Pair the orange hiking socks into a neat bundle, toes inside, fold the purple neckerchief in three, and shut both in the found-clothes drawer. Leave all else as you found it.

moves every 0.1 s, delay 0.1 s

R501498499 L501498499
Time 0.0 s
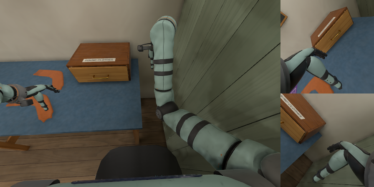C554 R516578358500600500497500600080t513490603i518589604m503590605e530591290 L396596308500600500504500400081t513510603i518411604m503411605e368568219 E498549

E510491
E533471
E557449
E569439
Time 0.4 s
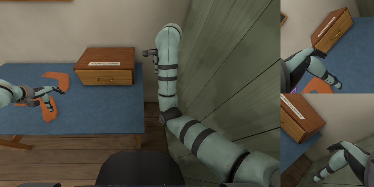C551 R526580356500600500504500600080t513490603i518589604m503590605e534592287 L403598315500600500496500400081t513510603i518411604m503411605e367569228 E502545

E558449
hold
R501499498
hold
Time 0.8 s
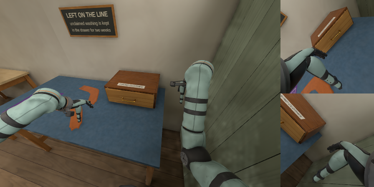C539 R553584345500600500526500597080t513490603i518589604m503590605e547596276 L424602332500600500475500403081t513510603i518411604m503411605e371574255 E515534

hold
hold
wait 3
Re511501501
Re516501502
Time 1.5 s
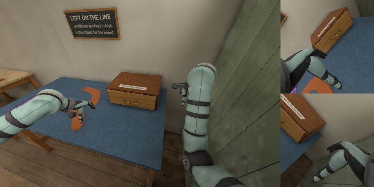C538 R555585344500600500527500596080t513490603i518589604m503590605e548597275 L426603334500600500473500404081t513510603i518411604m503411605e371574258 E516533

hold
hold
hold
hold
B499502499
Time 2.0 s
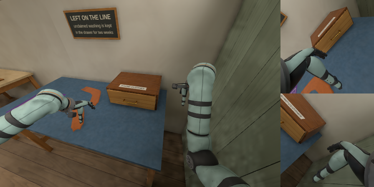C538 R555585344500600500527500596080t513490603i518589604m503590605e551597276 L426603334500600500473500404081t513510603i518411604m503411605e371574258 E516533

B498506497
B497511495
B495517492
B494523490
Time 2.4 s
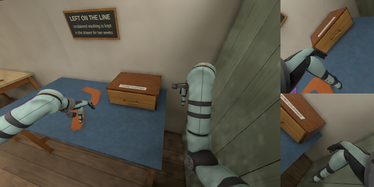C538 R555585344500600500527500596080t513490603i518589604m503590605e550597276 L426602334500600500473500404081t513510603i518411604m503411605e370575258 E516533

B492527488
B491532485
B490536483
B489541481
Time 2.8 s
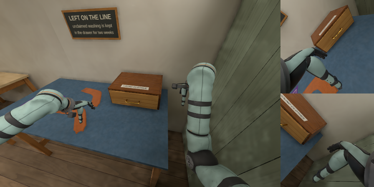C538 R555585344500600500527500596080t513490603i518589604m503590605e551597276 L426603334500600500473500404081t513510603i518411604m503411605e371575257 E516533

B487545479
B486549478
B486553476
B485557474
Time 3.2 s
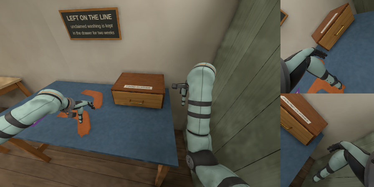C538 R555585344500600500527500596080t513490603i518589604m503590605e550597276 L426603334500600500473500404081t513510603i518411604m503411605e371575257 E516533

B484559473
B483562472
B483564470
B483567469
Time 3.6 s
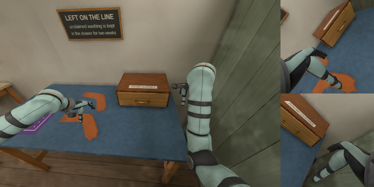C538 R555585344500600500527500596080t513490603i518589604m503590605e551597276 L426603334500600500473500404081t513510603i518411604m503411605e371575258 E516533

B482568469
B481569469
B481571468
B481572467
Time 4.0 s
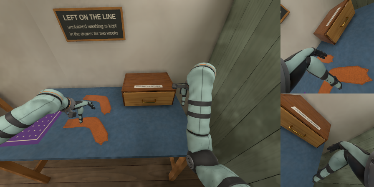C538 R555585344500600500527500596080t513490603i518589604m503590605e551597276 L426603334500600499473500404081t513510603i518411604m503411605e371574258 E516533

B481571467
B482570468
B482570468
B482569468
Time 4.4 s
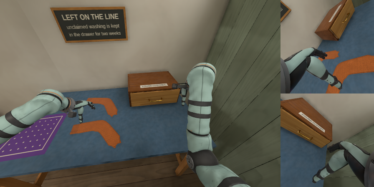C538 R556584344500600500527500596080t513490603i518589604m503590605e552597276 L426603334500600500473500404081t513510603i518411604m503411605e372574258 E516533

B482567469
B482566470
B483563471
B484560472
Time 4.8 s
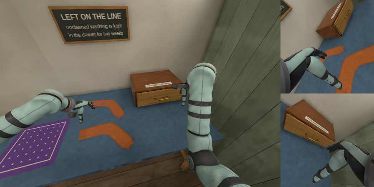C538 R556585344500600500527500596080t513490603i518589604m503590605e552597276 L426603334500600500473500404081t513510603i518411604m503411605e371574258 E516533

B485558474
B485555475
B486551477
B487547478
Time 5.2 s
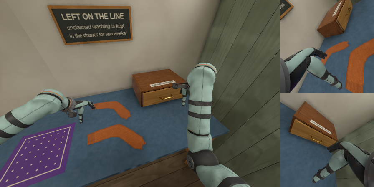C538 R556585344500600500527500596080t513490603i518589604m503590605e552597276 L426603334500600499473500404081t513510603i518411604m503411605e372574258 E516533

B488543480
B489538482
B491534485
B492529487
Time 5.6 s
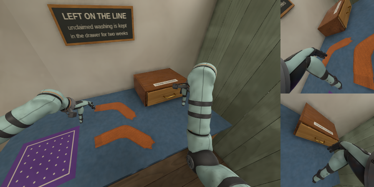C538 R556584344500600500527500596080t513490603i518589604m503590605e551597275 L427603334500600500473500404081t513510603i518411604m503411605e370574259 E516533

B493524489
B494519491
B496514493
B498509496
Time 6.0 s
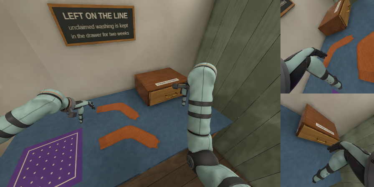C538 R556585344500600500527500596080t513490603i518589604m503590605e552597276 L427603334500600499473500404081t513510603i518411604m503411605e372574258 E516533

hold
hold
hold
hold
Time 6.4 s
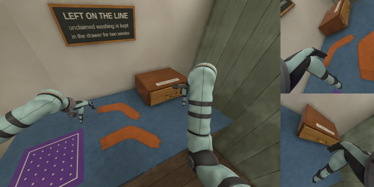C538 R556585344500600499527500596080t513490603i518589604m503590605e552597276 L427603334500600499473500404081t513510603i518411604m503411605e372574258 E516533

hold
hold
hold
hold
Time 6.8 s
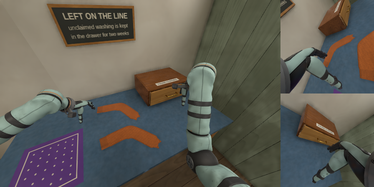C538 R555585344500600500527500596080t513490603i518589604m503590605e551597276 L426603334500600500473500404081t513510603i518411604m503411605e371574258 E516533

hold
R500497499501499500500
R491490503503496499500
R476477508508489499500e508490507
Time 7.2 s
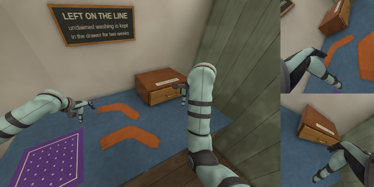C538 R555584344500600500527500596080t513490603i518589604m503590605e551597276 L426603334500600500473500404081t513510603i518411604m503411605e371574258 E516533

R458465512513480497500e515484511
R440458511515472496500e519477514
R425459503514465495500e523470517
R417469492512461493500e527463517
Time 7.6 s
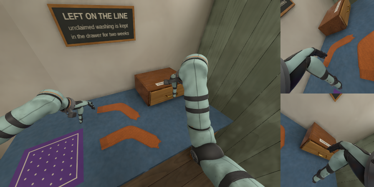C538 R541574349503599514505486599080t513490603i518589604m503590605e556591280 L426603334500600500473500404081t513510603i518411604m503411605e371574258 E516533

R419487482507460492500e529458514
R431505475500462492500e530453511
R451520473493467493500e530451508
R473529475488475495500e528452504
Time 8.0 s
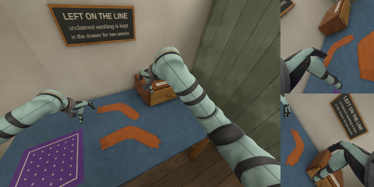C538 R507564346503596529449476583080t513490603i518589604m503590605e568572287 L426603334500600500473500404081t513510603i518411604m503411605e371574258 E516533

R493531482486484497500e526454499
R508526489486492500500e523457496
R516519495487497502500e519462494
R518512499489501503500e514472494
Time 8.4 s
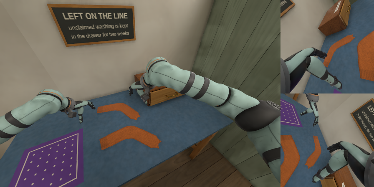C538 R497578336503599512424495565080t513490603i518589604m503590605e579552287 L426603334500600500473500404081t513510603i518411604m503411605e371574258 E516533

R515505501493503503500e509480495
R510502501496502502500e505490497
hold
hold
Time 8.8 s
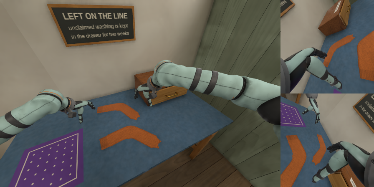C538 R503582337500600500425500567080t513490603i518589604m503590605e584543284 L426603334500600500473500404081t513510603i518411604m503411605e371574258 E516533

hold
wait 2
R501498497
R501497496
hold
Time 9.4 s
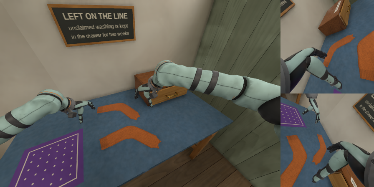C538 R503582336500600500425500567080t513490603i518589604m503590605e585543284 L426603334500600500473500404081t513510603i518411604m503411605e371574258 E516533

hold
R501499499
hold
R501500499
R501502499e499505502 Le500502501
R501504499e500508502 L501497498e500503502
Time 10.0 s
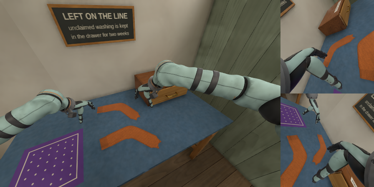C538 R503582336500600500425500567080t513490603i518589604m503590605e585543284 L426603334500600500473500404081t513510603i518411604m503411605e371574258 E516533

R501507499e500511503 Le499503502
R501509499e501513504 Le499503503
R501511498e501515504 Le499505503
R501512498e501516505 L500497499e500507504
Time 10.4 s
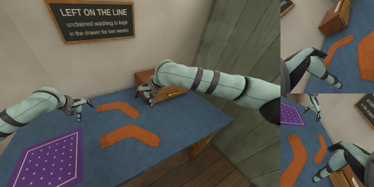C539 R503582335500600500425500567080t513490603i518589604m503590605e585543284 L426599332500600500473500404081t513510603i518411604m503411605e371572257 E516533

R501513499e501517505 Le500507504
R501516499e501520506 Le500509504
R501516499500500500500e502519506 Le500508505
R501518498e502522507 Le500510506
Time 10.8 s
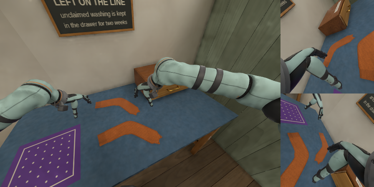C541 R502581331500600500425500566080t513490603i518589604m503590605e585543282 L424591328500600500473500404081t513510603i518411604m503411605e369568254 E516533

R501519499e502523508 Le501512506
R500519499e502523508 Le501512507
R500520498e502524508 L501497498e501513507
R501520498e503523508 Le501512507
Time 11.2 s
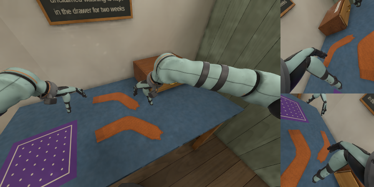C543 R500580326500600499425500566080t513490603i518589604m503590605e585542280 L423580323500600500473500404081t513510603i518411604m503411605e368562251 E516533

R501520498e503523508 Le502513508
R501519499e502523509 Le502514509
R501518499e502521509 Le502514509
R501518498e502522509 Le503515510
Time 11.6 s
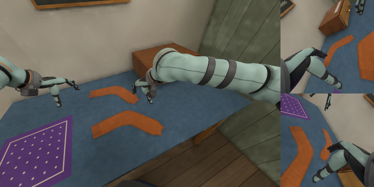C546 R498578320500600500425500566080t513490603i518589604m503590605e584540277 L421568316500600500473500404081t513510603i518411604m503411605e367557247 E516533

R500517498e502521509 Le503514510
R500515498e502520509 L501499499e503514511
R501514499e502520509 Le503514512
R501512499e501518509 Le503513511
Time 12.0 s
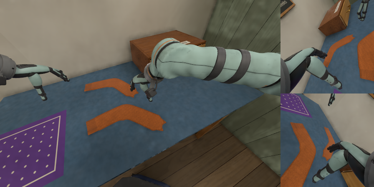C549 R496574312500600499425500566080t513490603i518589604m503590605e584537274 L419556309500600500474500403081t513510603i518411604m503411605e366550244 E516533

R500510498e501515507 Le503510509
R500507498e501511505 Le502507507
R501505497e500508504 L501499498e502505505
R501505497e500507503 Le501504504
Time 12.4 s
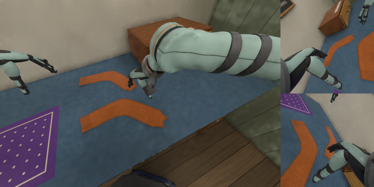C551 R494568307500600500425500566080t513490603i518589604m503590605e583532271 L417546303500600500474500403081t513510603i518411604m503411605e366545241 E516533

Re500505502
R500499499
hold
hold
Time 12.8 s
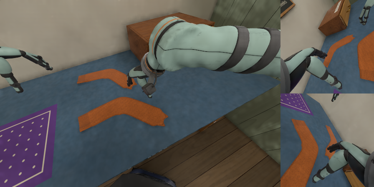C552 R494567305500600500425500566080t513490603i518589604m503590605e583531271 L417543302500600500474500403081t513510603i518411604m503411605e366544241 E516533

hold
R498502506 L497507509500506500500
R495505513t500508502i500495501m500497500 L493514521500511500500t500492502i500505501m500503500
R492507517t500502501i500498501m500498500 L490518528500514500500t500498501i500502501m500502500
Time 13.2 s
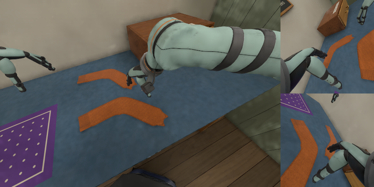C552 R493568307500600499425500566080t513490603i518589604m503590605e582532272 L416545305500600499468500405081t513510603i518411604m503411605e365545242 E516533

R492507518501500500500t500504501i500494501m500495500 L489519530501516500500t500496501i500506501m500505500
R492506518t500503500i500496500m500495500 L489519530501516500500t500497500i500504500m500505500
R492506518t500505500i500495500m500495500 L489519530501516500500t500495500i500505500m500505500
R492507518t500504500i500497500m500495500 L489519531501516500500t500496500i500503500m500505500
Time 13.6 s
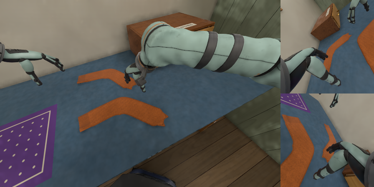C552 R489571315500600500424500566074t513496605i518582606m504584605e577535274 L411554318500600499447499415074t513504605i518418606m504416605e367549245 E516533

R492507518t500508501i500495501 L490519531501516500500t500490501i500506501m500504500
R492507518t501523500i500485501m500492500 L490519531501517501500t501476500i500516501m500509500
R492507518t500503500i500497500m500496500 L490519531501517500500t500498499i500503499m500504500
R492506519t500498499i500501499m500495500 L490519531501516500500t500503499i500499499m500504500
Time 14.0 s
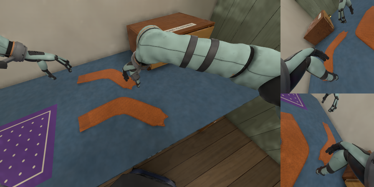C552 R485575324500600500425500566051t513511606i518571607m504577605e570538276 L406564332500600499427499431049t513488606i518430607m504424605e369547252 E516533

R492506519t500499499i500502499 L488519530501515500500t500498499i500501499m500506500e513491529
R492506518t501518497i500490499m500493499 L486518530502515500500t501483498i500510499m500509499
R492506518t500501500i500498500m500496500 L487518530502516500500t500497500i500504500m500503500
R492506518t499502500i500498500m500498500 L490518530501516501500t499499500i500503500m500502500
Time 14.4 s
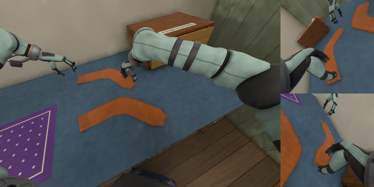C552 R481578333500600499424500566041t514516604i518569605m504571605e561541277 L400572346501600499413500450038t514483604i518433605m504431605e374543264 E516533

R492506517501500500500t499496501i500498500m500498501 L492518529501516501500t499505500i500500501m500502500
R493504514t500502500i500499500m500499500 L494515525501513501500i500501500
R495503510t500509499i500494500m500497500 L496511518500510501500t500502500
Rt500501500i500499500m500499500 L499505508500506501500
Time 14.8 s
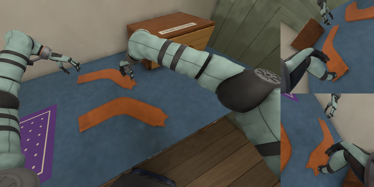C552 R478581339500600500424501565043t513513605i518568605m504569605e552544277 L397580357501600500405501468041t513487604i518434606m504433605e388551283 E516533

R500499499t500496500m500498500 L502500501
hold
R501498498
hold
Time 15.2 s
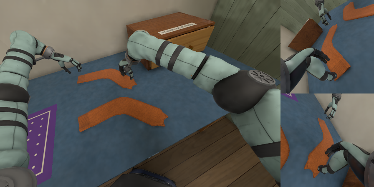C552 R477581341500600500424500565041t513513605i518567606m504567605e550544277 L396581360500600500404500473042t513488604i518434605m504433605e393551289 E516533

hold
L502497497
L502496495
L502497495
hold
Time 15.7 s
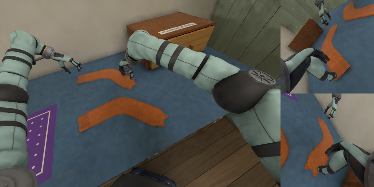C552 R478581341500600500424500566042t513512605i518567606m504567605e550544277 L396581360500600500404500473042t513488604i518434605m504433605e392551288 E516533

hold
R501500498 L502500498
R503510498 L503510498
R504520498 L504520498
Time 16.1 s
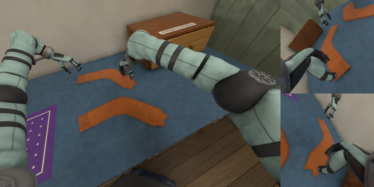C552 R478582341500600500424500566042t513512605i518567606m504567605e550544277 L396581360500600500404500473042t513488604i518434605m504433605e392551288 E516533

R504525498 L505525498
R504525498 L504524498500501500500
R503520498 L502519498
R501513498 L502512498
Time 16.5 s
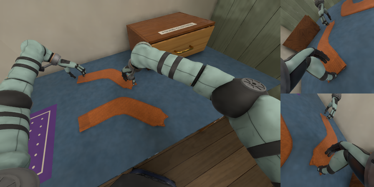C552 R479592341500600500425500566042t513512605i518567606m504567605e552550277 L398592360500600499404500474042t513488604i518434605m504433605e392557286 E516533

R500505498 L501506497
R501504498 Li500499500m500500501
hold
hold
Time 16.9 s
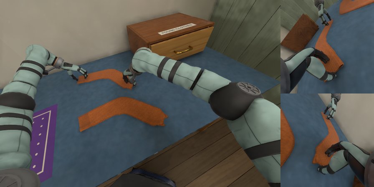C552 R479595342499600501425499566042t513512605i517567605m504567605e552553278 L398595360501600500403501474042t513488604i517434605m504434605e392559287 E516533

R500503500t500501500 L501501499500500501500t500499500i501500500
R499503501t500510499i500494500m500498500 L502501500t501486498i500509499m500504499
R499503501t502523495i500486498m500493499 L503501500t502470492i500519496m500509498
R499503501t502528492i500482496m500491498 L503501500t504459483i499528491m500514496
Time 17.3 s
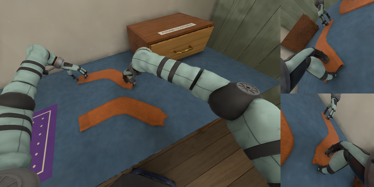C552 R478595342499600501425499566038t513514604i517565605m504565605e551553278 L398595361501600500403501474036t513485604i518436605m504435605e392559287 E516533

R499503501t503532486i500476492m500487497 L503500499t504467483i499524491m500514496
R499501500t503527485i499478491m500486496 L503498499t503482490i500516494m500511498
R499500499t503519490i499483493m500490498 L503498499t503484492
R499500500i500481493m500492499 L504499499t503482491i500518493m500507499
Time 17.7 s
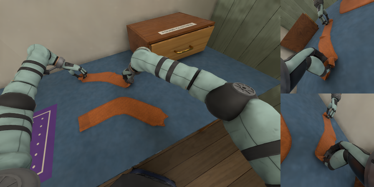C552 R478595343500600500424499566000t514539598i516550602m504552602e549553277 L399596360500600500403500474000t514461598i517450602m503449602e392559287 E516533

Rt505520488i503480492m500493498 L504499499t502485493i496515494
R499501500t504522487i501478490m501492497 L503499499i495515494m500506499
R498501501t504521488i498479491 L503499500t502486494
R499501501t504523486i499478490m501492497 L504500500t503483492i496518493m501507498
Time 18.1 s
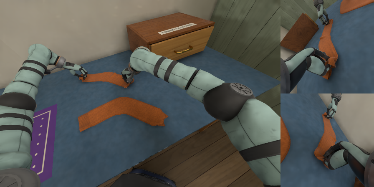C552 R477595343500600500424500566000t513539599i517549603m503549602e547553277 L400596361500600500403500474000t514459599i520452603m503452603e392559287 E516533

R499502500t505525484i499477488m500490496 L504500500t505479488i499521490m501509497
R498502500t505526484i498477488 L503500499t505477485i498524488m501510495
R498502501t505527483i498476488m500490496 L503501499t505474483i497525487m501512495
R498502501i498476487 L503500500t505474482i497525486m501512494
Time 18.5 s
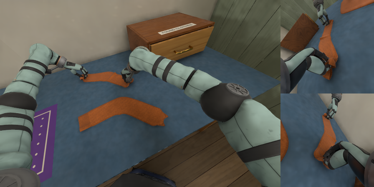C552 R476595344500600500425500566000t513539600i518549604m504548603e545552277 L402595361500600500403500474000t513460600i519452604m503453604e392559287 E516533

R499501500t505528482i498476487m500489495 L503499500t506473482i497526486
R500498499m500488494 L502497499t506472481
R501490499t506528481i498476486 L501488499m502512494
R501479498t506528481i498475486 L501478498i497527485
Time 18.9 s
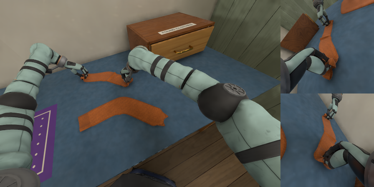C552 R475595345500600500424500566000t512540601i518548604m503548604e544552277 L402595361500600500403500474000t512460600i519452605m502454604e392559287 E516533

R501467497 L501467497
R501461496 L501461497
R501460497t507529480i498475486m502488494e493477498 L501460497
R501462498 L501461498t505471480
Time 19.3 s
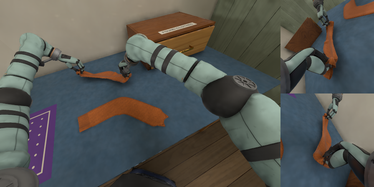C552 R475583344500600500424500566000t512540601i518547604m502548604e544546276 L403583361500600500403500474000t514460601i519452605m507453605e393553288 E516533

R501466498m502487494 L501466498
R501472498 L501472498
R501483498i498474485 L501483497m498513493
Rm498486493
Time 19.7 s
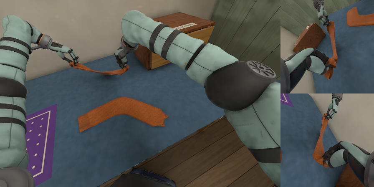C552 R475568344500600500424500566000t513540601i519547605m506548605e542537276 L402568361500600500403500474000t514460601i520452605m507453605e395545290 E516533

Li496528484
hold
Ri497475485
hold
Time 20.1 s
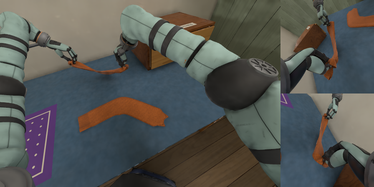C552 R475567344500600500424500566000t513540601i519546605m507548605e541536275 L402567361500600500403500474000t513460601i519452605m504454605e395544290 E516533

hold
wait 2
B499498503
B496489513
B493476528
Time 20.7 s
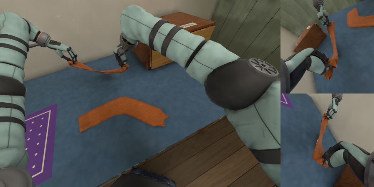C552 R475568344500600500424500566000t513540601i519546605m507548605e542536275 L402567361500600500403500474000t513460601i519452605m504454605e396544290 E516533

L504495495 B489463544
B486453556
B484446564
B484444567
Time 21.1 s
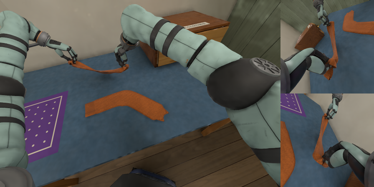C552 R476567344500600500424500566000t513540601i519546605m507548605e543536276 L403567361500600500403500474000t513460601i519452605m504454604e396545294 E516533

R501500498 B485446565
Rt506530479 B487452558
B489461546
B492474531
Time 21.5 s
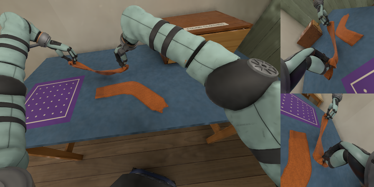C552 R475567345500600500425500566000t513540601i519546605m507548605e541537277 L402567362500600500403500474000t513460601i519452605m504454604e395545294 E516533

B496488515
Rm497485492
hold
Ri497475485
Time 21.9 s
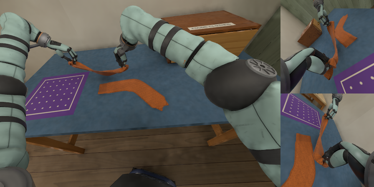C552 R475568344500600500424500566000t512541601i518546605m504548605e541536276 L402568361500600500403500474000t513460601i519452605m504454604e396545291 E516533

hold
Ri497474485
hold
hold
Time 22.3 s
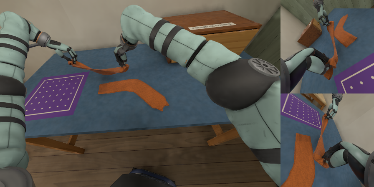C552 R475567344500600500424500566000t511541601i518545605m502547605e542536276 L402567361500600500403500474000t513460601i519452605m504454604e395545291 E516533

Rt507530479m502485492
hold
hold
hold
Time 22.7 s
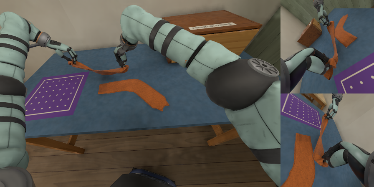C552 R475567344500600500424500566000t512541601i519545605m506548605e542536275 L402567361500600500403500474000t513460601i519452605m504454604e396544290 E516533

hold
hold
hold
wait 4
R513499494500501500500 L515499496500501500500
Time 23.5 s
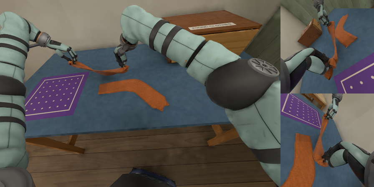C552 R475567344500600500424500566000t513541601i519545605m506548606e542536276 L402567361500600500403500474000t513460601i519452605m504454604e396545290 E516533

R527500490500502500500 L529500495500502500500
R537501488500503500500 L539500495500503500500
R542501486500503500500 L545500495500503500500
R544501485499504500500 L547501494500503500500
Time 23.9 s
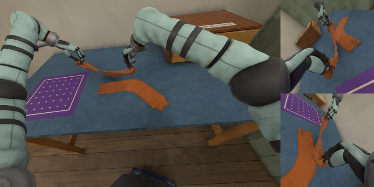C552 R487568340500600501427500568000t513541601i519545605m506548606e556538277 L415568360500600499403499477000t513460601i519452605m504454604e394548289 E516533

R544501485499504500500 L548502494501504499500
R544501486499504500500 L548502494501504499500
R544502486499504500500e541502488 L548501494500503499500m501513493
R544504484499504500500 L548503493500504499500
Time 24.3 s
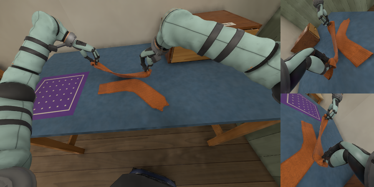C552 R506569335500600501431499572000t513541601i519545605m506548606e577540274 L436569358499600500402499482000t513460601i519452605m503454604e396552291 E516533

R540506481499504500500 L544506490500504500500t506470479i497528484
R525512477 L526512483500502500500
R508518474 L507518477
R497520474 L495521475i497529483
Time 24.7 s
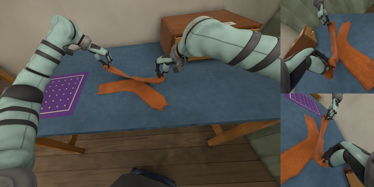C552 R518573327499600500434499575000t513541601i519545605m506548606e592541267 L450573354499600500401499486000t512460601i518452606m501456604e398556292 E516533

R494521475 L491521476
R493521476 L490520478
R495520477 L491520479
R496518479 L491519480
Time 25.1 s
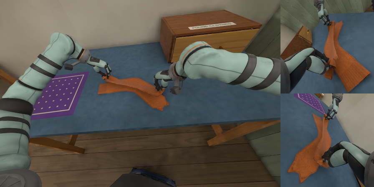C552 R516584316500600500434500575000t513541601i519545605m506548606e597545265 L447584343500600500401500486000t512460601i519452606m501456604e389561284 E516533

R497518481 L491517482
R497516484 L492515486
R498513487t506529479 L494513489i497528484
R501507491t504521487i497481490m498488494 L495507493t504478487i498522489m503508496
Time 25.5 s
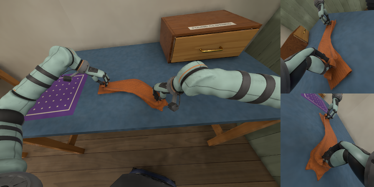C552 R514591309500600500434500575000t513541601i519545605m506548606e599550264 L443591337500600500401500486000t512460601i519452606m501456604e383564276 E516533

R503501494t501504498i498493496m498495497 L495501496t502495498i499510496m502502499
R504499495t500485503i499508500m498505499 L496498498t501514503i499495499m501492501
R504499495t501488504i499503500m500501500 L496498498t500511504i499499500m501496501
R504498495t502482503i499508500m500506500 L495498498t500517503i499494500m502491501
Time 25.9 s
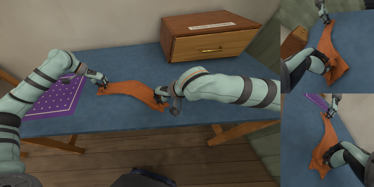C552 R515593306500600500434500575001t512535603i518548605m503550605e600551263 L441593335500600500401500486002t513466603i518451605m502452605e381565274 E516533

R504498496t501492501i500504500m500503500 L495498498t500507501i500497500m501496500
R504499496t500492500i500508500m500508500 L496498498t500508500i500493500m500493500
R504499495t500499500i500502500m500504500 L496499498t500500499i500499500m500499500
R504498495t500494500i500506500m500509500 L496499498t500505500i500494500m500494500
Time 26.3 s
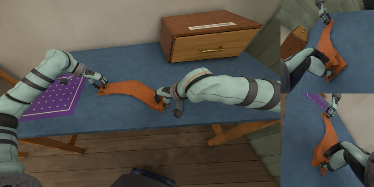C552 R517593305500600500434500575021t513523605i518556605m504556605e602551262 L439593335500600500401500486020t513477605i518445605m503445605e380564273 E516533

R504498495t500498500i500502500m500505500 L495498498t500501500i500498500m500498500
R504499495t500493500i500507500m500509500 L495498498t500507500i500493500m500493500
R503497496t500497500i500502500m500501500 L496496499t500502500i500498500m500498500
R501488499501500501500t500493500i500507500m500504500 L500487500500500499500t500507500i500494500m500494500
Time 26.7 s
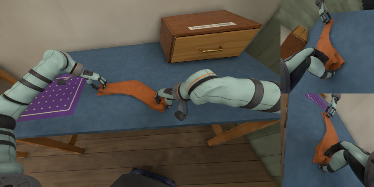C552 R518593303500600500434500575032t513518605i518561605m503565605e603551260 L437593335500600500401500486029t513481604i518440606m503439605e379564271 E516533

R498479503502500502500t500497500i500503500m500499500 L505478500501500497500t500502500i500499500m500499500
R496478506504500503500t500492500i500507500m500505500 L509478501501500495500t500507500i500494500m500494500
R495483508505500504500t500491500i500509500m500508500 L511483502501500494500t500511500i500490500m500490500
R497490506t500492500 L508490501i500490500m500490500
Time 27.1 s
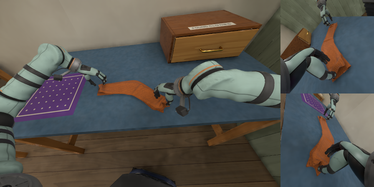C552 R517586306497600504434495575043t512511605i518568605m503567605e603548260 L439586336505600501401505486039t512487605i518435606m503435606e380561273 E516533

R500496501501500501500i500504500
L501498499500500499500
hold
R501500499 L500500498
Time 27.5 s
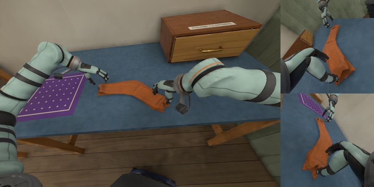C552 R516585307495600506434492575055t512506605i518573605m503573605e603548260 L440584336508600501401508486056t512495605i518427606m503426605e380562273 E516533

R503508498 L500508496
R504516497 L500515494
R504518497 L500518495
R503517498 L500518496
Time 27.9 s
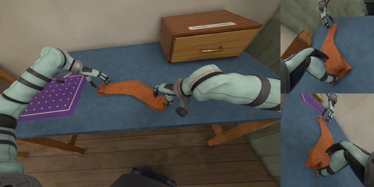C552 R517590306495600506434492575055t512505605i518573605m503573605e604550260 L440589335508600501401508486056t512495605i518427606m503426605e380564272 E516533

R502514499 L500514497
R501510499t500502500i500498500m500498500 L500509498t500498500i500502500m500502500
R500505499t501507500i500495500 L502504499t501495500
R499505500t501517499i500489500m500494500 L503503500t501485499i500508499m500505499
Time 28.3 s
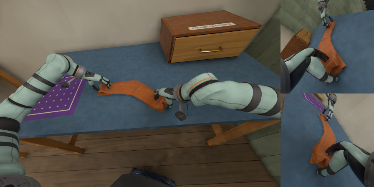C552 R518595307495600506434492575054t512506604i518572605m503573605e605555259 L440595335508600501401508486055t511495604i518427606m503427605e380568271 E516533

R499505502t503531495i499481498m500490499 L503503501t503471496i500516499m500509499
R499504503t504536491i499479496m500488498 L503503501t504466493i499519497m500511498
R498504503t505538485i499476492m500484496 L503502501t503469490i499520495m500514497
R499502501t503521490i500482494m500487497 L502500500t499514503i500496501m500502501
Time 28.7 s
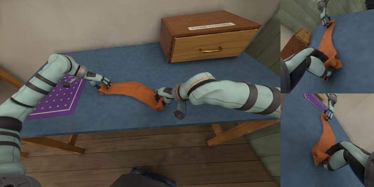C552 R517595307495600506434492575009t514536599i517554603m503561603e604555260 L441595335508600501401508487014t514467600i517442604m504437604e380568272 E516533

R500501500t501505498i500491498m500495500 L502500499t498525506i501490502
R500501501t499491504i501501501m500502502 L502499499t498525506i501491503m500498503
R499501501t498480506i501508502m500506503 L503501499t499514502i501495501m500500502
R498502502t498482506i501507503m500504503 L502502500t500504501i500501500m500502500
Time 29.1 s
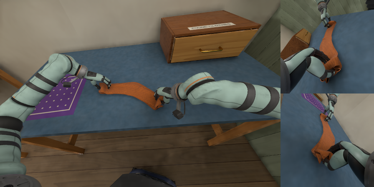C552 R516595308494600506434492575006t514535600i517552603m503555603e603555261 L442595335508600501401508486030t512480604i518437606m504438606e380568272 E516533

R498502502i500507502 L502502500t501494499i500505499m500502499
R498502501t499497501i500503501m500500501 L502502500t502481496i499513498m500506498
R499503501t500504500i500499500 L502502500t504468488i499521494m500510496
R499503502t501514496i500493498m500497499 L503501500t505464481i499525490m500513495
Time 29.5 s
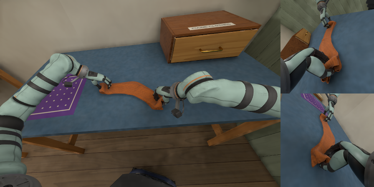C552 R516595309495600506434492575022t513523604i518557605m504557605e602555261 L443595335508600501401508486021t513475603i518442605m504441605e381568273 E516533

R499503502t503528490i499484495m500493498 L503500500t504473484i499520490m500512496
R499502501t505535480i499477490m500489495 L503500500t503477487i500519492m500508498
R500501500t504528482i499480490m500490496 L503499499t503476485i499520490m501509497
R500501501i499479491 L503499499t503474483i498522489m501510496
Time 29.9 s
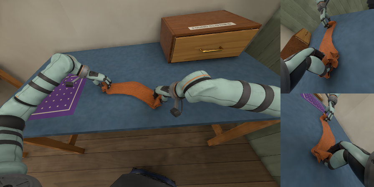C552 R515595310495600506434492575001t514537601i518550603m503551602e602555261 L445595335508600501401509486000t514461600i516448604m503449603e382569273 E516533

R499501501t504528482i498479490m501491497 L503500500i502524489m501510496
R498501501m501491497 L503500500t504474483m500511496
R498501501t504530481i498477489m500490496
R499501501 L503500499t504473482i500525488m500511495
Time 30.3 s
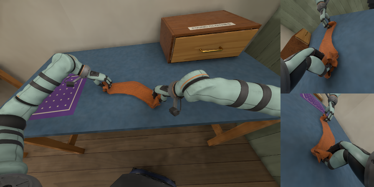C552 R514595311495600506434492575001t514537601i518550604m504550603e601555262 L446595336508600501401508486000t514461600i517449604m503450604e382569274 E516533

R500500501t504530480m500489495 L502499499t504472482m501511495
R500499500t504531480i499476488 L501497500m501511495
R500498500i499475487m501489495 L501496500i500525487m501512495
R501497499t505531479 Lt505471481i500526487
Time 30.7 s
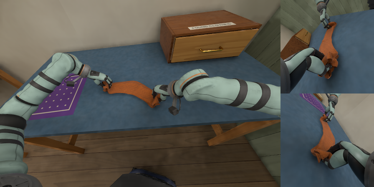C552 R514594311495600506434492575000t514537602i517550604m503550603e600555262 L446594335508600501401508486000t514461601i516448605m503450604e382568274 E516533

Rm502488495 L500497498m501513494
Rt505532479 L500497498t504471480i499527486
Rm501488495 Lt504470480
hold
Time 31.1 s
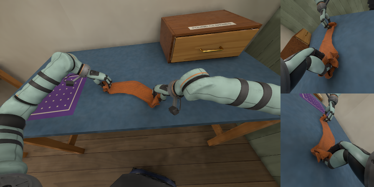C552 R514594310495600506434492575000t514537602i517550605m504550604e600555262 L446594335508600501401508486000t514461601i517448605m502451604e382568274 E516533

Ri499474486
Rt505532478m500487494
Ri499473486 Lt504470479
L500499500i499528485
hold
Rt504533477
Lm503513493
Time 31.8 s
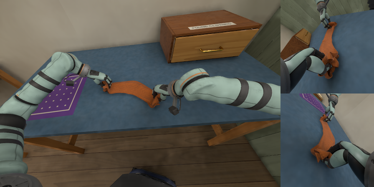C552 R514594311495600506434492575000t514537602i518550605m504549604e600555262 L446594335508600501401508486000t515460601i518448605m501451604e382568274 E516533

hold
R498495500500499500500 Lt504470479
R495486503500498500500
R491479507500496500500
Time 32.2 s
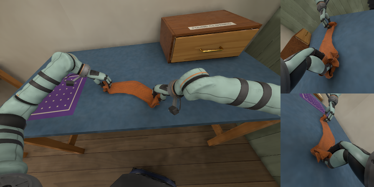C552 R514593311495600506434492575000t514537602i517550605m504549604e600554262 L446594335508600501401508486000t516461601i518448605m505451605e382568274 E516533

R485475511500493499500
R480475514499490499500
R476479517499489499500
R473486520500488499500
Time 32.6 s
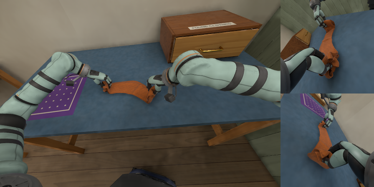C552 R507584316496600504427494568000t514537602i517550605m504549604e593548267 L446594336508600501401508486000t516461601i518448605m506451605e382568274 E516533

R472493521500487498500
R472500520499486498500
R473505520499486499500
R474510519500487499500
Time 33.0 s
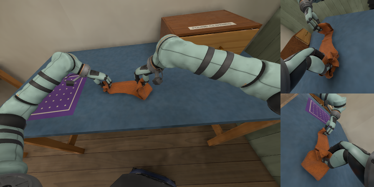C552 R495581325498600501414498552000t515537602i517550605m504549604e578547274 L446594335508600501401508486000t516461601i518448605m506451605e382568274 E516533

R476515518500489499500i499473485
R480517514500491499500t504533477
R486517509501494499500
R491512505501497500500t503530480i499475487m500489494
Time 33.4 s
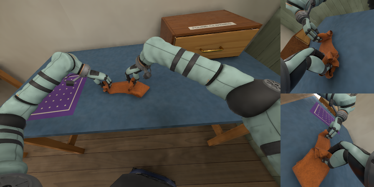C552 R485586332499600499407500537000t515537602i517550605m504549604e560552277 L446594335508600501401508486000t516461601i518448605m506451605e382568274 E516533

R495505502t501517492i500484494m500493498
R497500501t499496500i500499499m500502500
R497498500t498489502i500504500m501505501
R496498500t497488502i499504500
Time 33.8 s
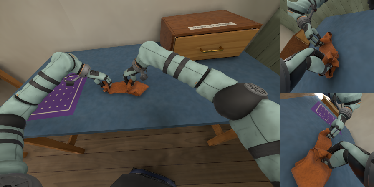C552 R481591335500600500406500533001t515535603i519550605m503549605e554553277 L446594335508600501401508486000t516461601i518448605m506451605e382568274 E516533

R496498500t497484501i499508500m500508500
R495495501t499493501i500504500m500504500
R491491502t500494500i500506500m500506500
R492482501
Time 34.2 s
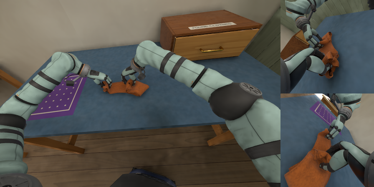C552 R479590336500600500406500533023t512520604i517557605m503557605e551553277 L446594335508600501401508486000t516461601i518448605m506451605e382568274 E516533

R499470498t500497500i500504500m500504500
R514466493
R532472487
R544479484t500499500i500501500m500501500e549494499 L503493498
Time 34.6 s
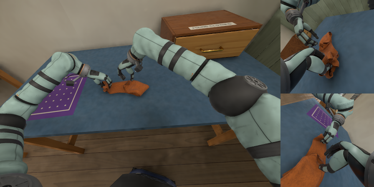C552 R479580336500600500406500533031t512518604i518561605m504561605e552547277 L446594335508600501401508486000t516461601i518448605m506451605e383568274 E516533

R548481483 L505485499500501501500
R549482484i500501500m500501500 L508476499500503501500
R549484487 L512470498500503500500
R548487493500504501500 L517468498501505501500
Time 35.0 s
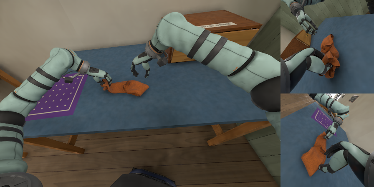C552 R498572330499600501406499534032t512517604i518562605m503562605e573545275 L448589335507600501401507489000t516461601i518448605m506451605e383565276 E516533

R546491501503511502500 L522471498501508502500
R545494508504515503500i500499500 L528475498500510501500
R544496513504515504500 L532481498500511501500
R543497515505516504500m500499500 L534489499500512502500
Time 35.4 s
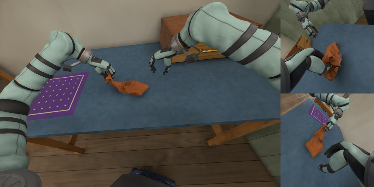C552 R518568330497600505412495546033t512517604i518562605m503563605e590545269 L457577335506600501400506500000t516461601i518448605m506451605e389559284 E516533

R543497515505516503500 L535498498500513502500
R543496515505516503500 L535506498501513502500
R543496515506516504500 L534512498501512502500e534513519
R542496515506516504500t500501500 L530517498500511501500
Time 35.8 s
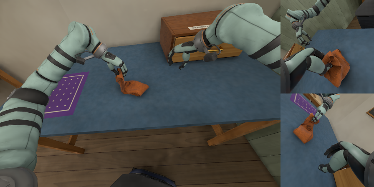C552 R537567338493599514426486565032t512517604i518562605m503562605e601546262 L472576335502600500402502519000t516461601i518448605m506451605e401560294 E516533

R542497515505516503500 L525522498500508501500
R542496515505516503500t501503500i500499500m500499500 L519523498501505501500
R542496515506516504500t500501500 L513520499501504500500
R541496515506516504500t500502500 L508513498t502473482i498526487m498512494
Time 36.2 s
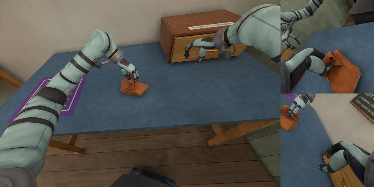C552 R555566345492597523445476580031t512518604i518561605m504561605e608548256 L483585334500600500405500531000t516461601i518448605m506451605e411566298 E516533

R541497515505516503500t500499500 L505505498t499486493i499517494m498507497
R542497515505516503500t500499500 L504500497500500500500t497507502i499503499m499498500
R541497515506516504500t500499500 L504498497t497514503i499498500m500496501
R540496515506516503500t500501500i500499500m500499500 L504498498t496516503i499497500m500495501
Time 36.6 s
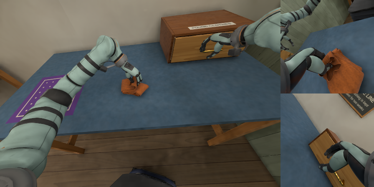C552 R574565353493594533467467588030t512518604i518561605m504561605e612549252 L486589334500600500406500534000t516462602i518448605m503450605e414569298 E516533

R540496514505516503500t500501500 L504498498t498517501i500493500m500493500
R535497513505514503500 L507498497t499507500i500497500m500496500
R528497510504511502500e497500503 L512498495t500503500i500496500m500496500
R518498506503507501500e497499503 L516497493t500501500i500497500m500497500
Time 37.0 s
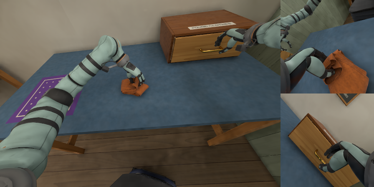C552 R591564360496591541490459591028t512519604i518560605m504560605e613550251 L488589333500600500406500534023t512480604i518444605m504444605e415569299 E516533

R508498502 L517497492
R501499499501501500500 L517495492t500502500i500498500m500498500
R499498499 L516491493t500501500
L511483495t500502500i500498500m500498500
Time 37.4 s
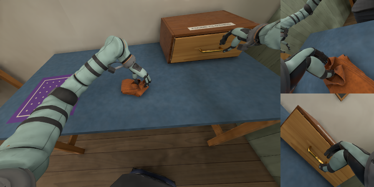C552 R597564362498590544496456590028t512519604i518560605m504560605e613550251 L496589331500600500406500534027t512481604i518441605m503441605e420569301 E516533

L503475498
L493469501t500502500i500498500m500498500
L483466505
L479468506t500502500
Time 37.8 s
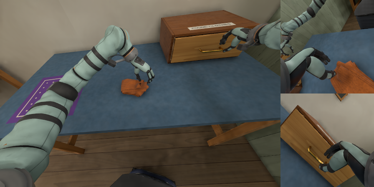C552 R596564362498590544496456590028t512519604i518560605m504560605e612550251 L497579330500600500406500533031t512482604i518439605m503439605e421563302 E516533

L482474505i500499500
L488483503
hold
hold
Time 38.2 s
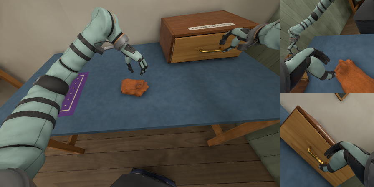C552 R597564362498590544496456590028t512519604i518560605m504560605e613550251 L490569333500600500406500534034t512484604i518438605m503438605e417555303 E516533

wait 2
R499498498
R498498498
R498498499
hold
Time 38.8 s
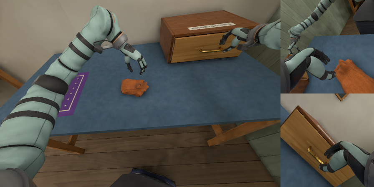C552 R596564362498590544496456590028t512519604i518560605m504560605e613550251 L490568333500600500406500534034t512484604i518437605m503438605e417555303 E516533

hold
hold
R499504507 L499498499500494500500m500499500
R499511516 L498497498500488501500
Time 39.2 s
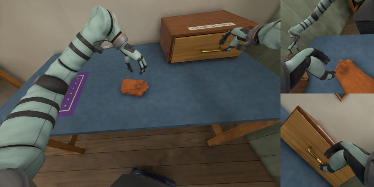C552 R596564362498590544496456590028t512519604i518560605m504560605e612550251 L490568333500600500405500532034t512484604i518437605m503438605e417555303 E516533

R498516521500501500500 L497498498499486501500
R497518522 L497498499499485501500e494504498
R498520516 L498498499500486501500
R499521507 L498498498500486500500i500499500
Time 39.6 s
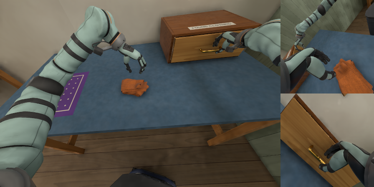C552 R596571372498590543497457590028t512519604i518560605m504560605e605553258 L489568332498600499401498511034t512484604i518437605m503437605e414555301 E516533

R500517501 L498497498500486500500
R499512498t500503500i500498500m500497500 L498497498499486501500
R499506495t500504499m500499500 L498497498499485501500
R500501493t501515496i500491498m500495498 L498498498500486501500t501501500m500499500
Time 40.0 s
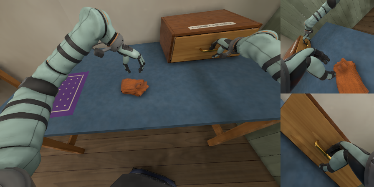C552 R595579373498590544497456590026t513520604i518559605m504558605e603556260 L488567332498600498401497489035t512484604i518437605m503437605e410554299 E516533

R500497491t500503500i500497500m500496500 L497498498500486501500
R500497487t501504499i500497499m500498499 L498498498500486501500
R500497479t502513496i499489497m500496499 L498498498500486500500
R500496471t502520492i499484495m500494498 L498497498500486500500t500501500i500499500
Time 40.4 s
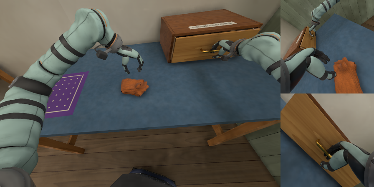C552 R596579369498590543497456590015t513528603i518557605m504555604e606557256 L488567331497600497405496468036t513485604i518436605m503436605e406551298 E516533

R501496463t503525487i499479492m500491497 L498497498499486501500
R501496459t503520487i500482491m500492496e525497469 L498497497499486501500
R502496456t503519488i500479490m500491496 L498498498500486501500
R502496453m500493498 L498497498500486501500
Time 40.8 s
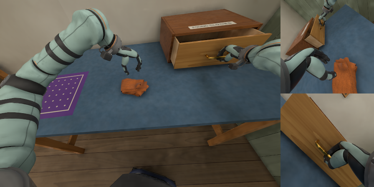C552 R596579353499590544497456590000t514543597i515549603m503547601e617557244 L486567331497600495415495448037t513485604i518436605m503436605e404549296 E516533

R502496451t503519488i501478489 L498497497500486501500
R502495451t503518489i499479490m501494499 L497497498500485501500
R501496452t502515492i499482492m501496499 L497498498500485501500
R501496453t502510496i499487495m500498500 L497498498499486501500t500501500m500499500
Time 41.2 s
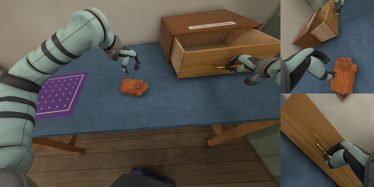C552 R597579336499590544497456590000t514544598i517548603m503544602e626555226 L486567331496600494426493433037t513486604i518436605m503436605e403545296 E516533

R501497457t500504498i499496498m500500499 L497498498500486501500
R500497463t500501499i499499499 L497498498500486501500
R500497471t500501499i500499499m500500499 L497498498500486501500
R500498479t500501499 L498498498500486500500i500499500
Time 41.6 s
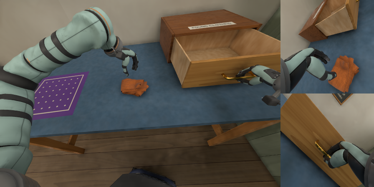C552 R597579317499590544497456590000t514542599i517550604m504545602e630547210 L485567331496600492445492417038t513486604i518436605m503435606e404541296 E516533

R500496488t500500499i500498499m500500499 L497498499499486500500
R500493495t500495501i500501500m500503500 L497497499499486501500t500501500m500499500
R499487497t499485503i500509500m499511501 L497498498500486501500
R499480495t499487504i500506500m500507501 L497498497500487501500
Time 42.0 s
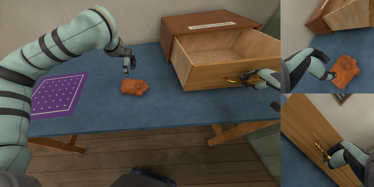C552 R598578313498590544497456590000t514540599i517551604m503548603e631543205 L484566331497600491462490408039t513486604i518435605m503435606e405538297 E516533

R500475491t499481503i500511500m500510500 L498497498500492501500
R500474488t500490503i500505501m500505501 L499498499500497500500
R500476487t500489502i500508501m500508501
R499480487t500492501m500506501
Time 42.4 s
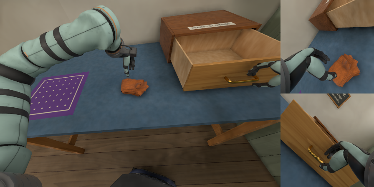C552 R598568309498590544497456590028t513521604i517562605m503560605e630536202 L484566331498600490474490404040t513487604i518435605m503434606e406536298 E516533

R500488491i500503500
R500495496t500496500
hold
hold
hold
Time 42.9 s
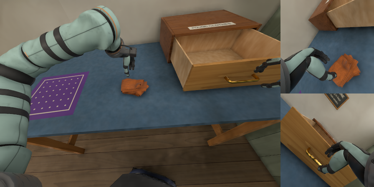C552 R598564307498590544497456590040t512513605i517566605m503565605e629531198 L484566331497599490474490404040t513487604i518435605m503434606e406536298 E516533

hold
L499498498
L498498498
hold
hold
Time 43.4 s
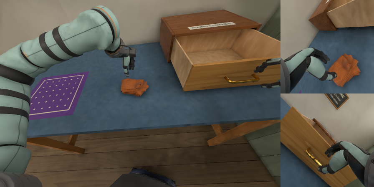C552 R598564307498590544497456590040t512513605i517566605m503565605e629531198 L483566331497600490474490404040t513487604i518435605m503434606e406536297 E516533

hold
R499495498 L500495499
R499487497e501497501 L499488498501500500500e501489497
R499478497501500500500e502494501 L499479497e500476492
R499472496e502491502 L499472496e501467490
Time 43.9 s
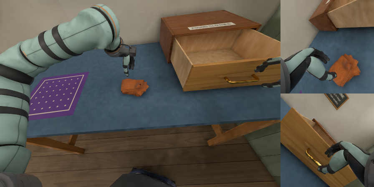C552 R598563307498590544497456590040t512513605i517566605m503565605e629531198 L483566331497600491474490404040t513487604i518435605m503434606e406535297 E516533

R499471497e501492503 L499471497e502467491
R499474499e500493504 L499474499e503473493
R500480501e500494504 L500479501e502479494
R500480501e499491503 L500480501e502477493
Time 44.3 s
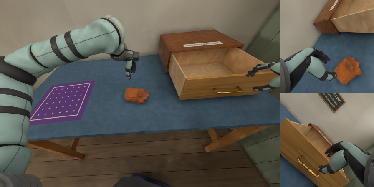C548 R600565314498589545497455589040t512513605i517566605m503565605e631540206 L486567339497600491474491404040t513487604i518435605m503434606e409534302 E516533

R500478499e498489503 L499479500e502476493
R499478498e498489503 L499478499e502476493
R499480499e498490504 L499481499e503477494
R499485501e498493505 L499486501e503482495
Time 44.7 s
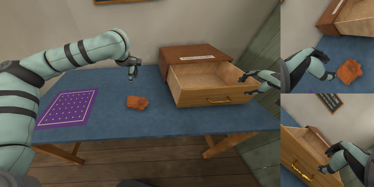C545 R603570321499590544498456590040t512513605i517566605m503565605e632548212 L488572346497600491473491404040t513487604i518435605m503434606e412537306 E516533

R500492502499500500500e498496504 L500492501e503487497
R500498501e498500504 L500497501499500500500
hold
hold
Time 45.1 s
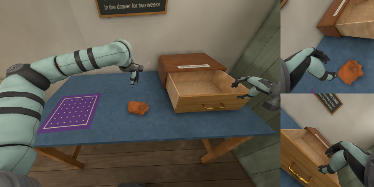C543 R604575326499590543498457590040t512513605i517566605m503565605e633554217 L490577352497599490473490404040t513487604i518435605m503434606e414539309 E516533

L499498499
hold
B499501500
B497506502
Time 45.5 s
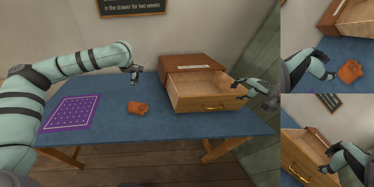C543 R604576326499590543498457590040t512513605i517566605m503565605e632554217 L490578352497599490473490404040t513487604i518435605m503434606e414539309 E516533

B494513505
B490521508
B486529510
B483537513
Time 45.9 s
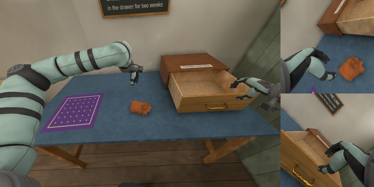C543 R603576326498590544498456590040t512513605i517566605m503565605e631554217 L489577352497599490473490404040t513487604i518435605m503434606e412539308 E516533

B480543515
B477548517
B474552519
B472556521
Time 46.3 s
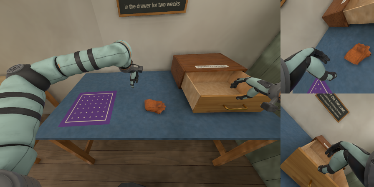C543 R604575326499590544498456590040t512513605i517566605m503565605e632554217 L489578352497599490473490404040t513487604i518435605m503434606e413539308 E516533

B471559522
B470561522
B469562523
B469562523
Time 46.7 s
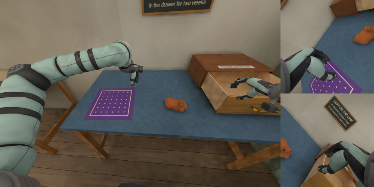C543 R604575326499590544498456590040t512513605i517566605m503565605e632554217 L490577352497599490473490404040t513487604i518435605m503434606e413539309 E516533

B470561522
B472559521
B473555520
B475551519
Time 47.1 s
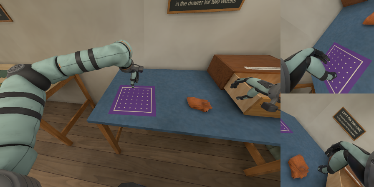C543 R604575326499590544498456590040t512513605i517566605m503565605e629554218 L490577352497599490473490404040t513487604i518435605m503434606e410539308 E516533

B478546517
B481540514
B484533512
B487527510
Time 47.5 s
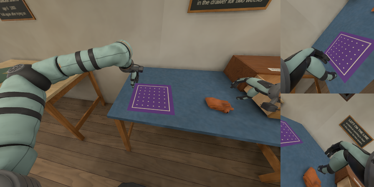C543 R605575326499590544498456590040t512513605i517566605m503565605e634554217 L490577352498599490473490404040t513487604i518435605m503434606e415539309 E516533

B491519507
B495511504
hold
hold
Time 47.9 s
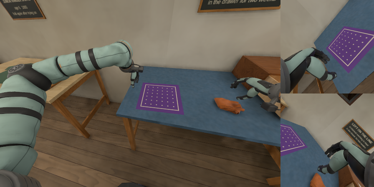C543 R605575326499590544498456590040t512513605i517566605m503565605e634554218 L490577352498599490473490404040t513487604i518435605m503434606e416539309 E516533

hold
hold
hold
hold
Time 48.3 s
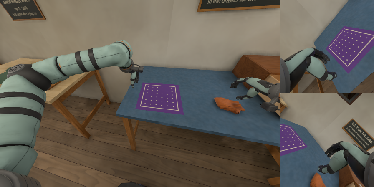C543 R604576326498590544498456590040t512513605i517566605m503565605e632554217 L490577352497599490473490404040t513487604i518435605m503434606e413539309 E516533

hold
hold
R490509503497502500500 L501509500
R479520508493503501500 L502519501
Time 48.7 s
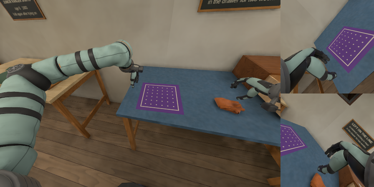C543 R604575326499590544498456590040t512513605i517566605m503565605e633554217 L490577352497599490473490404040t513487604i518435605m503434606e414539309 E516533

R472527512490504501500 L502527503500499500500
R468531513489505501500 L502531503
R465533513489506501500 L502533503
R465534513488506501500 L503534502
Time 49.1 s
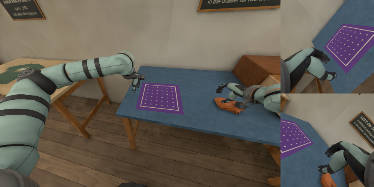C543 R594587331499595531504469595040t512513605i517566605m503565605e629562230 L491589353497599490474489404040t513487604i518435605m503434606e415545310 E516533

R466534514488505501500 L503534502501499500500
R465534514488505501500 L503533502
R465535514488506501500 L503533502500499499500
R466534513489506501500 L503533502
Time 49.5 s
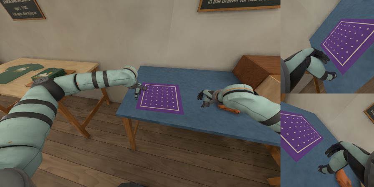C543 R578604337499599513513487598040t512513605i517566605m503565605e620571248 L493604354497599490475490404040t513487604i518435605m503434606e417553311 E516533

R468533512490505501500 L503532502
R471530511490504501500 L503529502501499500500
R476524509492504500500 L502523501
R482517507494503500500 L502516500
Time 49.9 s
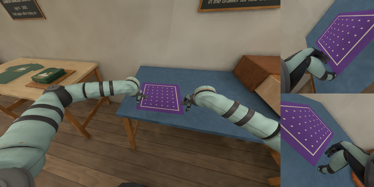C543 R565619342498600496521505598040t512513605i517566605m503565605e607577261 L494619356498599490476490403040t513487604i518435605m503434606e420562311 E516533

R490508503 L501508499
hold
hold
hold
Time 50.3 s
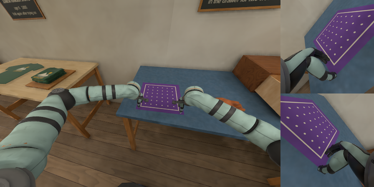C543 R560624344498599490523510597040t512513605i517566605m503565605e601579265 L495624356498600491476490403040t513487604i518435605m503434606e421565311 E516533

hold
hold
R500499500 L500499500
hold
L501498499
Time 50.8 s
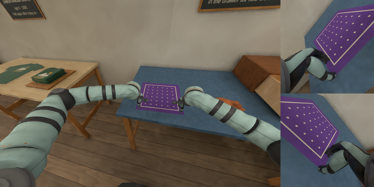C543 R560624344498600490523510597040t512513605i517566605m503565605e601579265 L495624356498600491476490403040t513487604i518435605m503434606e421565311 E516533

hold
hold
hold
R500509499 L500509499
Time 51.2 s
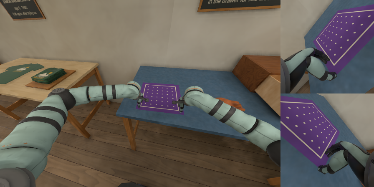C543 R560624344498600490523510597040t512513605i517566605m503565605e601579265 L495624356498600491476490403040t513487604i518435605m503434606e421565311 E516533

R501519499 L500519499
R501519499 L500519499
R500514498 L500514498
R499507494 L499507495
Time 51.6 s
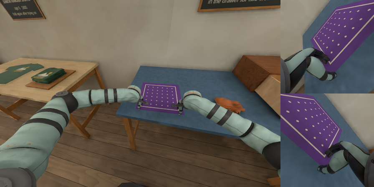C543 R560631344498600490523510597040t512513605i517566605m503565605e600582265 L495631356497600490476490403040t513487604i518435605m503434606e422569311 E516533

R498502489 L498501491
R497502484 L497500486
R496502480i501499501 L496500483
R495502476m501500501 L495500479
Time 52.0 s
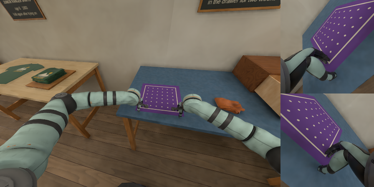C543 R559632340498600492523509597040t512513605i517567605m503566605e601584263 L494632353498600491476491403040t513487604i518435605m503434605e420570311 E516533

R495502473 L495500477
R494502471i500497500m501500500 L495500476
R494502471e509501491 L495500476e493497498
R495502473 L495500477
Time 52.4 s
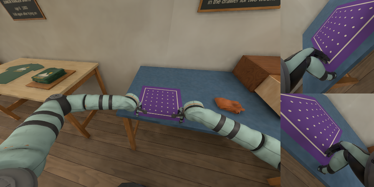C543 R557632331498600492523508597040t512513605i518567606m504566606e606586258 L492632344498600491476491403040t513487604i518435605m503434605e416570309 E516533

R495502475 L496500478i500499500
R495502478m499500500 L496500481
R497503482499501500500 L496501484500500500500
R498504487505500498500 L497502489506500499500
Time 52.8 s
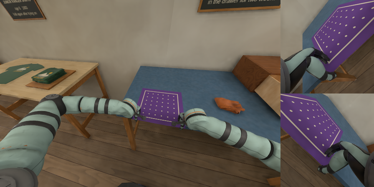C543 R554632320498600492523508597040t512513605i518566605m504566605e609586255 L490632335498600492476492403041t513487604i518434605m503434605e413569308 E516533

R499506492512500497500 L498504493513500497500i500501500m500501500
R499507494516500496500 L499505495517500496500
R499507494517500496500 L499505495517500496500
R499507495517500496500 L499505496517500496500
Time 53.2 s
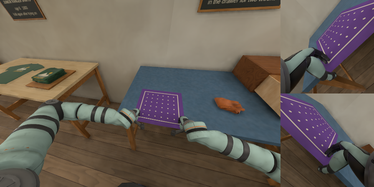C543 R554633318503599512523487596040t512513605i518566606m503566605e610590250 L490634333503599512476512404040t513487604i518434605m503434605e410574306 E516533

R500507496517500496500i500498499 L500505497517500496500
R500507497516500496500e499512489 L500506497518500496500e499519491
R500507497516500496500e498511491 L499506497518500495500e500518491
R500507498517500496500i500499500e496512490 L500505497517500495500
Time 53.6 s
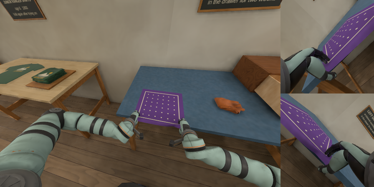C543 R554635318509592538522461590040t512513605i518565605m503567605e610597244 L490636333509592538478539411040t513487604i518434605m503434605e409583302 E516533

R500507498518500496500m500498501e495512490 L500505498517500496500m500501501
R500507498517500496500e494512492 L500505499518500496500
R500506499517500496500m500497500e493512493 L500505499518500496500
R500506500517500496500e492512494 L500505499517500495500
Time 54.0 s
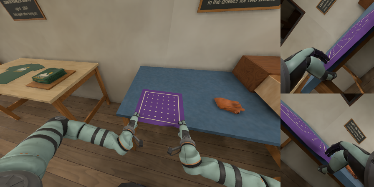C543 R554637318515578561518437576041t512513605i518566605m503567606e609602239 L490638333514578561481563424041t513487604i518434605m503434606e409591298 E516533

R500506500517500496500e491511496 L500505500517500495500
R501506500518500496500i500499501e490511497 L500505500518500496500m500502500
R501506500518500496500e489512497 L500505500518500496500
R501506500517500496500e487512498 L500504501518500495500
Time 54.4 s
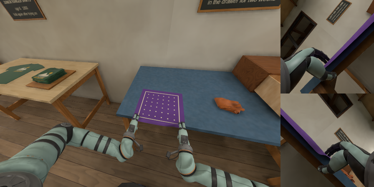C543 R554639318519561577514420559041t512513605i518566605m503567606e605607237 L490639334518561577485579441041t513487604i518434605m503434606e412598294 E516533

R500505501516500496500i500497500m500497499e487511499 L500504501517500496500m500502499
R500503501510500498500m500496499 L500502500510500498500
Rm500496499 Lm500503499
Ri500496499 L500499499501500500500
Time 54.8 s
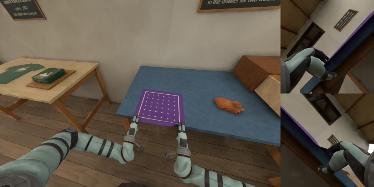C543 R554640319522541589510409540041t512513605i518567606m503567605e600611236 L490640335521541589490591460041t513487604i518434605m503433605e415604290 E516533

R500500499500500500500m500495499 Li500502500
Ri500495499
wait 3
R500500500t500502500i500498500m500498500 L500499500t500498500i500503500m500504499
R500499500500500500500t501508499i500494500m500497500 L500498501t500492499i500505499m500503499
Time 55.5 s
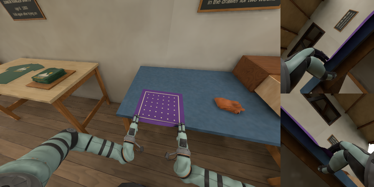C543 R554640319522540589510409539041t512513605i518566605m503566605e600611236 L490640334521541589490591461040t513487604i518434605m503434605e415604290 E516533

R501497500499500500500t500502500i500498500m500498500 L500496501t500498500i500502500m500502500
R501496501497500501500t500504500i500495500m500495500 L500495501498500500500t500496500i500505500m500504500
R500495501494500502500t500503500i500495500m500495500 L500494500494500501500m500504500
R500494500491500502500t500504500i500495500m500495500 L500493499491500502500t500497500i500504500m500505500
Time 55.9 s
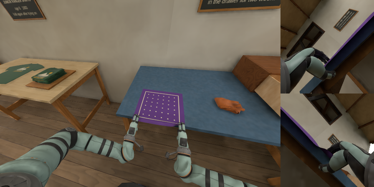C543 R554639319521543588510410542033t513518604i518564605m503564605e601611236 L490639335521543588490590458032t513482604i518438605m503438605e415604290 E516533

R501493500488500503500t500504500i500495500m500495500 L500493500488500503500t500497500i500505500m500504500
R500492500487500503500t500504500i500494500m500494500 L501492500487500503500t500497500m500504500
R500493500488500503500t500504500i500494500m500494500e508490505 L500492500488500503500t500497500i500504500m500504500
R500493500491500502500t500504500i500494500m500494500 L500493500491500502500t500497500i500505500m500504500
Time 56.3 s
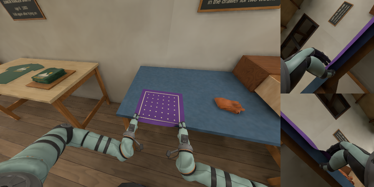C543 R554637319519559578514419557023t513522604i518558606m503558606e604607236 L490637335519559578486581443023t513479604i518443605m503443605e412599293 E516533

R500493499t500504500i500494500m500494500 L500493500t500497500m500504500
R500494499501500500500t500504500i500494500m500494500 L500493499501500500500t500496500i500505500m500504500
R500494499t500504500i500495500m500495500 L500494499i500505500m500504500
R500494499t500504500i500494499m500494499 L500495499t500496500i500505500m500504500
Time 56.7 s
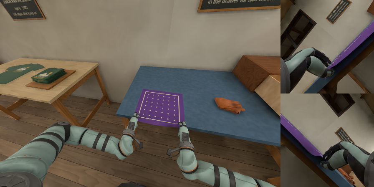C543 R554635319518563575515422561012t513527604i518552606m503552606e606605237 L490635335518563575485578439016t513476604i518448605m504447605e410596294 E516533

R500494499t499504500i500493499m500494499 L500494499t500496500i500505500m500504500e501495504
R500493499499500500500t499504500i500494500m500494500 L500494499499500500500t500496500i500505500m500504500e500494504
R500494500t500505500i500496500m500495500 L500494499t500496500i500505500m500505500
R500495500t500505500i500495499m500495500 L500494500t500496500i500506499m500505500
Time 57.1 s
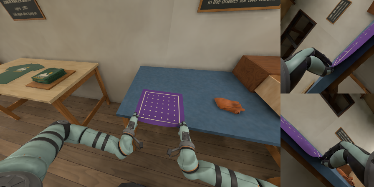C543 R554633319518563575515423562000t513532605i518544606m503544606e607605237 L490633335518563575485577438005t513471604i518455606m504453605e410595295 E516533

R500493501499500500500t500506500i500494499m500494500 L500493502499500500500t500496500i500506499m500505500
R501490504t500507499 L501490504t499496500i500505499m500505500
R502486507498500501500t502521492i498487495m501492496 L502486507498500501500t500495500m500505500
R503485508498500501500t505538481i496477488m502485491 L502485509498500501500t500493500m500505500
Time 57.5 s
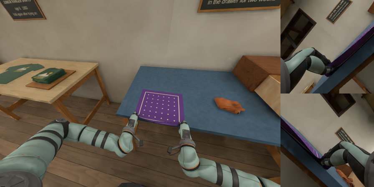C543 R555630321518565574515424563000t512531606i519542605m503542607e607603238 L491630336518565574485576437000t513470605i518458605m503458606e409593296 E516533

R501490505t507547469i494471481m502481487 L502489505t502484494i498510496m500505497
Rt507546470i494472482m502482488 Lt504467484i496521489m501511493
R500498500500500500500t507545470 L500498499t508455470i496529480m502516489
Li496529480
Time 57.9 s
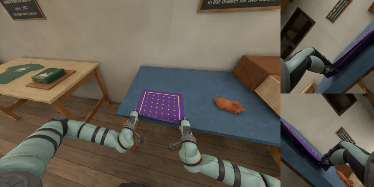C543 R555627323518566573516425564000t512534605i518538604m503541607e608602240 L491626338518566573484575436000t511469606i517460605m503461605e409591297 E516533

Li495527481
Li495525482
hold
hold
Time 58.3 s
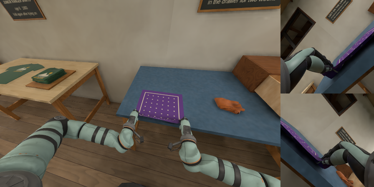C543 R555627323518566573516425564000t511534605i518538604m503541607e608602240 L491627338518566573484575436000t510466605i518463604m503461605e409591297 E516533

hold
hold
R502490505499500500500e502493508 L501490506499500500500
R504481512e503488512 L503482514498501500500
R506475519498501500500e503485514 L505475521498501501500e503477514
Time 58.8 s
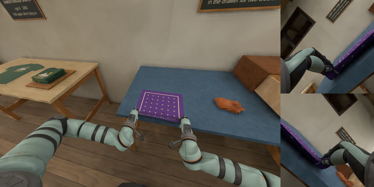C543 R556624325518566573516425565000t511534605i518538604m503541607e609600241 L492624340518567573484575435000t510466605i518463604m503461605e409590298 E516533

R507470523498501501500e502482517 L507469525498501501500e504473515
R507468525498501501500e502480518 L508466527498501501500e504472514
R507466527498501500500e501479519 L507466528498501501500e505472513
R508467528498501500500e500478519 L507467530498501500500e506474512
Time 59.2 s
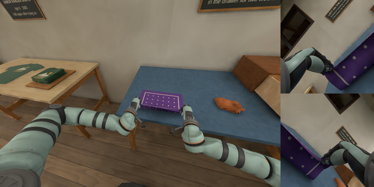C543 R559612335518569570517428567000t511535605i518538604m503541607e610593248 L495612352518569570482572433000t510466605i518463604m503461605e410579304 E516533

R508468530498500501500e499477519 L508468531498500500500e508475511
R509469531498500501500e498476518 L508469531498500501500e510476510
R509470532498500500500e497476518 L508470532e511477509
R509472533498500500500e495476518 L508472533498500500500e513479509
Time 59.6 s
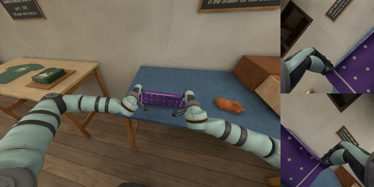C543 R562599349518571568519430569000t511535605i518538604m503541607e609583255 L498599366518571568482570431000t510466605i518463604m503461605e413568308 E516533

R510475534498500501500e493477518 L509475534498500500500e515482509
R510484535498500501500e490481518 L509484536498500501500e519487508
R510495537497500501500 L509495537497500501500e522493508
R510505536497500501500 L509505536497500501500e524499507
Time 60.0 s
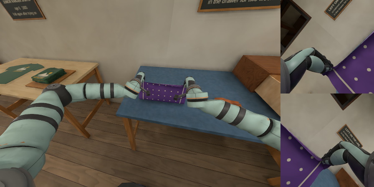C543 R566591365517574565519433572000t511535605i518538604m503541607e606573263 L503591382517574565481567428000t510466605i518463604m503461605e420560312 E516533

R510513534497500500500 L509513534497500501500e526504506
R509517530 L508518530e527509505
R508519527499500500500 L507520527499500501500
R507522524 L506522524
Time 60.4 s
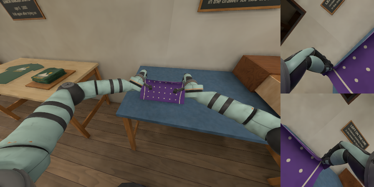C543 R570596378517577562520436574000t511535605i518538604m503541607e598571270 L506596395517576562481564426000t510466605i518463604m503461605e430561314 E516533

R506524522 L505524522
R506526519499499500500 L504527520499500500500
R505528514 L503528515
R501526501499500500500 L500526501500500501500
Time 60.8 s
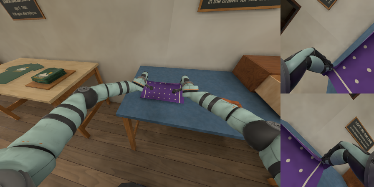C543 R573608390516578561520437575000t511535605i518538604m503541607e587574275 L509608406516578561481563425000t510466605i518463604m503461605e442567314 E516533

R497524488 L497524488499500501500e501513497
R495519479499500500500 L494520480e491510498
R495516476e513511490 L494516477
R495515476499500500500 L494515477
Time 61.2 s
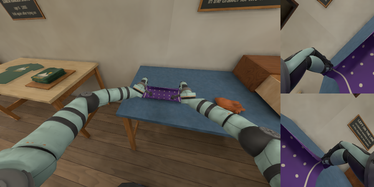C543 R572618385516578560520438576000t511535605i518538604m503541607e586579273 L508618401516578560480562424000t510466605i518463604m503461605e442572313 E516533

R495515477 L494515478499500501500
R495514479499500500500 L494513479
R496512481 L495511481499500500500
R496512482 L495512482
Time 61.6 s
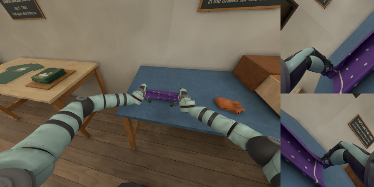C543 R569625376516579559520439576000t511535605i518538604m503541607e592585268 L505624392515579559480561424000t510466605i518463604m503461605e435577312 E516533

R496511482 L495512482
R496510483e504507493 L495510483e494506497
R497509485499500500500t508543472 L496509486t509459472i495524483
Rt506534481i497483489m501489492 L498504493t507468481i497517489m501509493
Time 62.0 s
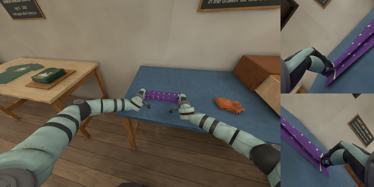C543 R567630369516579559520439577000t511535605i518538604m503541607e595589264 L504630385516579559480561423000t510466605i518463604m503461605e431580310 E516533

R500499499t503518493i499493497m501495496 L500499499t504483494i499505497m500503497
R501496503t501498499i500508501m500506499 L501496502t503502500i500490502m500491501
R501495502499500501500t501500499i500505501m499502499 L500496502499500501500t503500500i500493502m500496500
R499495495496500502500t501494499i498510500m499507499 L499496496495500501500t504507500i499488501m501492499
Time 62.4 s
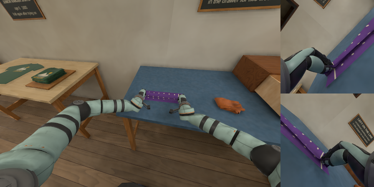C543 R568630369516580558520440577000t512534605i519541605m504544606e595590264 L504630385515579559480561423000t511466604i519457605m503455606e430581310 E516533

R497496488492500502500t501499499i499506499m500501499 L498496488492500502500t502504500i499495500m501498499
R496496485490500502500t501495499i498510498m500505500 L497495485490500503500t501507500i499492500m500494500
R496495486489500502500t500497500i500504500m500502500 L497495486489500503500t500503500i500498500m500498500
R496495489489500503500t500492501i500507501m500508501 L498495489489500503500t499507500i500494500m500493500
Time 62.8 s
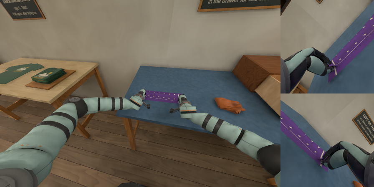C543 R566630364513587548522450584006t513530604i517550604m503548605e598587263 L502629381512587548478550416010t513472604i517448606m504450605e428577310 E516533

R495495493488500503500t500495501i501503501m500505500 L501495492488500503500t499502500i500499500m500497500e504483506
R495495499487500504500t500492500i500507500m500509500e496482512 L503494497486500503500t500507500i500494500m500493500e510480507
R496494504485499504500t500498500i500501500m500502500e492480515 L506493501485500504500t500502500i500498500m500498500e515480507
R496492507484499504500t500494500i500506500m500506500e487481517 L508493502485500504500t500507500i500493500m500493500
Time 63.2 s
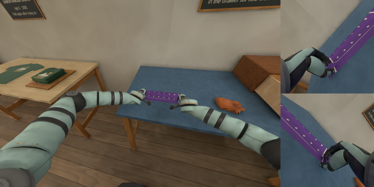C543 R564629362508595531524468592021t513523605i518556605m503556605e598582266 L503628378508595531476532408021t513477605i517444606m503444605e429570313 E516533

R495492508484500504500t500498500i500502500m500502500 L509492504484499504500t500502500i500498500m500498500
R495491508484500504500t500493500i500507500m500507500 L510492505484499504500t500507500i500494500m500494500
R494492508484499504500t500498500i500501500m500501500 L509492505484499504500t500502500i500499500m500499500
R494492509485499504500t500494500i500506500m500506500 L509492504484499504500t500506500i500495500m500495500
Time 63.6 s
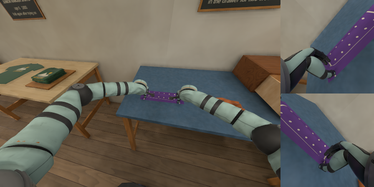C543 R562626365502600507524493597030t513518605i518561605m503561605e592574273 L507626380502600508476508403031t513482605i518439606m503439605e438563315 E516533

R495492508486500504500 L509492503486500503500i500496500m500496500
R496495503491500502500 L506495501491500502500
R498497499
hold
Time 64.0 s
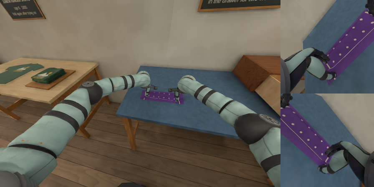C543 R560625367498599490524511597039t513514605i518566605m503566605e581570278 L510624380498599490476490403039t512486605i518435606m503435605e448561315 E516533

hold
hold
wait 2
R500499497
hold
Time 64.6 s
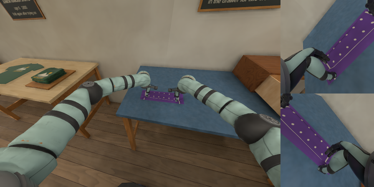C543 R560624367498599490524510597040t513514605i518566605m503566605e581570279 L510624381498599490477490403040t512487605i518435606m503434605e449561315 E516533

hold
hold
R502508499 L500508495
R503518501 L501518492
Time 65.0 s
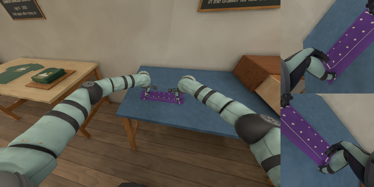C543 R560624367498599490524510597040t513514605i518566605m503566605e581570279 L510624381498600490477490403040t512487605i518435606m503434605e448561315 E516533

R502518500 L501519494
R501513498 L500514496
R499506493 L499506493
R497502487 L497500487
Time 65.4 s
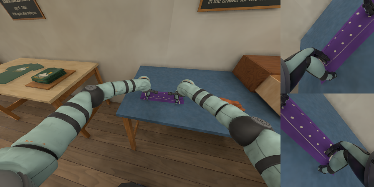C543 R561632368498599490524510597039t513514605i518565605m503566605e578573279 L510632379498599490477490403040t512487605i518435606m503434605e449565315 E516533

R496502480 L495500481e488495502
R495502475m501500500 L495500477
R495502471e524502489 L494500474
R494502469i500499500 L494500471
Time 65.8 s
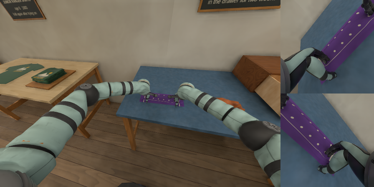C543 R559632362498600491524509597040t513513605i518566605m503566605e587575275 L509632372498600491477491403040t512487605i518434606m503434605e443563316 E516533

R493502468 L493500470
R493502468m500499501 L493500471
R493502468i501498501 L493500471i500501499
R494502469 L493500471
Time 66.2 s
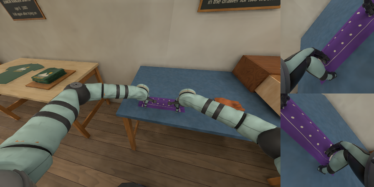C543 R556632349498600492524508597040t513513605i518566605m504566605e596576270 L506632360498600491476491403040t512487605i518434606m503434605e435561315 E516533

R494502469 L493500471
R493503468m499500500 L493500471i501500500
R493503468i500498500 L493500471
R493503469 L493500471e493496499
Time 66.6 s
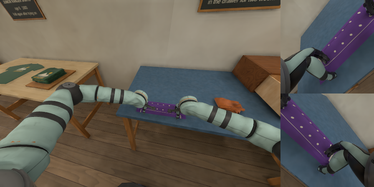C543 R554632336498600492524508597040t513513605i518566606m504565606e603577265 L503632348498600491477491403040t512487604i518435605m503435605e429561315 E516533

R493503469 L493500472i500500501
R494502470i500499499e508499493 L494500473
R495502474 L495500476
R496503480499500500500 L496501481500500500500m500500501
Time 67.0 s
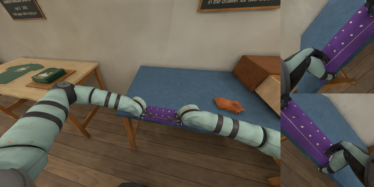C543 R551632326498600492524508597039t513513605i518565606m503565605e607577262 L500632338498600491476491403040t512487605i518434605m504434605e425559314 E516533

R497504486506500499500 L497502487506500499500
R498505491512500497500i499500500 L497504493513500498500
R499506494515500496500m500501500 L498505495517500496500
R499507495517500496500i500500501 L499506495517500496500i499500500
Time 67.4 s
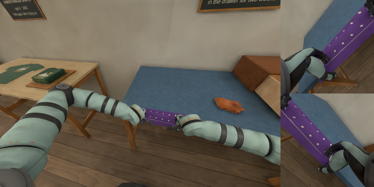C543 R549633319500600502524498597039t513513605i518565605m503565605e609579259 L499633331500600502476502403040t513487605i518434606m504434606e424562313 E516533

R499507495517500496500m500501501 L499506496517500496500
R499507496517500496500e498517491 L499506497517500496500
R500507497517500496500e497516492 L500506498517500496500e502522495
R500507497517500496500m501500501e496517491 L500506498518500496500m500501500e503523494
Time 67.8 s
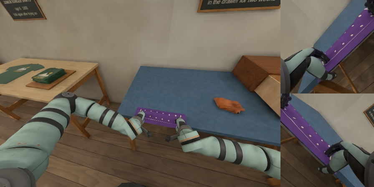C543 R549635319507596528523471593040t513513605i518566606m503566605e609587254 L499635331507596528477529407041t513487605i517434606m504434606e423571312 E516533

R500507498517500496500m501499501e495517492 L499506498518500495500e503524493
R500507499517500496500e494516493 L500506498518500495500
R500507499517500496500e493515493 L500505499518500496500i501500500e500528488
R500507499517500496500m500498500e492515494 L500505500518500496500e498530485
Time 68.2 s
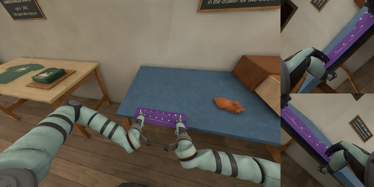C543 R549636318512586549520449584041t513513605i518566606m504567605e607594251 L499636331512586549480551416041t513487605i517434606m504434606e424581309 E516533

R500507499517500496500i500498499e491514495 L499505500518500496500e498530484
R500506499518500496500e490515495 L499505499518500496500m499501499e499528483
R500506500518500496500m500497500e489514496 L500505500518500496500i500501499e501526483
R500506500517500496500 L500505501518500495500e502525483
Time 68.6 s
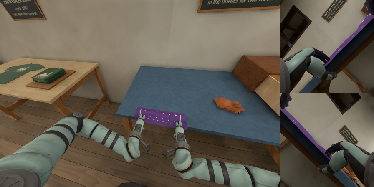C543 R550638319518566573516425564041t513513605i518567605m504567606e604600248 L499638331517567572484575435041t513487605i518434606m504434605e423594302 E516533

R500505500517500496500i500497500m499496500 L500504501518500495500e503524483
R500505501517500496500 L500504501518500496500e505523483
R501505502518500496500i499496500m500495499 L500504501518500496500e506522483
R501504501516500496500 L500503501516500496500m501502500e507519483
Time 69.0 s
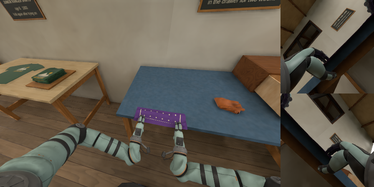C543 R550640320522544587510410543041t513513605i518567605m503567606e598606246 L499640333521544587490590458040t513487605i518434605m503434605e424604294 E516533

R500503500510500498500i500495500m500495499 L500502500510500498500i500501501
hold
Rm500495499 Li500502500m500502500
hold
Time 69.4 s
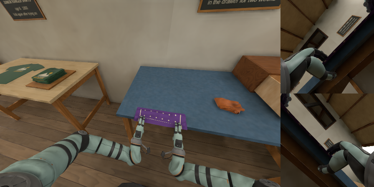C543 R550640321523528593507404527041t513513605i518567605m503567606e594610246 L499641333523529593493596472041t513487605i518433606m504434605e426609290 E516533

Ri500494500m500494499
Rm500494498 Li499502500
Rm500493498 Lm500503500
Ri500493499 Li500503500
Li500503500
Ri500493499m501493498
hold
Ri500493499
R500500499t500503500i500496500m500497500 L500499500t500499500i500502500m500501500
R501499500499500500500t501516497i500489498m500495499 L500497501t501490499i500506499m500504499
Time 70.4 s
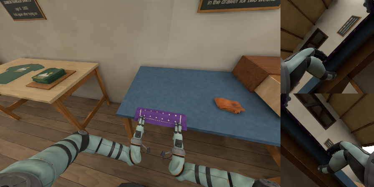C543 R550640321523528593507404527040t513513605i518566605m504566605e594610246 L499641333523529593493596472041t513487604i518434605m503434605e426609290 E516533

R501497500497500500500t500504500i500499500m500501500 L500496501498500500500t500498500i500502500m500502500e496499500
R500496500494500501500t500505499i500494499m500497500 L500495500495500501500t500499500i500503500m500503500
R500495499491500503500t501512497i499487498m500493499 L500494499491500502500t500490498i500508499m500504499
R500493499487500504500t500499500i500496500m500496500 L500493499487500503500t500499500i500502500m500502500
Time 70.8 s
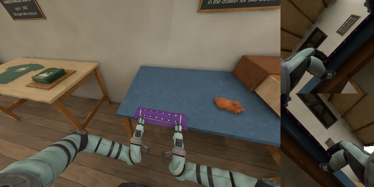C543 R550640321523533592508406532031t513521604i518565605m504565605e596609246 L499639333522532592492595469034t513483604i518436605m503436605e424609290 E516533

R500493498484500504500t500497501i500501500m500496500 L500493499484500504500t500498500i500504500m500505500
R500494498483500504500t499494502m500496501 L499493499483500504500t500496499i500505499m500502500
R500493499484500504500t500500501e511485506 L500493499484500504500t500501500i500501500m500501500
R500492500487500503500m500495500 L500492500487500504500t500500501i500502500m500502500
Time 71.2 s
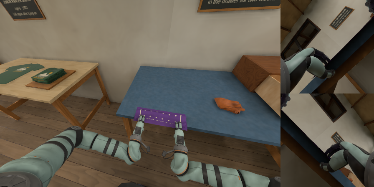C543 R550638320520554582513416552027t513522604i518563605m504561605e601604246 L499638333520553582488585448025t513478604i518441605m503441605e420604293 E516533

R500493501490499502500t500504500m500494499 L500493500490500502500t501492498i500506499m500504499e497489508
R500493501m500494499 L500493500t500501500i500501500m500501500
R500494500500500500500t500503500m500495500 L500494500501500500500t500497501i500503501m500504501
R500494499504500499500t500503500m500496500 L500494499504500499500i500502501
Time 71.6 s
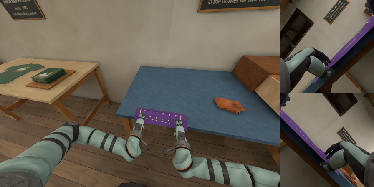C543 R550636320518566573515425564022t513525604i518564605m504555605e604599248 L499636332518566573485575436017t513474603i518445605m503443604e418599295 E516533

R500494498506500499500t500503500m500496500 L500495499505500499500i500505500m500505500
R500495498t500503500m500496500 L500495499t500495500i500506500m500506500
R500495499t500503500m500495500 L500495499t500494500i500506500m500506500
R500494500498500500500t499503500m500495500 L500494499498500500500i500506500m500506500
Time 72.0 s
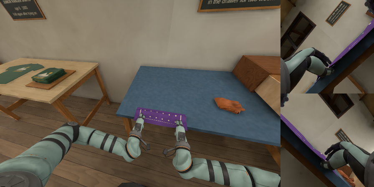C543 R550634320518562577514421560016t513528604i518564605m504550605e604600247 L499634333519562577485579440012t513473605i518449606m503448606e418600295 E516533

R500494500497500501500t499503500m500495500 L500494499t499495500i500506500m500506500
R500495499t500503500m500495500 L500495500499500500500t499494500i500506500m500506500
R501492502498500500500t500504500m500495500 L500492502498500501500t500494500i500507499m500506500
R502485507496500500500m500495500 L501485507496500501500t500493499i500507498m500507499
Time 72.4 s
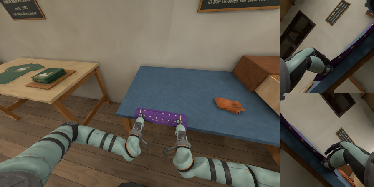C543 R550632320518564575515423562010t513532604i518564605m504544605e605599248 L499632333518563575485577438000t513468605i518455606m503455606e417599296 E516533

R503477512494500501500t500504500m500495499e505482511 L503476513494500502500t501487495i499510496m500505497e500481513
R504468518491500503500t500505500m500496499e507474515 L505468518491500502500t503470486i497520490m501510493e500474517
R505460521489501503500t500506500e508469517 L505460521489500503500t506457474i495529483m502515490e500469518
R505454521488500503500t500508499e507465517 L505454521488500503500t507455470i495531480m502517489e501466518
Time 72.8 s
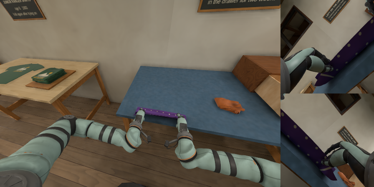C543 R551623326517571568517430569007t513533605i518564605m503542607e608591252 L501623338517571569483571431000t513468606i519456606m503457606e417591300 E516533

R505450519488500503500t501517493i500491499m501492496e507463516 L504450518488500503500e502464517
R504447515490500502500t503534483i499479495m502486492e504464514 L503447515490500502500m502516490e502464515
R502447512491500502500t506544470i499472490m502480488e502465513 L503446512491500502500e504465513
R502447509492500502500t504536474i499477491m502483489e501465511 L503446509492500502500e505465511
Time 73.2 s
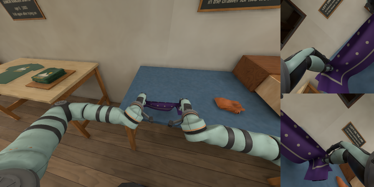C543 R553602334514582555520443580000t516544603i518556604m503540606e610576258 L502602346514582555481557420000t513468606i518457606m503459605e417576307 E516533

R502447508492500502500m502489492e500465510 L502447508492500502500e506466509
R502450507492500502500e498467509 L501450507492500502500e506468507
R502457505493500502500t503530477m501495497e497471507 L501457505493500502500e506472506
R501466504495500501500 L501466504495500501500e506478504
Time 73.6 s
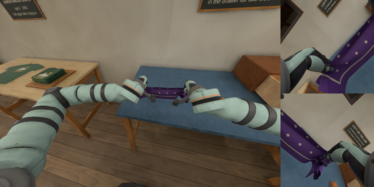C543 R554580337511589545521454586000t517551601i512559604m505528599e610560263 L503580350511589545479546414000t513468606i518457606m503459605e419561312 E516533

R501476503497500501500t502528478m500498499 L501476502497500501500
R500488501 L500488500
R500496499
hold
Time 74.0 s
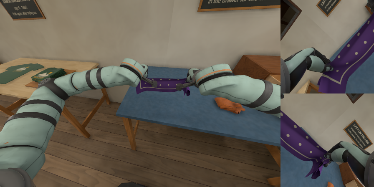C543 R554570339509591540522459589000t517551600i512559604m505527599e609553264 L504570351509591540478541412000t513468606i518457606m503459605e421554312 E516533

hold
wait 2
R501499499
L500499499
hold
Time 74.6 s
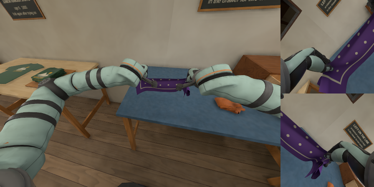C543 R554570339509591540522459589000t517551600i512559604m505527599e610553264 L504570351510591540478541412000t513468606i518457606m503459605e421554312 E516533

hold
hold
hold
hold
hold
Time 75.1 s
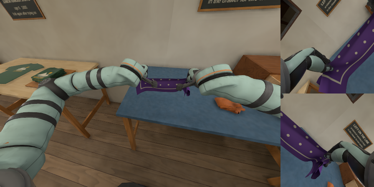C543 R554570339509591540522459589000t517551600i512559604m505527599e610553264 L504570351510591540478541412000t513468606i518457606m503459605e421554312 E516533

hold
hold
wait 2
Rt501523484i505478493m500500499
Rt500518488i505482495m500502501
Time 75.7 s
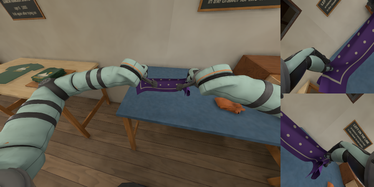C543 R554570339509591540522459589000t518551600i513559604m505527599e610553264 L504570351510591540478541412000t513468606i518457606m503459605e421554312 E516533

Rt498515491i503484496m500503502
Rt496512493i501486496m499503503
Rt495510494i500487496m499503502
Rt495509495i501488497
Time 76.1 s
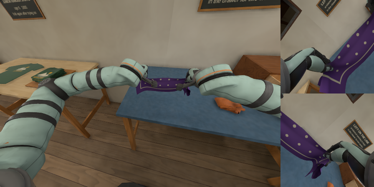C543 R554570339509591540522459589000t521551601i517559605m504530601e610553264 L504570351509591540478541412000t513468606i518457606m503459605e421554312 E516533

Rt495508496i501489497
Rm500501501
Rt494507497i500490498
hold
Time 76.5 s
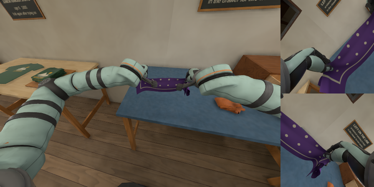C543 R554570339509591540522459589000t521551601i517560605m504532602e610553264 L504570351509591540478541412000t513468606i518457606m503459605e421554312 E516533

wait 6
Rt494506497
Rm500501500
hold
hold
hold
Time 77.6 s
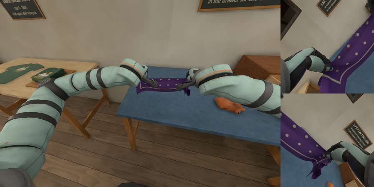C543 R554570339509591540522459589000t520551601i516560605m504533602e610553264 L504570351509591540478541412000t513468606i518457606m503459605e421554312 E516533

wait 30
R500498499499494497500
R501499498499488494500
R501499497499486494500
R502498497499486494500
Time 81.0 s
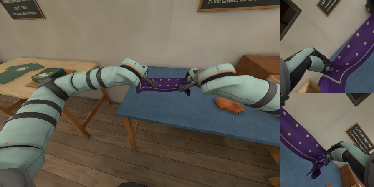C543 R555570339510591540512459591000t520551601i516560605m504533602e611553262 L504570351510591540478541412000t513468606i518457606m503459605e421554312 E516533

R502499498498485494500
R501499498498485494500t495506497
R501499498499486494500
R502499498499486494500
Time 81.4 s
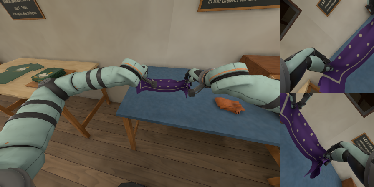C543 R555570338510591539491462592000t520551601i516560605m504533602e615553258 L504570351509591540478541412000t513468606i518457606m503459605e420554312 E516533

R501499497499485494500
R501499497498485494500
R501499497498486494500
R502498498499486494500
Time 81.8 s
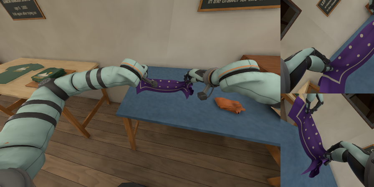C543 R556571338510591540464466587000t520551601i516560605m504533602e618552255 L504570351509591540478541412000t513468606i518457606m503459605e420554312 E516533

R501498498499485494500
R501499498499486494500
R501498498499492496500
hold
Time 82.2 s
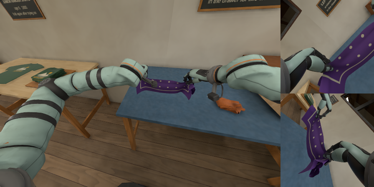C543 R556571337509591540445471579000t519551601i516560605m504533602e619551253 L504570351509591540478541412000t513468606i518457606m503459605e420554312 E516533

hold
hold
hold
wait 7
B500498500
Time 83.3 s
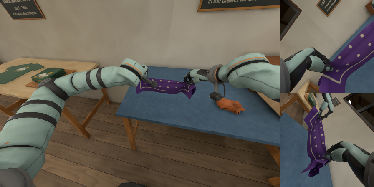C543 R557571337510591540441473576000t519550601i517560605m504533602e619550253 L504570351509591540478541412000t513468606i518457606m503459605e421554312 E516533

B501494500
B501489501
B502483501
B502478500
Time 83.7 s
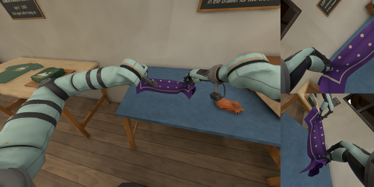C543 R557570337510591540441473577000t519550601i517560605m504533602e620550252 L504570351510591540478541412000t513468606i518457606m503459605e422554312 E516533

B503473500
B503469501
B504464502
B504460501
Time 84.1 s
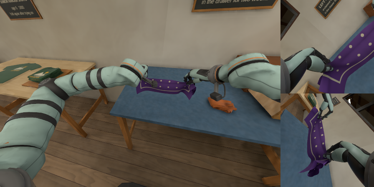C543 R557570337510591540441473577000t519550601i517560605m504533602e620550252 L504570351510591540478541412000t513468606i518457606m503459605e421554312 E516533

R501499499 B505455501
B505451502
B505447502
B506444501
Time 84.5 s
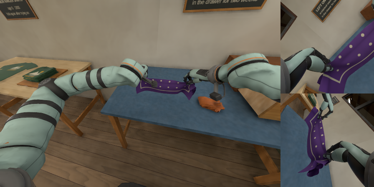C543 R557571337510591540441473576000t519550601i517560605m504533602e620550253 L504570351510591540478541412000t513468606i518457606m503459605e421554312 E516533

B507441502
B507438502
L501499499499500500500 B506435502
B507433502
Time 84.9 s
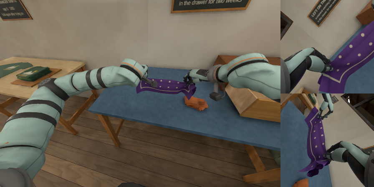C543 R557571337510591540441473576000t519550601i517560605m504533602e623550252 L504570351510591540478541412000t513468606i518457606m503459605e424554312 E516533

B507431502
B507429502
B508428502
B508428502
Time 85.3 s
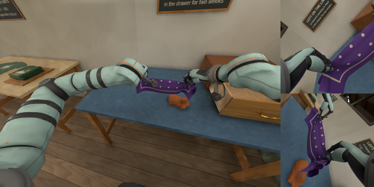C543 R557571337510591540441473576000t519550601i517560605m504533602e619550253 L504570351510591539478541411000t513468606i518457606m503459605e421554312 E516533

B508427502
B508427502
B508427503
B507427503
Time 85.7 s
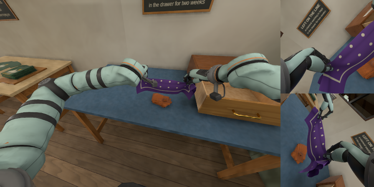C543 R557571337510591540441473576000t519550601i517560605m504533602e619550253 L504570351510591539478540411000t513468606i518457606m503459605e421554312 E516533

B507429502
B507430502
B507432502
B507434502
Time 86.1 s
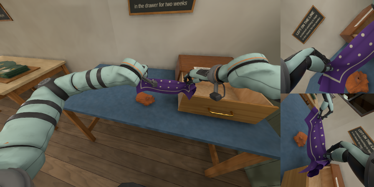C543 R557571337510591540442473576000t519550601i517560605m504533602e619550253 L504570351510591539478541411000t513468606i518457606m503459605e420554313 E516533

B507436502
B507438502
B506442502
B506446501
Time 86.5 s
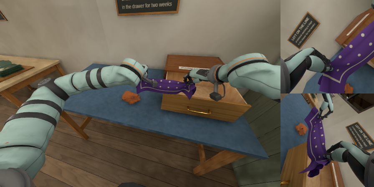C543 R557571337510591540442473576000t519550601i517560605m504533602e619550253 L504570351510591539478541411000t513468606i518457606m503459605e420554313 E516533

B505449501
B505452502
B505456502
B504461501
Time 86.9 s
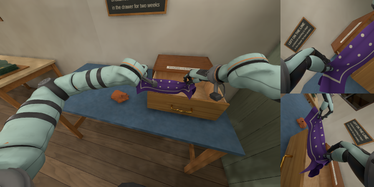C543 R557571337510591540442473576000t519550601i517560605m504533602e619550253 L504570351509591539478541411000t513468606i518457606m503459605e420554313 E516533

B503466501
B503471501
B503475501
B502480500
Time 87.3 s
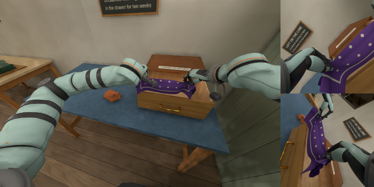C543 R556571337509591540442473576000t519550601i517560605m504533602e620550253 L503570351509591539478540411000t513468606i518457606m503459605e421554312 E516533

B501485500
B501490500
hold
hold
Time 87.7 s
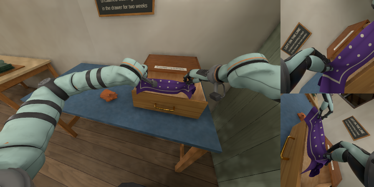C543 R556571337509591540442473576000t519550601i517560605m504533602e619550253 L503570351509591539478540411000t513468606i518457606m503459605e420554312 E516533

hold
hold
hold
hold
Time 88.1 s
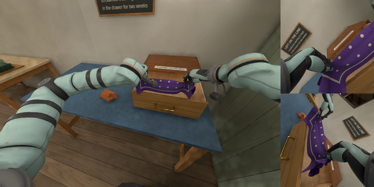C543 R557571337510591540441473576000t519550601i517560605m504533602e619550253 L504570351510591539478541411000t513468606i518457606m503459605e421554312 E516533

hold
hold
hold
hold
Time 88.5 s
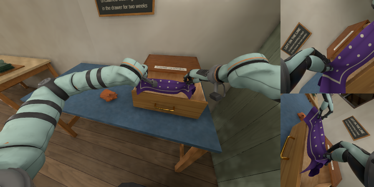C543 R557571337510591540442473576000t519550601i517560605m504533602e619550253 L504570351510591539478541411000t513468606i518457606m503459605e420554312 E516533

hold
hold
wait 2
R500497500 L500497501
R504492507500502500500 L505492510500502500500
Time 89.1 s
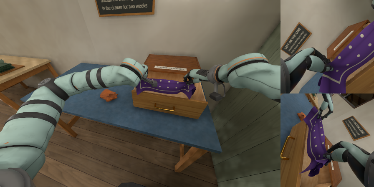C543 R557571337510591540441473576000t519550601i517560605m504533602e619550253 L504570351510591539478540411000t513468606i518457606m503459605e421554312 E516533

R509488516500504500500 L511487522500504500500
R514490527500503500500 L516489534
R517495537500502500500 L518495542501502500500
R518504543 L518504545
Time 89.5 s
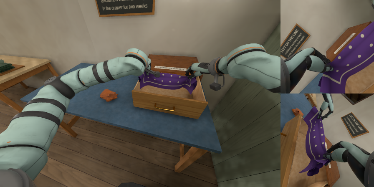C543 R562567347511592539445473579000t519550601i517560605m504533602e617549256 L510567363511592538475540412000t513468606i518457606m503459605e425553314 E516533

R517512544 L517511545
R516520542 L515519543
R514526539 L514526540i495530481e527510502
R513531537 L513531537e529510501
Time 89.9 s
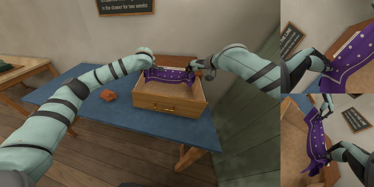C543 R569574366511592538445474579000t519550601i517560605m504533602e609553264 L517574382511592538474540412000t513468606i518457606m503459605e437557315 E516533

R513533536 L512532536
R513533536 L512534535
R513533534 L512534533
R509533525 L508533524
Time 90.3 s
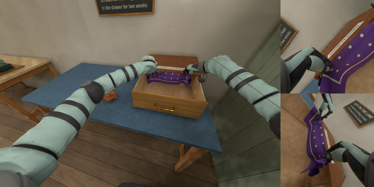C543 R575589382511592538445474579000t519550601i517560605m504533602e595560274 L523589399511592538474540412000t513468606i519457606m503459605e450561315 E516533

R504532512 L503531512
R497526496500501499500 L498525497500500500500
R492520483498501500500 L493519485498500500500
R490513475497500501500 L490513478496500501500
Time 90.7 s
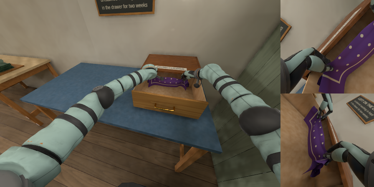C543 R576602386511592537445474580000t519550601i517560605m504533602e581563279 L524602402511592538474539412000t513468606i519457606m503459605e460565313 E516533

R489508472495500502500 L489508475495500502500e478506502
R489507473493500502500 L489507475493500502500e481502501
R489508475492500503500 L489508476491500502500
R490509478490500503500e506500497 L490510479490500503500
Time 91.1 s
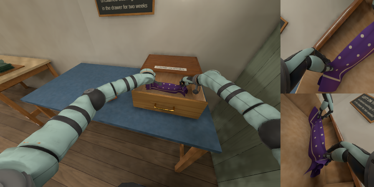C543 R572607376509595530446479582000t519551601i517560605m504533602e594569273 L520607392509595530473531409000t513468606i519457606m503459605e449569314 E516533

R491509481489499503500e501498500 L492511482489500503500
R492509484489499503500 L493511485489500503500
R494509487491500503500 L494509487491500503500
R496505492495500502500 L496504492494500502500
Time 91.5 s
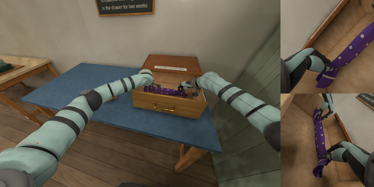C543 R568612368504599515446490584000t519551601i517560605m504533602e596569271 L516612385504599515472516405000t513468606i519457606m503459605e445570314 E516533

R498500496498500501500 L498500496
hold
hold
hold
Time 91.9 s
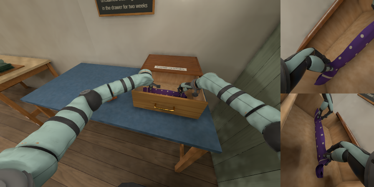C543 R568614367503599512447492584000t519551601i517560605m504533602e596569271 L515613383503599511472512405000t513468606i519457606m503459605e445570314 E516533

hold
R499497498
L499497499
hold
hold
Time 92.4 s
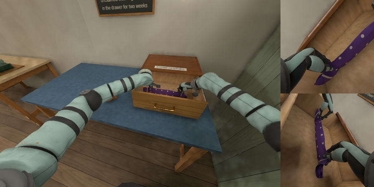C543 R567613367503599512447492584000t519551601i517560605m504533602e596569271 L515613384503599511472512405000t513468606i519457606m503459605e445570314 E516533

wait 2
R500497499 L500497499501500500500
R501491503504500499500 L501491504505500499500
R503484508509500497500 L503483509508500497500
R505479513511500496500 L505478512511500496500
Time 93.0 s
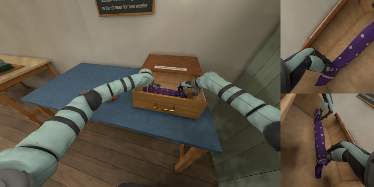C543 R568611368504599516446489584000t519551601i517560605m504533602e596569271 L516611385504599516472517405000t513468606i519457606m503459605e445570314 E516533

R506477516512500496500 L506477515512500497500
R507479519511500497500 L507479520511500497500
R509483523510500497500 L509483523510500497500
R511489527508500498500 L510490526508500498500
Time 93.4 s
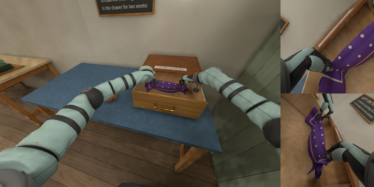C543 R571602377509594532445478581000t519551601i517560605m504533602e595567273 L519602394509594531474533409000t513468606i519457606m503459605e448568314 E516533

R511495527506500498500 L510496527506500498500
R506505516503501499500 L506504517
R500512503 L501510504501500500500
R495513492497502501500 L496513492497500501500
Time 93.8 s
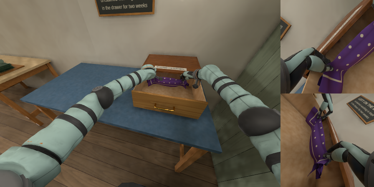C543 R575603387511592538445474580000t519550601i517560605m504533602e581564280 L523602404511592537474539412000t513468606i519457606m503459605e459566313 E516533

R492514483493503503500 L492514485494500502500
R491514479492503503500 L491515483492500503500
R491514480491503503500 L492514482491500503500e493502501
R492512482492507504500 L492513484491500502500
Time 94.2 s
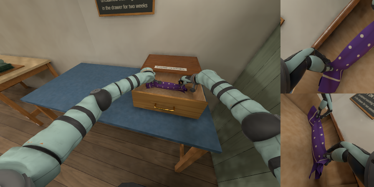C543 R572610382509596528449480584000t519551601i517560605m504533602e584568278 L520609398508596528473530408000t513468606i519457606m503459605e456569313 E516533

R492511484493511505500 L493512486491500502500
R492511484492513505500 L493511486491500503500
R493510485492514505500e503499498 L494510486492500503500
R493509486493513505500 L494510487493500502500
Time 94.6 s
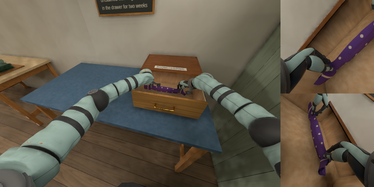C543 R569616375506599515465488593000t519551601i517560605m504533602e589570275 L517615392504599516472516405000t513468606i519457606m503459605e453570313 E516533

R494508488494511504500 L495509489493500502500
R496504492496507502500 L497504493
R498500496
L499498498499500500500
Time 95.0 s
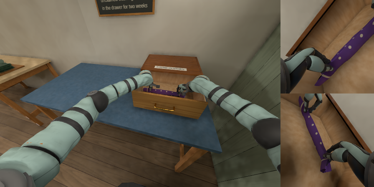C543 R567620371502600508479493598000t519551601i517560605m504533602e591570274 L516619389502600508472509404000t513468606i519457606m503459605e452571313 E516533

hold
hold
hold
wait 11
R499497505500504501500t495505497 L500498500t507455471i495530481m502514491
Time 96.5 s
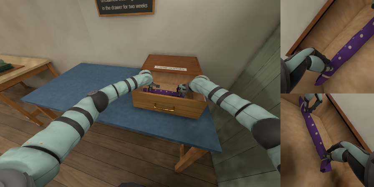C543 R567620371502600508479493597000t519551601i517560605m504533602e591570274 L516619389502600507472508404000t513468606i519457606m503459605e452571313 E516533

R499497510500509501500t495499499i501488498m500504501 L500498501t504464481i496523488m501510494
R499497507500512501500t494485503i501491499m499513503 L500498501499500500500t501487494i499505497m501498498
R499497501499514501500t494484503i501487500 L499497499498500500500t500496498i499500499m500498499
R498497494497513501500t495479502i501494500m499516502 L498497493497500501500t500503499i499492500m500492500
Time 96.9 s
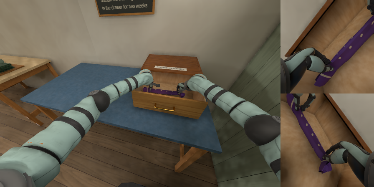C543 R567619375502600507493493600000t517543603i517555605m504540604e586569277 L516619390502600506472507404000t513468605i519456606m504457605e454571313 E516533

R496498489496512501500t495485501i500494499m500510501 L497497488497500501500t500500499i499497500m500496501
R496498487496512501500t498487500i500503499m500510500 L496498487496500501500t500506499i499492499m500492500
R495498486496512501500t500497500i500503500m500502500 L496498487495500501500t500503500i500498500m500498500
R495499487495510501500t501495500i500509500m500505500 L496499487495500502500t500507500i500494500m500494500
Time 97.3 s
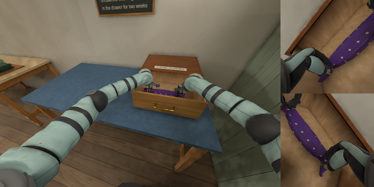C543 R565619371500600501512499599015t512524604i518550605m503554605e587568277 L515619386500600501472501404008t513471604i517450605m504450605e452571313 E516533

R496500488495509502500t501498500i500505500m500502500 L496500488495500502500t500503500i500497500m500497500
R496502488495507502500t500493500i500509500m500508500 L496502488495500501500t500508500i500493500m500492500
R496503488494505501500t500497500i500503500m500503500 L497503488495500501500t500502500i500498500m500498500
R496504489494504501500t500493500i500507500m500507500 L497505489495500502500t500507500i500494500m500494500
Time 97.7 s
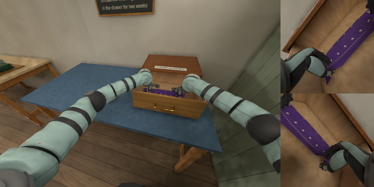C543 R563620366498600493524507597026t513520604i518559605m503559605e587568277 L513620381498600493472493404021t513477604i517444605m504444605e449571313 E516533

R497505491495504501500t500497500i500502500m500502500 L497506491494500502500t500503500i500498500m500498500
R498508492494502501500t500492500i500507500m500507500 L498507492494500502500t500508500i500493500m500493500
R498508493494500502500 L499507493495500502500t500509500i500491500m500491500
R498504495 L499504495497500501500
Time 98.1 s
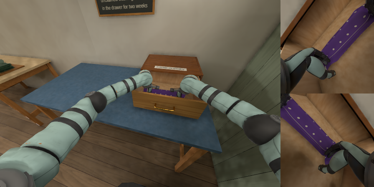C543 R562624362496599485528516595038t513514604i518565605m503565605e586569277 L512624377495599485472484405032t513483604i517439605m504438605e450572313 E516533

R499500497 Lm500496500
hold
hold
hold
R501491499501500499500 L500491500501500499500
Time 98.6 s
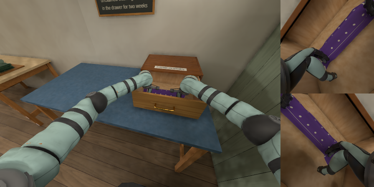C543 R562625362495598483528518594044t513511604i518567605m503568605e585569277 L512625376495598483472482406044t513489604i517432605m503432605e451573313 E516533

R501483500503500499500e503491501 L501484500503500499500
R502476501505500499500e506488500 L501476501505500499500
R502471501505500498500e506487500 L502471501505500498500
R503464502505500498500 L503464501505500498500
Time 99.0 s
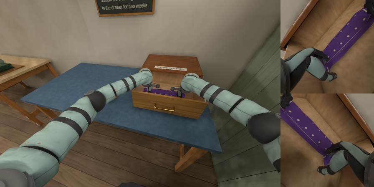C543 R562619362496599487528513595044t513511604i518567605m503568605e588566277 L512619377496599487472487405044t513489604i517432605m503432605e449570313 E516533

R504459503505500499500 L504459503505500499500
R505456503504500499500 L505456503504500499500
R506456502504500499500 L505455502504500499500e506477503
R505459502503500499500 L505458502504500499500
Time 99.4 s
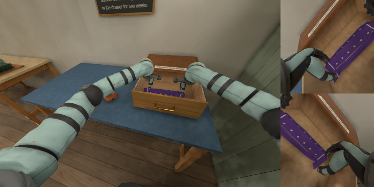C543 R564602364498600494528506596044t513511604i518567605m503568605e591558276 L514602379498600494472494404044t513489604i517432605m503432605e448563315 E516533

R504463502503500499500 L504463502503500499500
R503470501503500499500 L503470501502500499500
R502477501 L502477500502500499500
R501487500501500500500 L501487500
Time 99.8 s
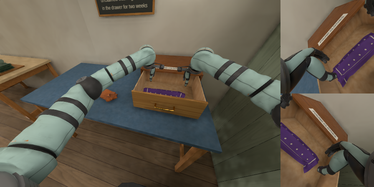C543 R566587366500600499528501596044t513511604i518567605m503568605e592551276 L516586381500600499472499404044t513489604i517432605m503432605e450555316 E516533

hold
R500498498
hold
R499498496501500500500t500503500i500497500m500497500 L498498498t500502500i500498500m500498500
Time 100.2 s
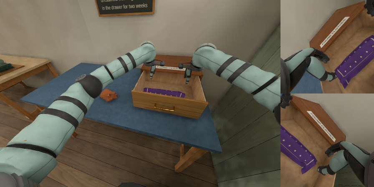C543 R567584366500600500528500596044t513511604i518567605m503568605e592550276 L517584381500600500472500404044t513489604i517432605m503432605e450554316 E516533

R495497484505500498500t500504500i500498500m500499500 L486498501500502500500
R491495470509500497500t500508500i500496500m500498500 L473499504500505500500t500502500m500498500
R488494458512500496500t500504500i500496500m500496500 L463499506500507500500t500503500i500497500m500497500
R486494451515500496500t500506500i500493500m500493500 L457499507500508500500i500498500m500498500
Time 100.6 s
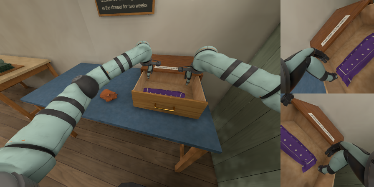C543 R565583360502600508528492596038t513515604i518565605m503566605e599550272 L511584382500600500468500405047t512490604i517431605m503431605e445555316 E516533

R485498448516500496500t500510500i500489500m500488500e526500478 L455499507500508500500t500505500i500496500m500496500
R485502448515500496500t500501500i500498500m500499500 L454500508500508500500t500502500i500498500m500498500
R486506451514500496500t500506499i500497499m500499499 L454500509500508500500t500505500i500495500m500495500
R488511456512500496500t500502500i500497500m500496500 L454500509500508500500t500502500i500498500m500498500
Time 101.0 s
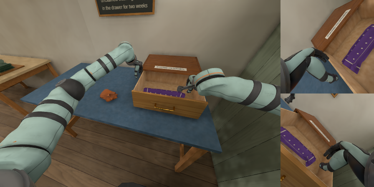C543 R559582340509595531527468591021t513522604i518556605m503557605e611550262 L492584386500600500457500410055t512494604i518427605m503427605e430557315 E516533

R490512465509501497500m500496500 L454499509500508500500t500506500i500494500m500494500
R492511474507501498500t500502501m500496501 L455500508500508500500t500502500i500498500m500498500
R495506486t500502500m500499500 L456503507500508500500t500506500i500494500m500494500
Rt501509498i500495499m500497499 L457505506500507501500t500503500i500498500m500497500
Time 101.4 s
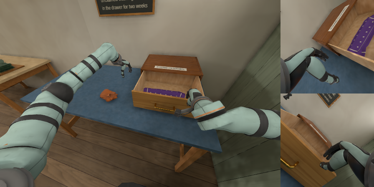C543 R555587325513588546525452584016t513525604i518553605m503554605e614557260 L472585391501600500446500416064t512499604i518422605m503422605e420559312 E516533

Rt500502500i500499500m500499500 L458511504500506501500t500506500i500495500m500494500
Rt500506498i500497499m500497499 L460518502500504500500t500503500i500498500m500497500
Rt499497501i500501501m500499501 L463525499500502500500t500504500i500496500m500496500
L466531497i500497500m500497500
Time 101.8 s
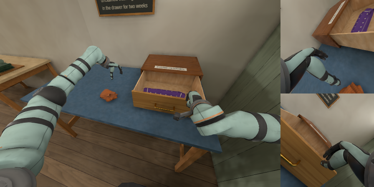C543 R554588324513588546525452584009t513530604i518551605m503552605e613557260 L453590393500600500439500421075t512505604i518417606m503417605e413561309 E516533

L468534495t501503499i500497499m500496500
L470534495t501502499i500498499e489513491
L472532495t500503499i500498499m500497500
L475528495
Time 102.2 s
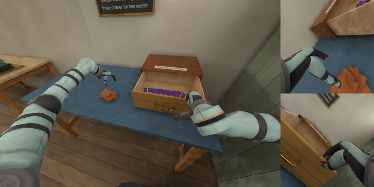C543 R554588324514588546525452584012t512527605i518552606m503551606e614557260 L439605392500600500438500422081t513508604i518415606m503413605e407568304 E516533

L480523496t500502500i500495499m500498500
R501499498 L485517497
L492508497
hold
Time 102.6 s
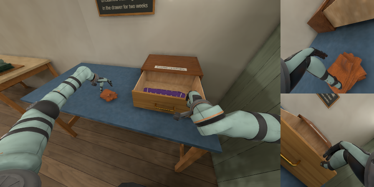C543 R554588324514588546525452584012t512527605i518552606m503551606e614557260 L429617391500600500438500421081t513511603i518412605m503411605e405572302 E516533

L501498498
hold
hold
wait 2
R501498499 L502497498
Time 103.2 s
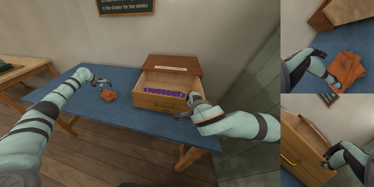C543 R554588324514588546525452584012t512527605i518552606m503551606e614557260 L429617391500600500438500421081t513510603i518411604m503410605e404573302 E516533

hold
hold
hold
L502510499
L503522499
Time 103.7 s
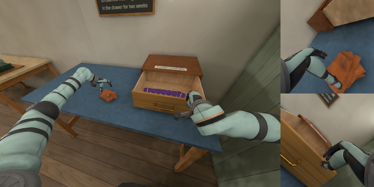C543 R555587324514588546525452584012t512527605i518552606m503551606e614557260 L429617391500600500438500421081t513510603i518411604m503410605e404573302 E516533

L503526498
L502524498
L501519498
L501513498
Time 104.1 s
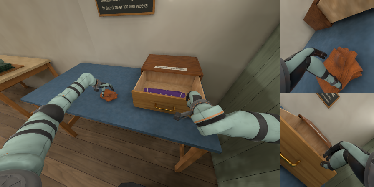C543 R555588324514588546525452584012t512527605i518552606m503551606e614557259 L430628391500600500438500421081t513510603i518411604m503410605e407578302 E516533

L501506498
hold
hold
Lt500496501i500506501m500503500
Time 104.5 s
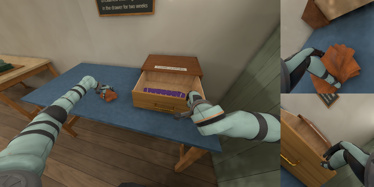C543 R555587324514588546525452584012t512527605i518552606m503551606e614557260 L430632391500600500438500421081t513511603i518411604m503410605e409579302 E516533

Lt500490501i500512501m500508500
Lt500487501i500515501m500511500
Lt500488501i500512500m500512500
Lt501490500i500505500m500512500
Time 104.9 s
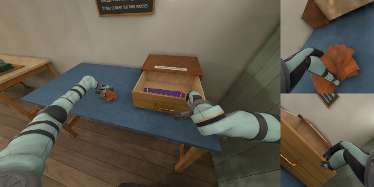C543 R555588324514588546525452584012t512527605i518552606m503551606e614557260 L430632391500600499438500421073t512505604i518423605m503418605e409579302 E516533

Lt501492499i500503500m500505500
Lt500496500m500504500
Lt500499500i500501500m500501500
Lt501484499i500511499m500507499
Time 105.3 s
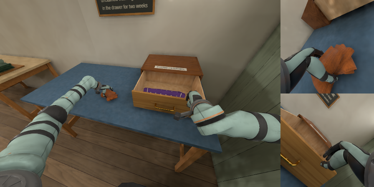C543 R555588324514588546525452584012t512527605i518552606m503551606e614557260 L430632391500600500438500421054t513495604i518429605m503427605e409579302 E516533

Lt502469495i500520497m500511498
Lt503459487i499527493m500516496
Lt503464484i499526491m501518496
L501497498t503475487i499521492m501516497
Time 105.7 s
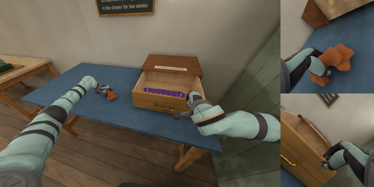C543 R555588324514588546525452584012t512527605i518552606m503551606e614557260 L430632391500600500438500421010t514466600i517447603m503441603e409579302 E516533

L501490498t503478488i500522491m500512497
L500481498t503476487i502523490m500511497
L501472499t503474485i501525489m500512496
L501466499t502475486i499524490
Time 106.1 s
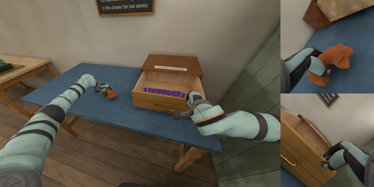C543 R555587324514588546525452584012t512527605i518552606m503551606e614557259 L430628391500600500438500421007t515466601i517448604m504447603e407578302 E516533

L501462498t502477488i500522491m500510497
L501461498t501481492i500519493
L501466498t500486495i501516495m501507498
L500474498t500492498i501512497m501505499
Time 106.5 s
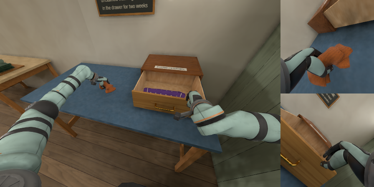C543 R555587324514588546525452584012t512527605i518552606m503551606e614557260 L430612391500600500438500421007t515468602i518449605m503448604e404572302 E516533

L500485499t499494499i499509498
Lt499495499i499507498m500504499
Lt499496500i500505499m500503500
L501498498t499497500i500504499m500502500
Lt499497499i500503499
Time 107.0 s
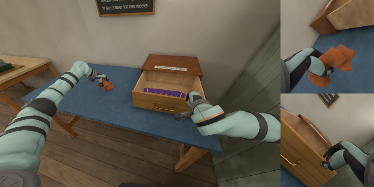C543 R555588324514588546525452584012t512527605i518552606m503551606e614557259 L430608391500600500438500421011t514473604i518450605m504449606e403569302 E516533

Lt499497499
hold
Lt500498500
Li500502500
hold
Lm500501500
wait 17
L508485498
L516472497
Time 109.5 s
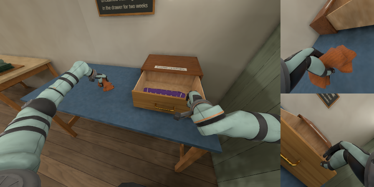C543 R555588324514588546525452584012t512527605i518552606m503551606e614557260 L430608391500600500438500421013t513475605i518450606m504449606e403569302 E516533

L521463497
R501499498 L524459497e507480507
L529458496
L534462496
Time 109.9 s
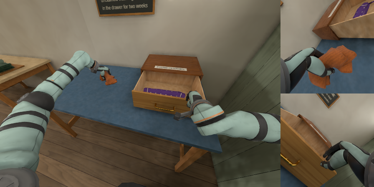C543 R555588324514588546525452584012t512527605i518552606m503551606e614557260 L440591390500600500438500421013t513475605i518450606m504449606e404562304 E516533

L541470496501497499500
L546479495502495499500
L549488494502494499500
L551495495502494498500
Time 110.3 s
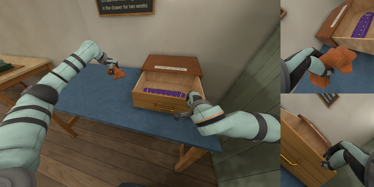C543 R555588324514588546525452584012t512527605i518552606m503551606e614557260 L458580389500600501442501418013t513475605i518450606m504449606e409557307 E516533

L551497495503494498500
L551498495503493499500
L551498494502493499500
L550499494502494498500
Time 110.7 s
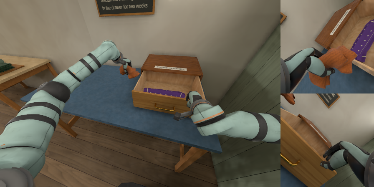C543 R555588324514588546525452584012t512527605i518552606m503551606e614557260 L478580388502600505450505414013t513475605i518450606m504449606e419557311 E516533

L550501495502494498500
L550504495502494499500
L548510495502494499500
L546516495502496499500
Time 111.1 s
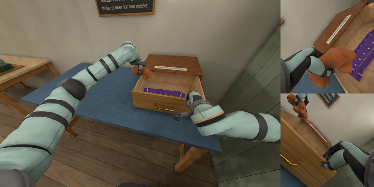C543 R555588324514588546525452584012t512527605i518552606m503551606e613557260 L502582386503600508459508409013t513475605i518450606m504449606e433557315 E516533

L542524495502498499500
L538530496
L534534496
L532537496
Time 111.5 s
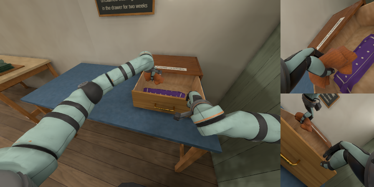C543 R554588324514588546525452584012t512527605i518552606m503551606e613557260 L521594385504600509462510408013t513475605i518450606m504449606e448561315 E516533

L530538496
L529537496
L520536497
L510534498
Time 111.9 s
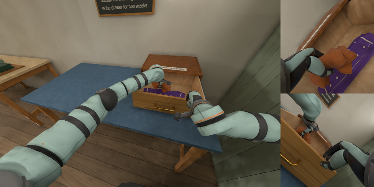C543 R554588324514588546525452584012t512527605i518552606m503551606e613557260 L534611384504600509462510408013t513475605i518450606m504449606e463568312 E516533

L503527498
L499519499t500498499
L498509498t500505501i500494501m500494501
Lt500518501i500479501m500481501
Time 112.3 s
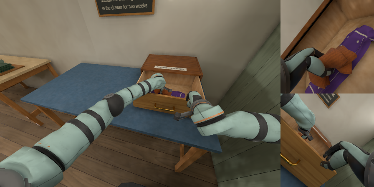C543 R554588324513588546525452584012t512527605i518552606m503551606e613557260 L536623384504599509462510408014t512476605i518450606m504448606e469572309 E516533

L498498498t500525500i500471500m500477500
Lt500522498i500476498m500478498
Lt500513498i500487498m500486498
hold
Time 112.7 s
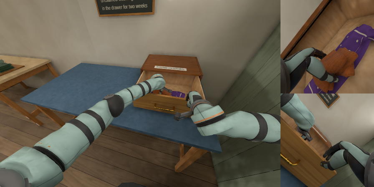C543 R554588324513588546525452584012t512527605i518552606m503551606e613557260 L536623384504599510462510408065t512500605i518421606m504423606e469573309 E516533

Lt500502500
L499497498
L499489498
L498480498
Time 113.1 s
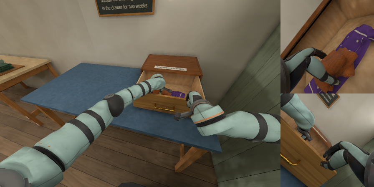C543 R554588324513588546525452584012t512527605i518552606m503551606e613557260 L536623384504599510462510408072t512503604i518418605m504419605e469573309 E516533

L498470498e497485505
L499463498e498482506
L499456498e499479506
L499452498
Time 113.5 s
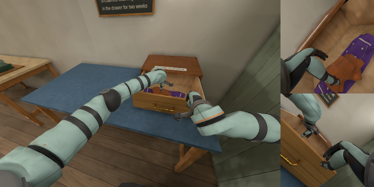C543 R555588324513588546525452584012t512527605i518552606m503551606e613557260 L536609384504599510462510408072t512503604i518418605m504419605e467567311 E516533

L498451498
L494452497499499500500
L484456495498498501500
L474462493496496501500
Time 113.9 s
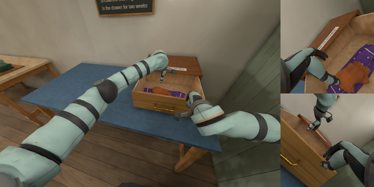C543 R554588324513588546525452584012t512527605i518552606m503551606e613557260 L534588383504600509463510408072t512503604i518418605m504419605e465558313 E516533

L467472491495495502500
L465480491495495502500
L470486493496496501500
L477490494496497501500
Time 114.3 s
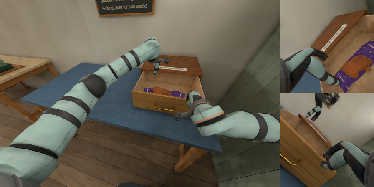C543 R555588324513588546525452584012t512527605i518552606m503551606e613557260 L522578380501600504469504405072t512503604i518418605m504419605e454553316 E516533

L487495496
L496498498499499501500
hold
L500498498
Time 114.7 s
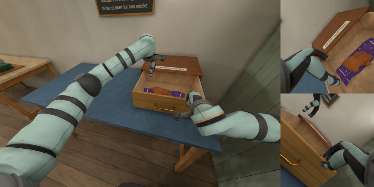C543 R555588324513588546525452584012t512527605i518552606m503551606e613557260 L516576379500600500472500404072t512503604i518418605m504419605e450553316 E516533

R500500499
R500511501
R500524504
R501530507e498515500
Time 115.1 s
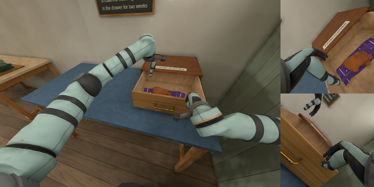C543 R555592325514588546525452584012t512527605i518552606m503551606e613559260 L516576379500600500472500404072t512503604i518418605m504419605e450552316 E516533

R503528510e498511501
R506519521e497506503
R509510533e495500506
R512503541m500502500e493494508
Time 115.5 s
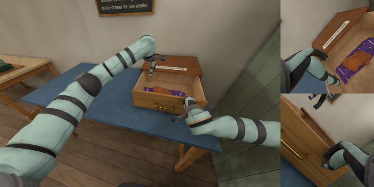C543 R556602331514588546525452584011t512527605i518552606m503550605e612564260 L516576379500600500472500404072t512503604i518418605m504419605e450552316 E516533

R513501543m500503500e491494510
R513499543e489495511
R512498543m500504501e487496512
R512497543e485496514
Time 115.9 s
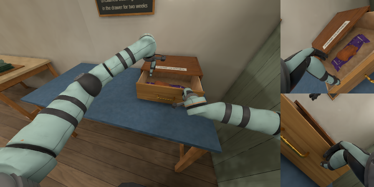C543 R563604352514588545525453584011t512527605i518552606m503550605e608562264 L516576379500600500472500404072t512503604i518418605m504419605e450553316 E516533

R512498542e483498514
R512498542m500504501e480499515
R512497541e477499515
R511497536e476500515
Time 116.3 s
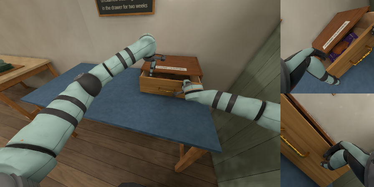C543 R568603371514588545525453584012t512527605i518552606m503551605e601560271 L516576379500600500472500404072t512503604i518418605m504419605e450552316 E516533

R509497530e476501514
R507498524e477502512
R506498518e480502510
R505498515e481502508
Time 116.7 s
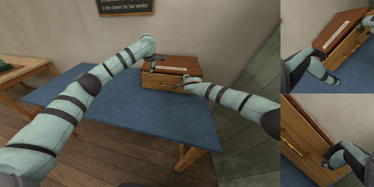C543 R572603384514588545525453584012t512527605i518552606m503552605e591560276 L516576379500600500472500404072t512503604i518418605m504419605e450552316 E516533

R504498513
R502498507
Rm500509502
Rm500512503
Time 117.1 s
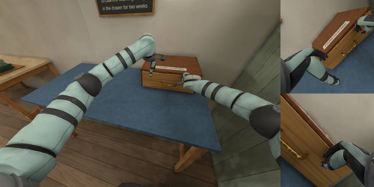C543 R573603388514588546525452584009t512527605i518552606m504545603e586561280 L516575379500600500472500404072t512503604i518418605m504419605e450552317 E516533

Rm500514504
R501500502499499500500m500516504
Rm500517504
R500499499t500499500i500502500m500520504
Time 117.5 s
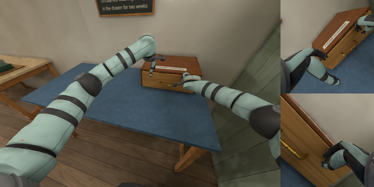C543 R573603389514587548525451583008t512527605i518552606m504544603e586561280 L516576379500600500472500404072t512503604i518418605m504419605e450552317 E516533

R498494493m500522504
R496488485t500497500i500503500m501523503
R494483476t500496500i500503500m501520502
R492480470i500503500
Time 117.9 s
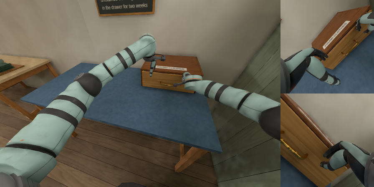C543 R572600383514587547525451584021t512525605i518554606m504564606e590559276 L516576379500600500472500404072t512503604i518418605m504419605e450552315 E516533

R491479468t500495500i500504500m499497500e520487489
R492481470t500495500i500505500m499492499e516487490
R493485475m499491499
R495489482m500495499
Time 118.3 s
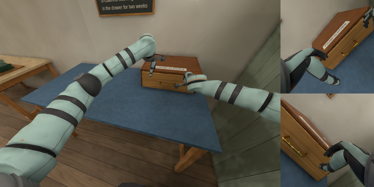C543 R569592372513587547525451584029t512520605i518559606m504564606e600554272 L516576379500600500472500404072t512503604i518418605m504419605e450553316 E516533

R498494491
hold
hold
R499498498
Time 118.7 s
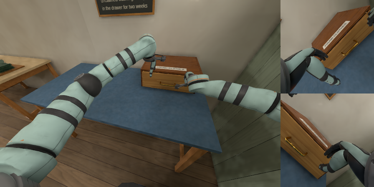C543 R568591369513588546525452584030t512518605i518561606m504561605e602553270 L516576379500600500472500404072t512503604i518418605m504419605e450553316 E516533

hold
hold
hold
hold
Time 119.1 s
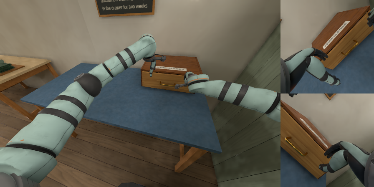C543 R568590369513588546525452584030t512518605i518561606m504561605e602553270 L516576379500600500472500404072t512503604i518418605m504419605e450553316 E516533

hold
hold
hold
hold
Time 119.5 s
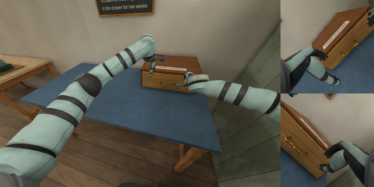C543 R568590369513588546525452584030t512518605i518561606m504561605e602553270 L516576379500600500472500404072t512503604i518418605m504419605e450552316 E516533

hold
hold
hold
hold
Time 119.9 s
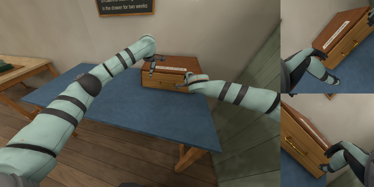C543 R568590369513588546525452584030t512518605i518561606m504561605e602553270 L516576379500600500472500404072t512503604i518418605m504419605e450553316 E516533

done
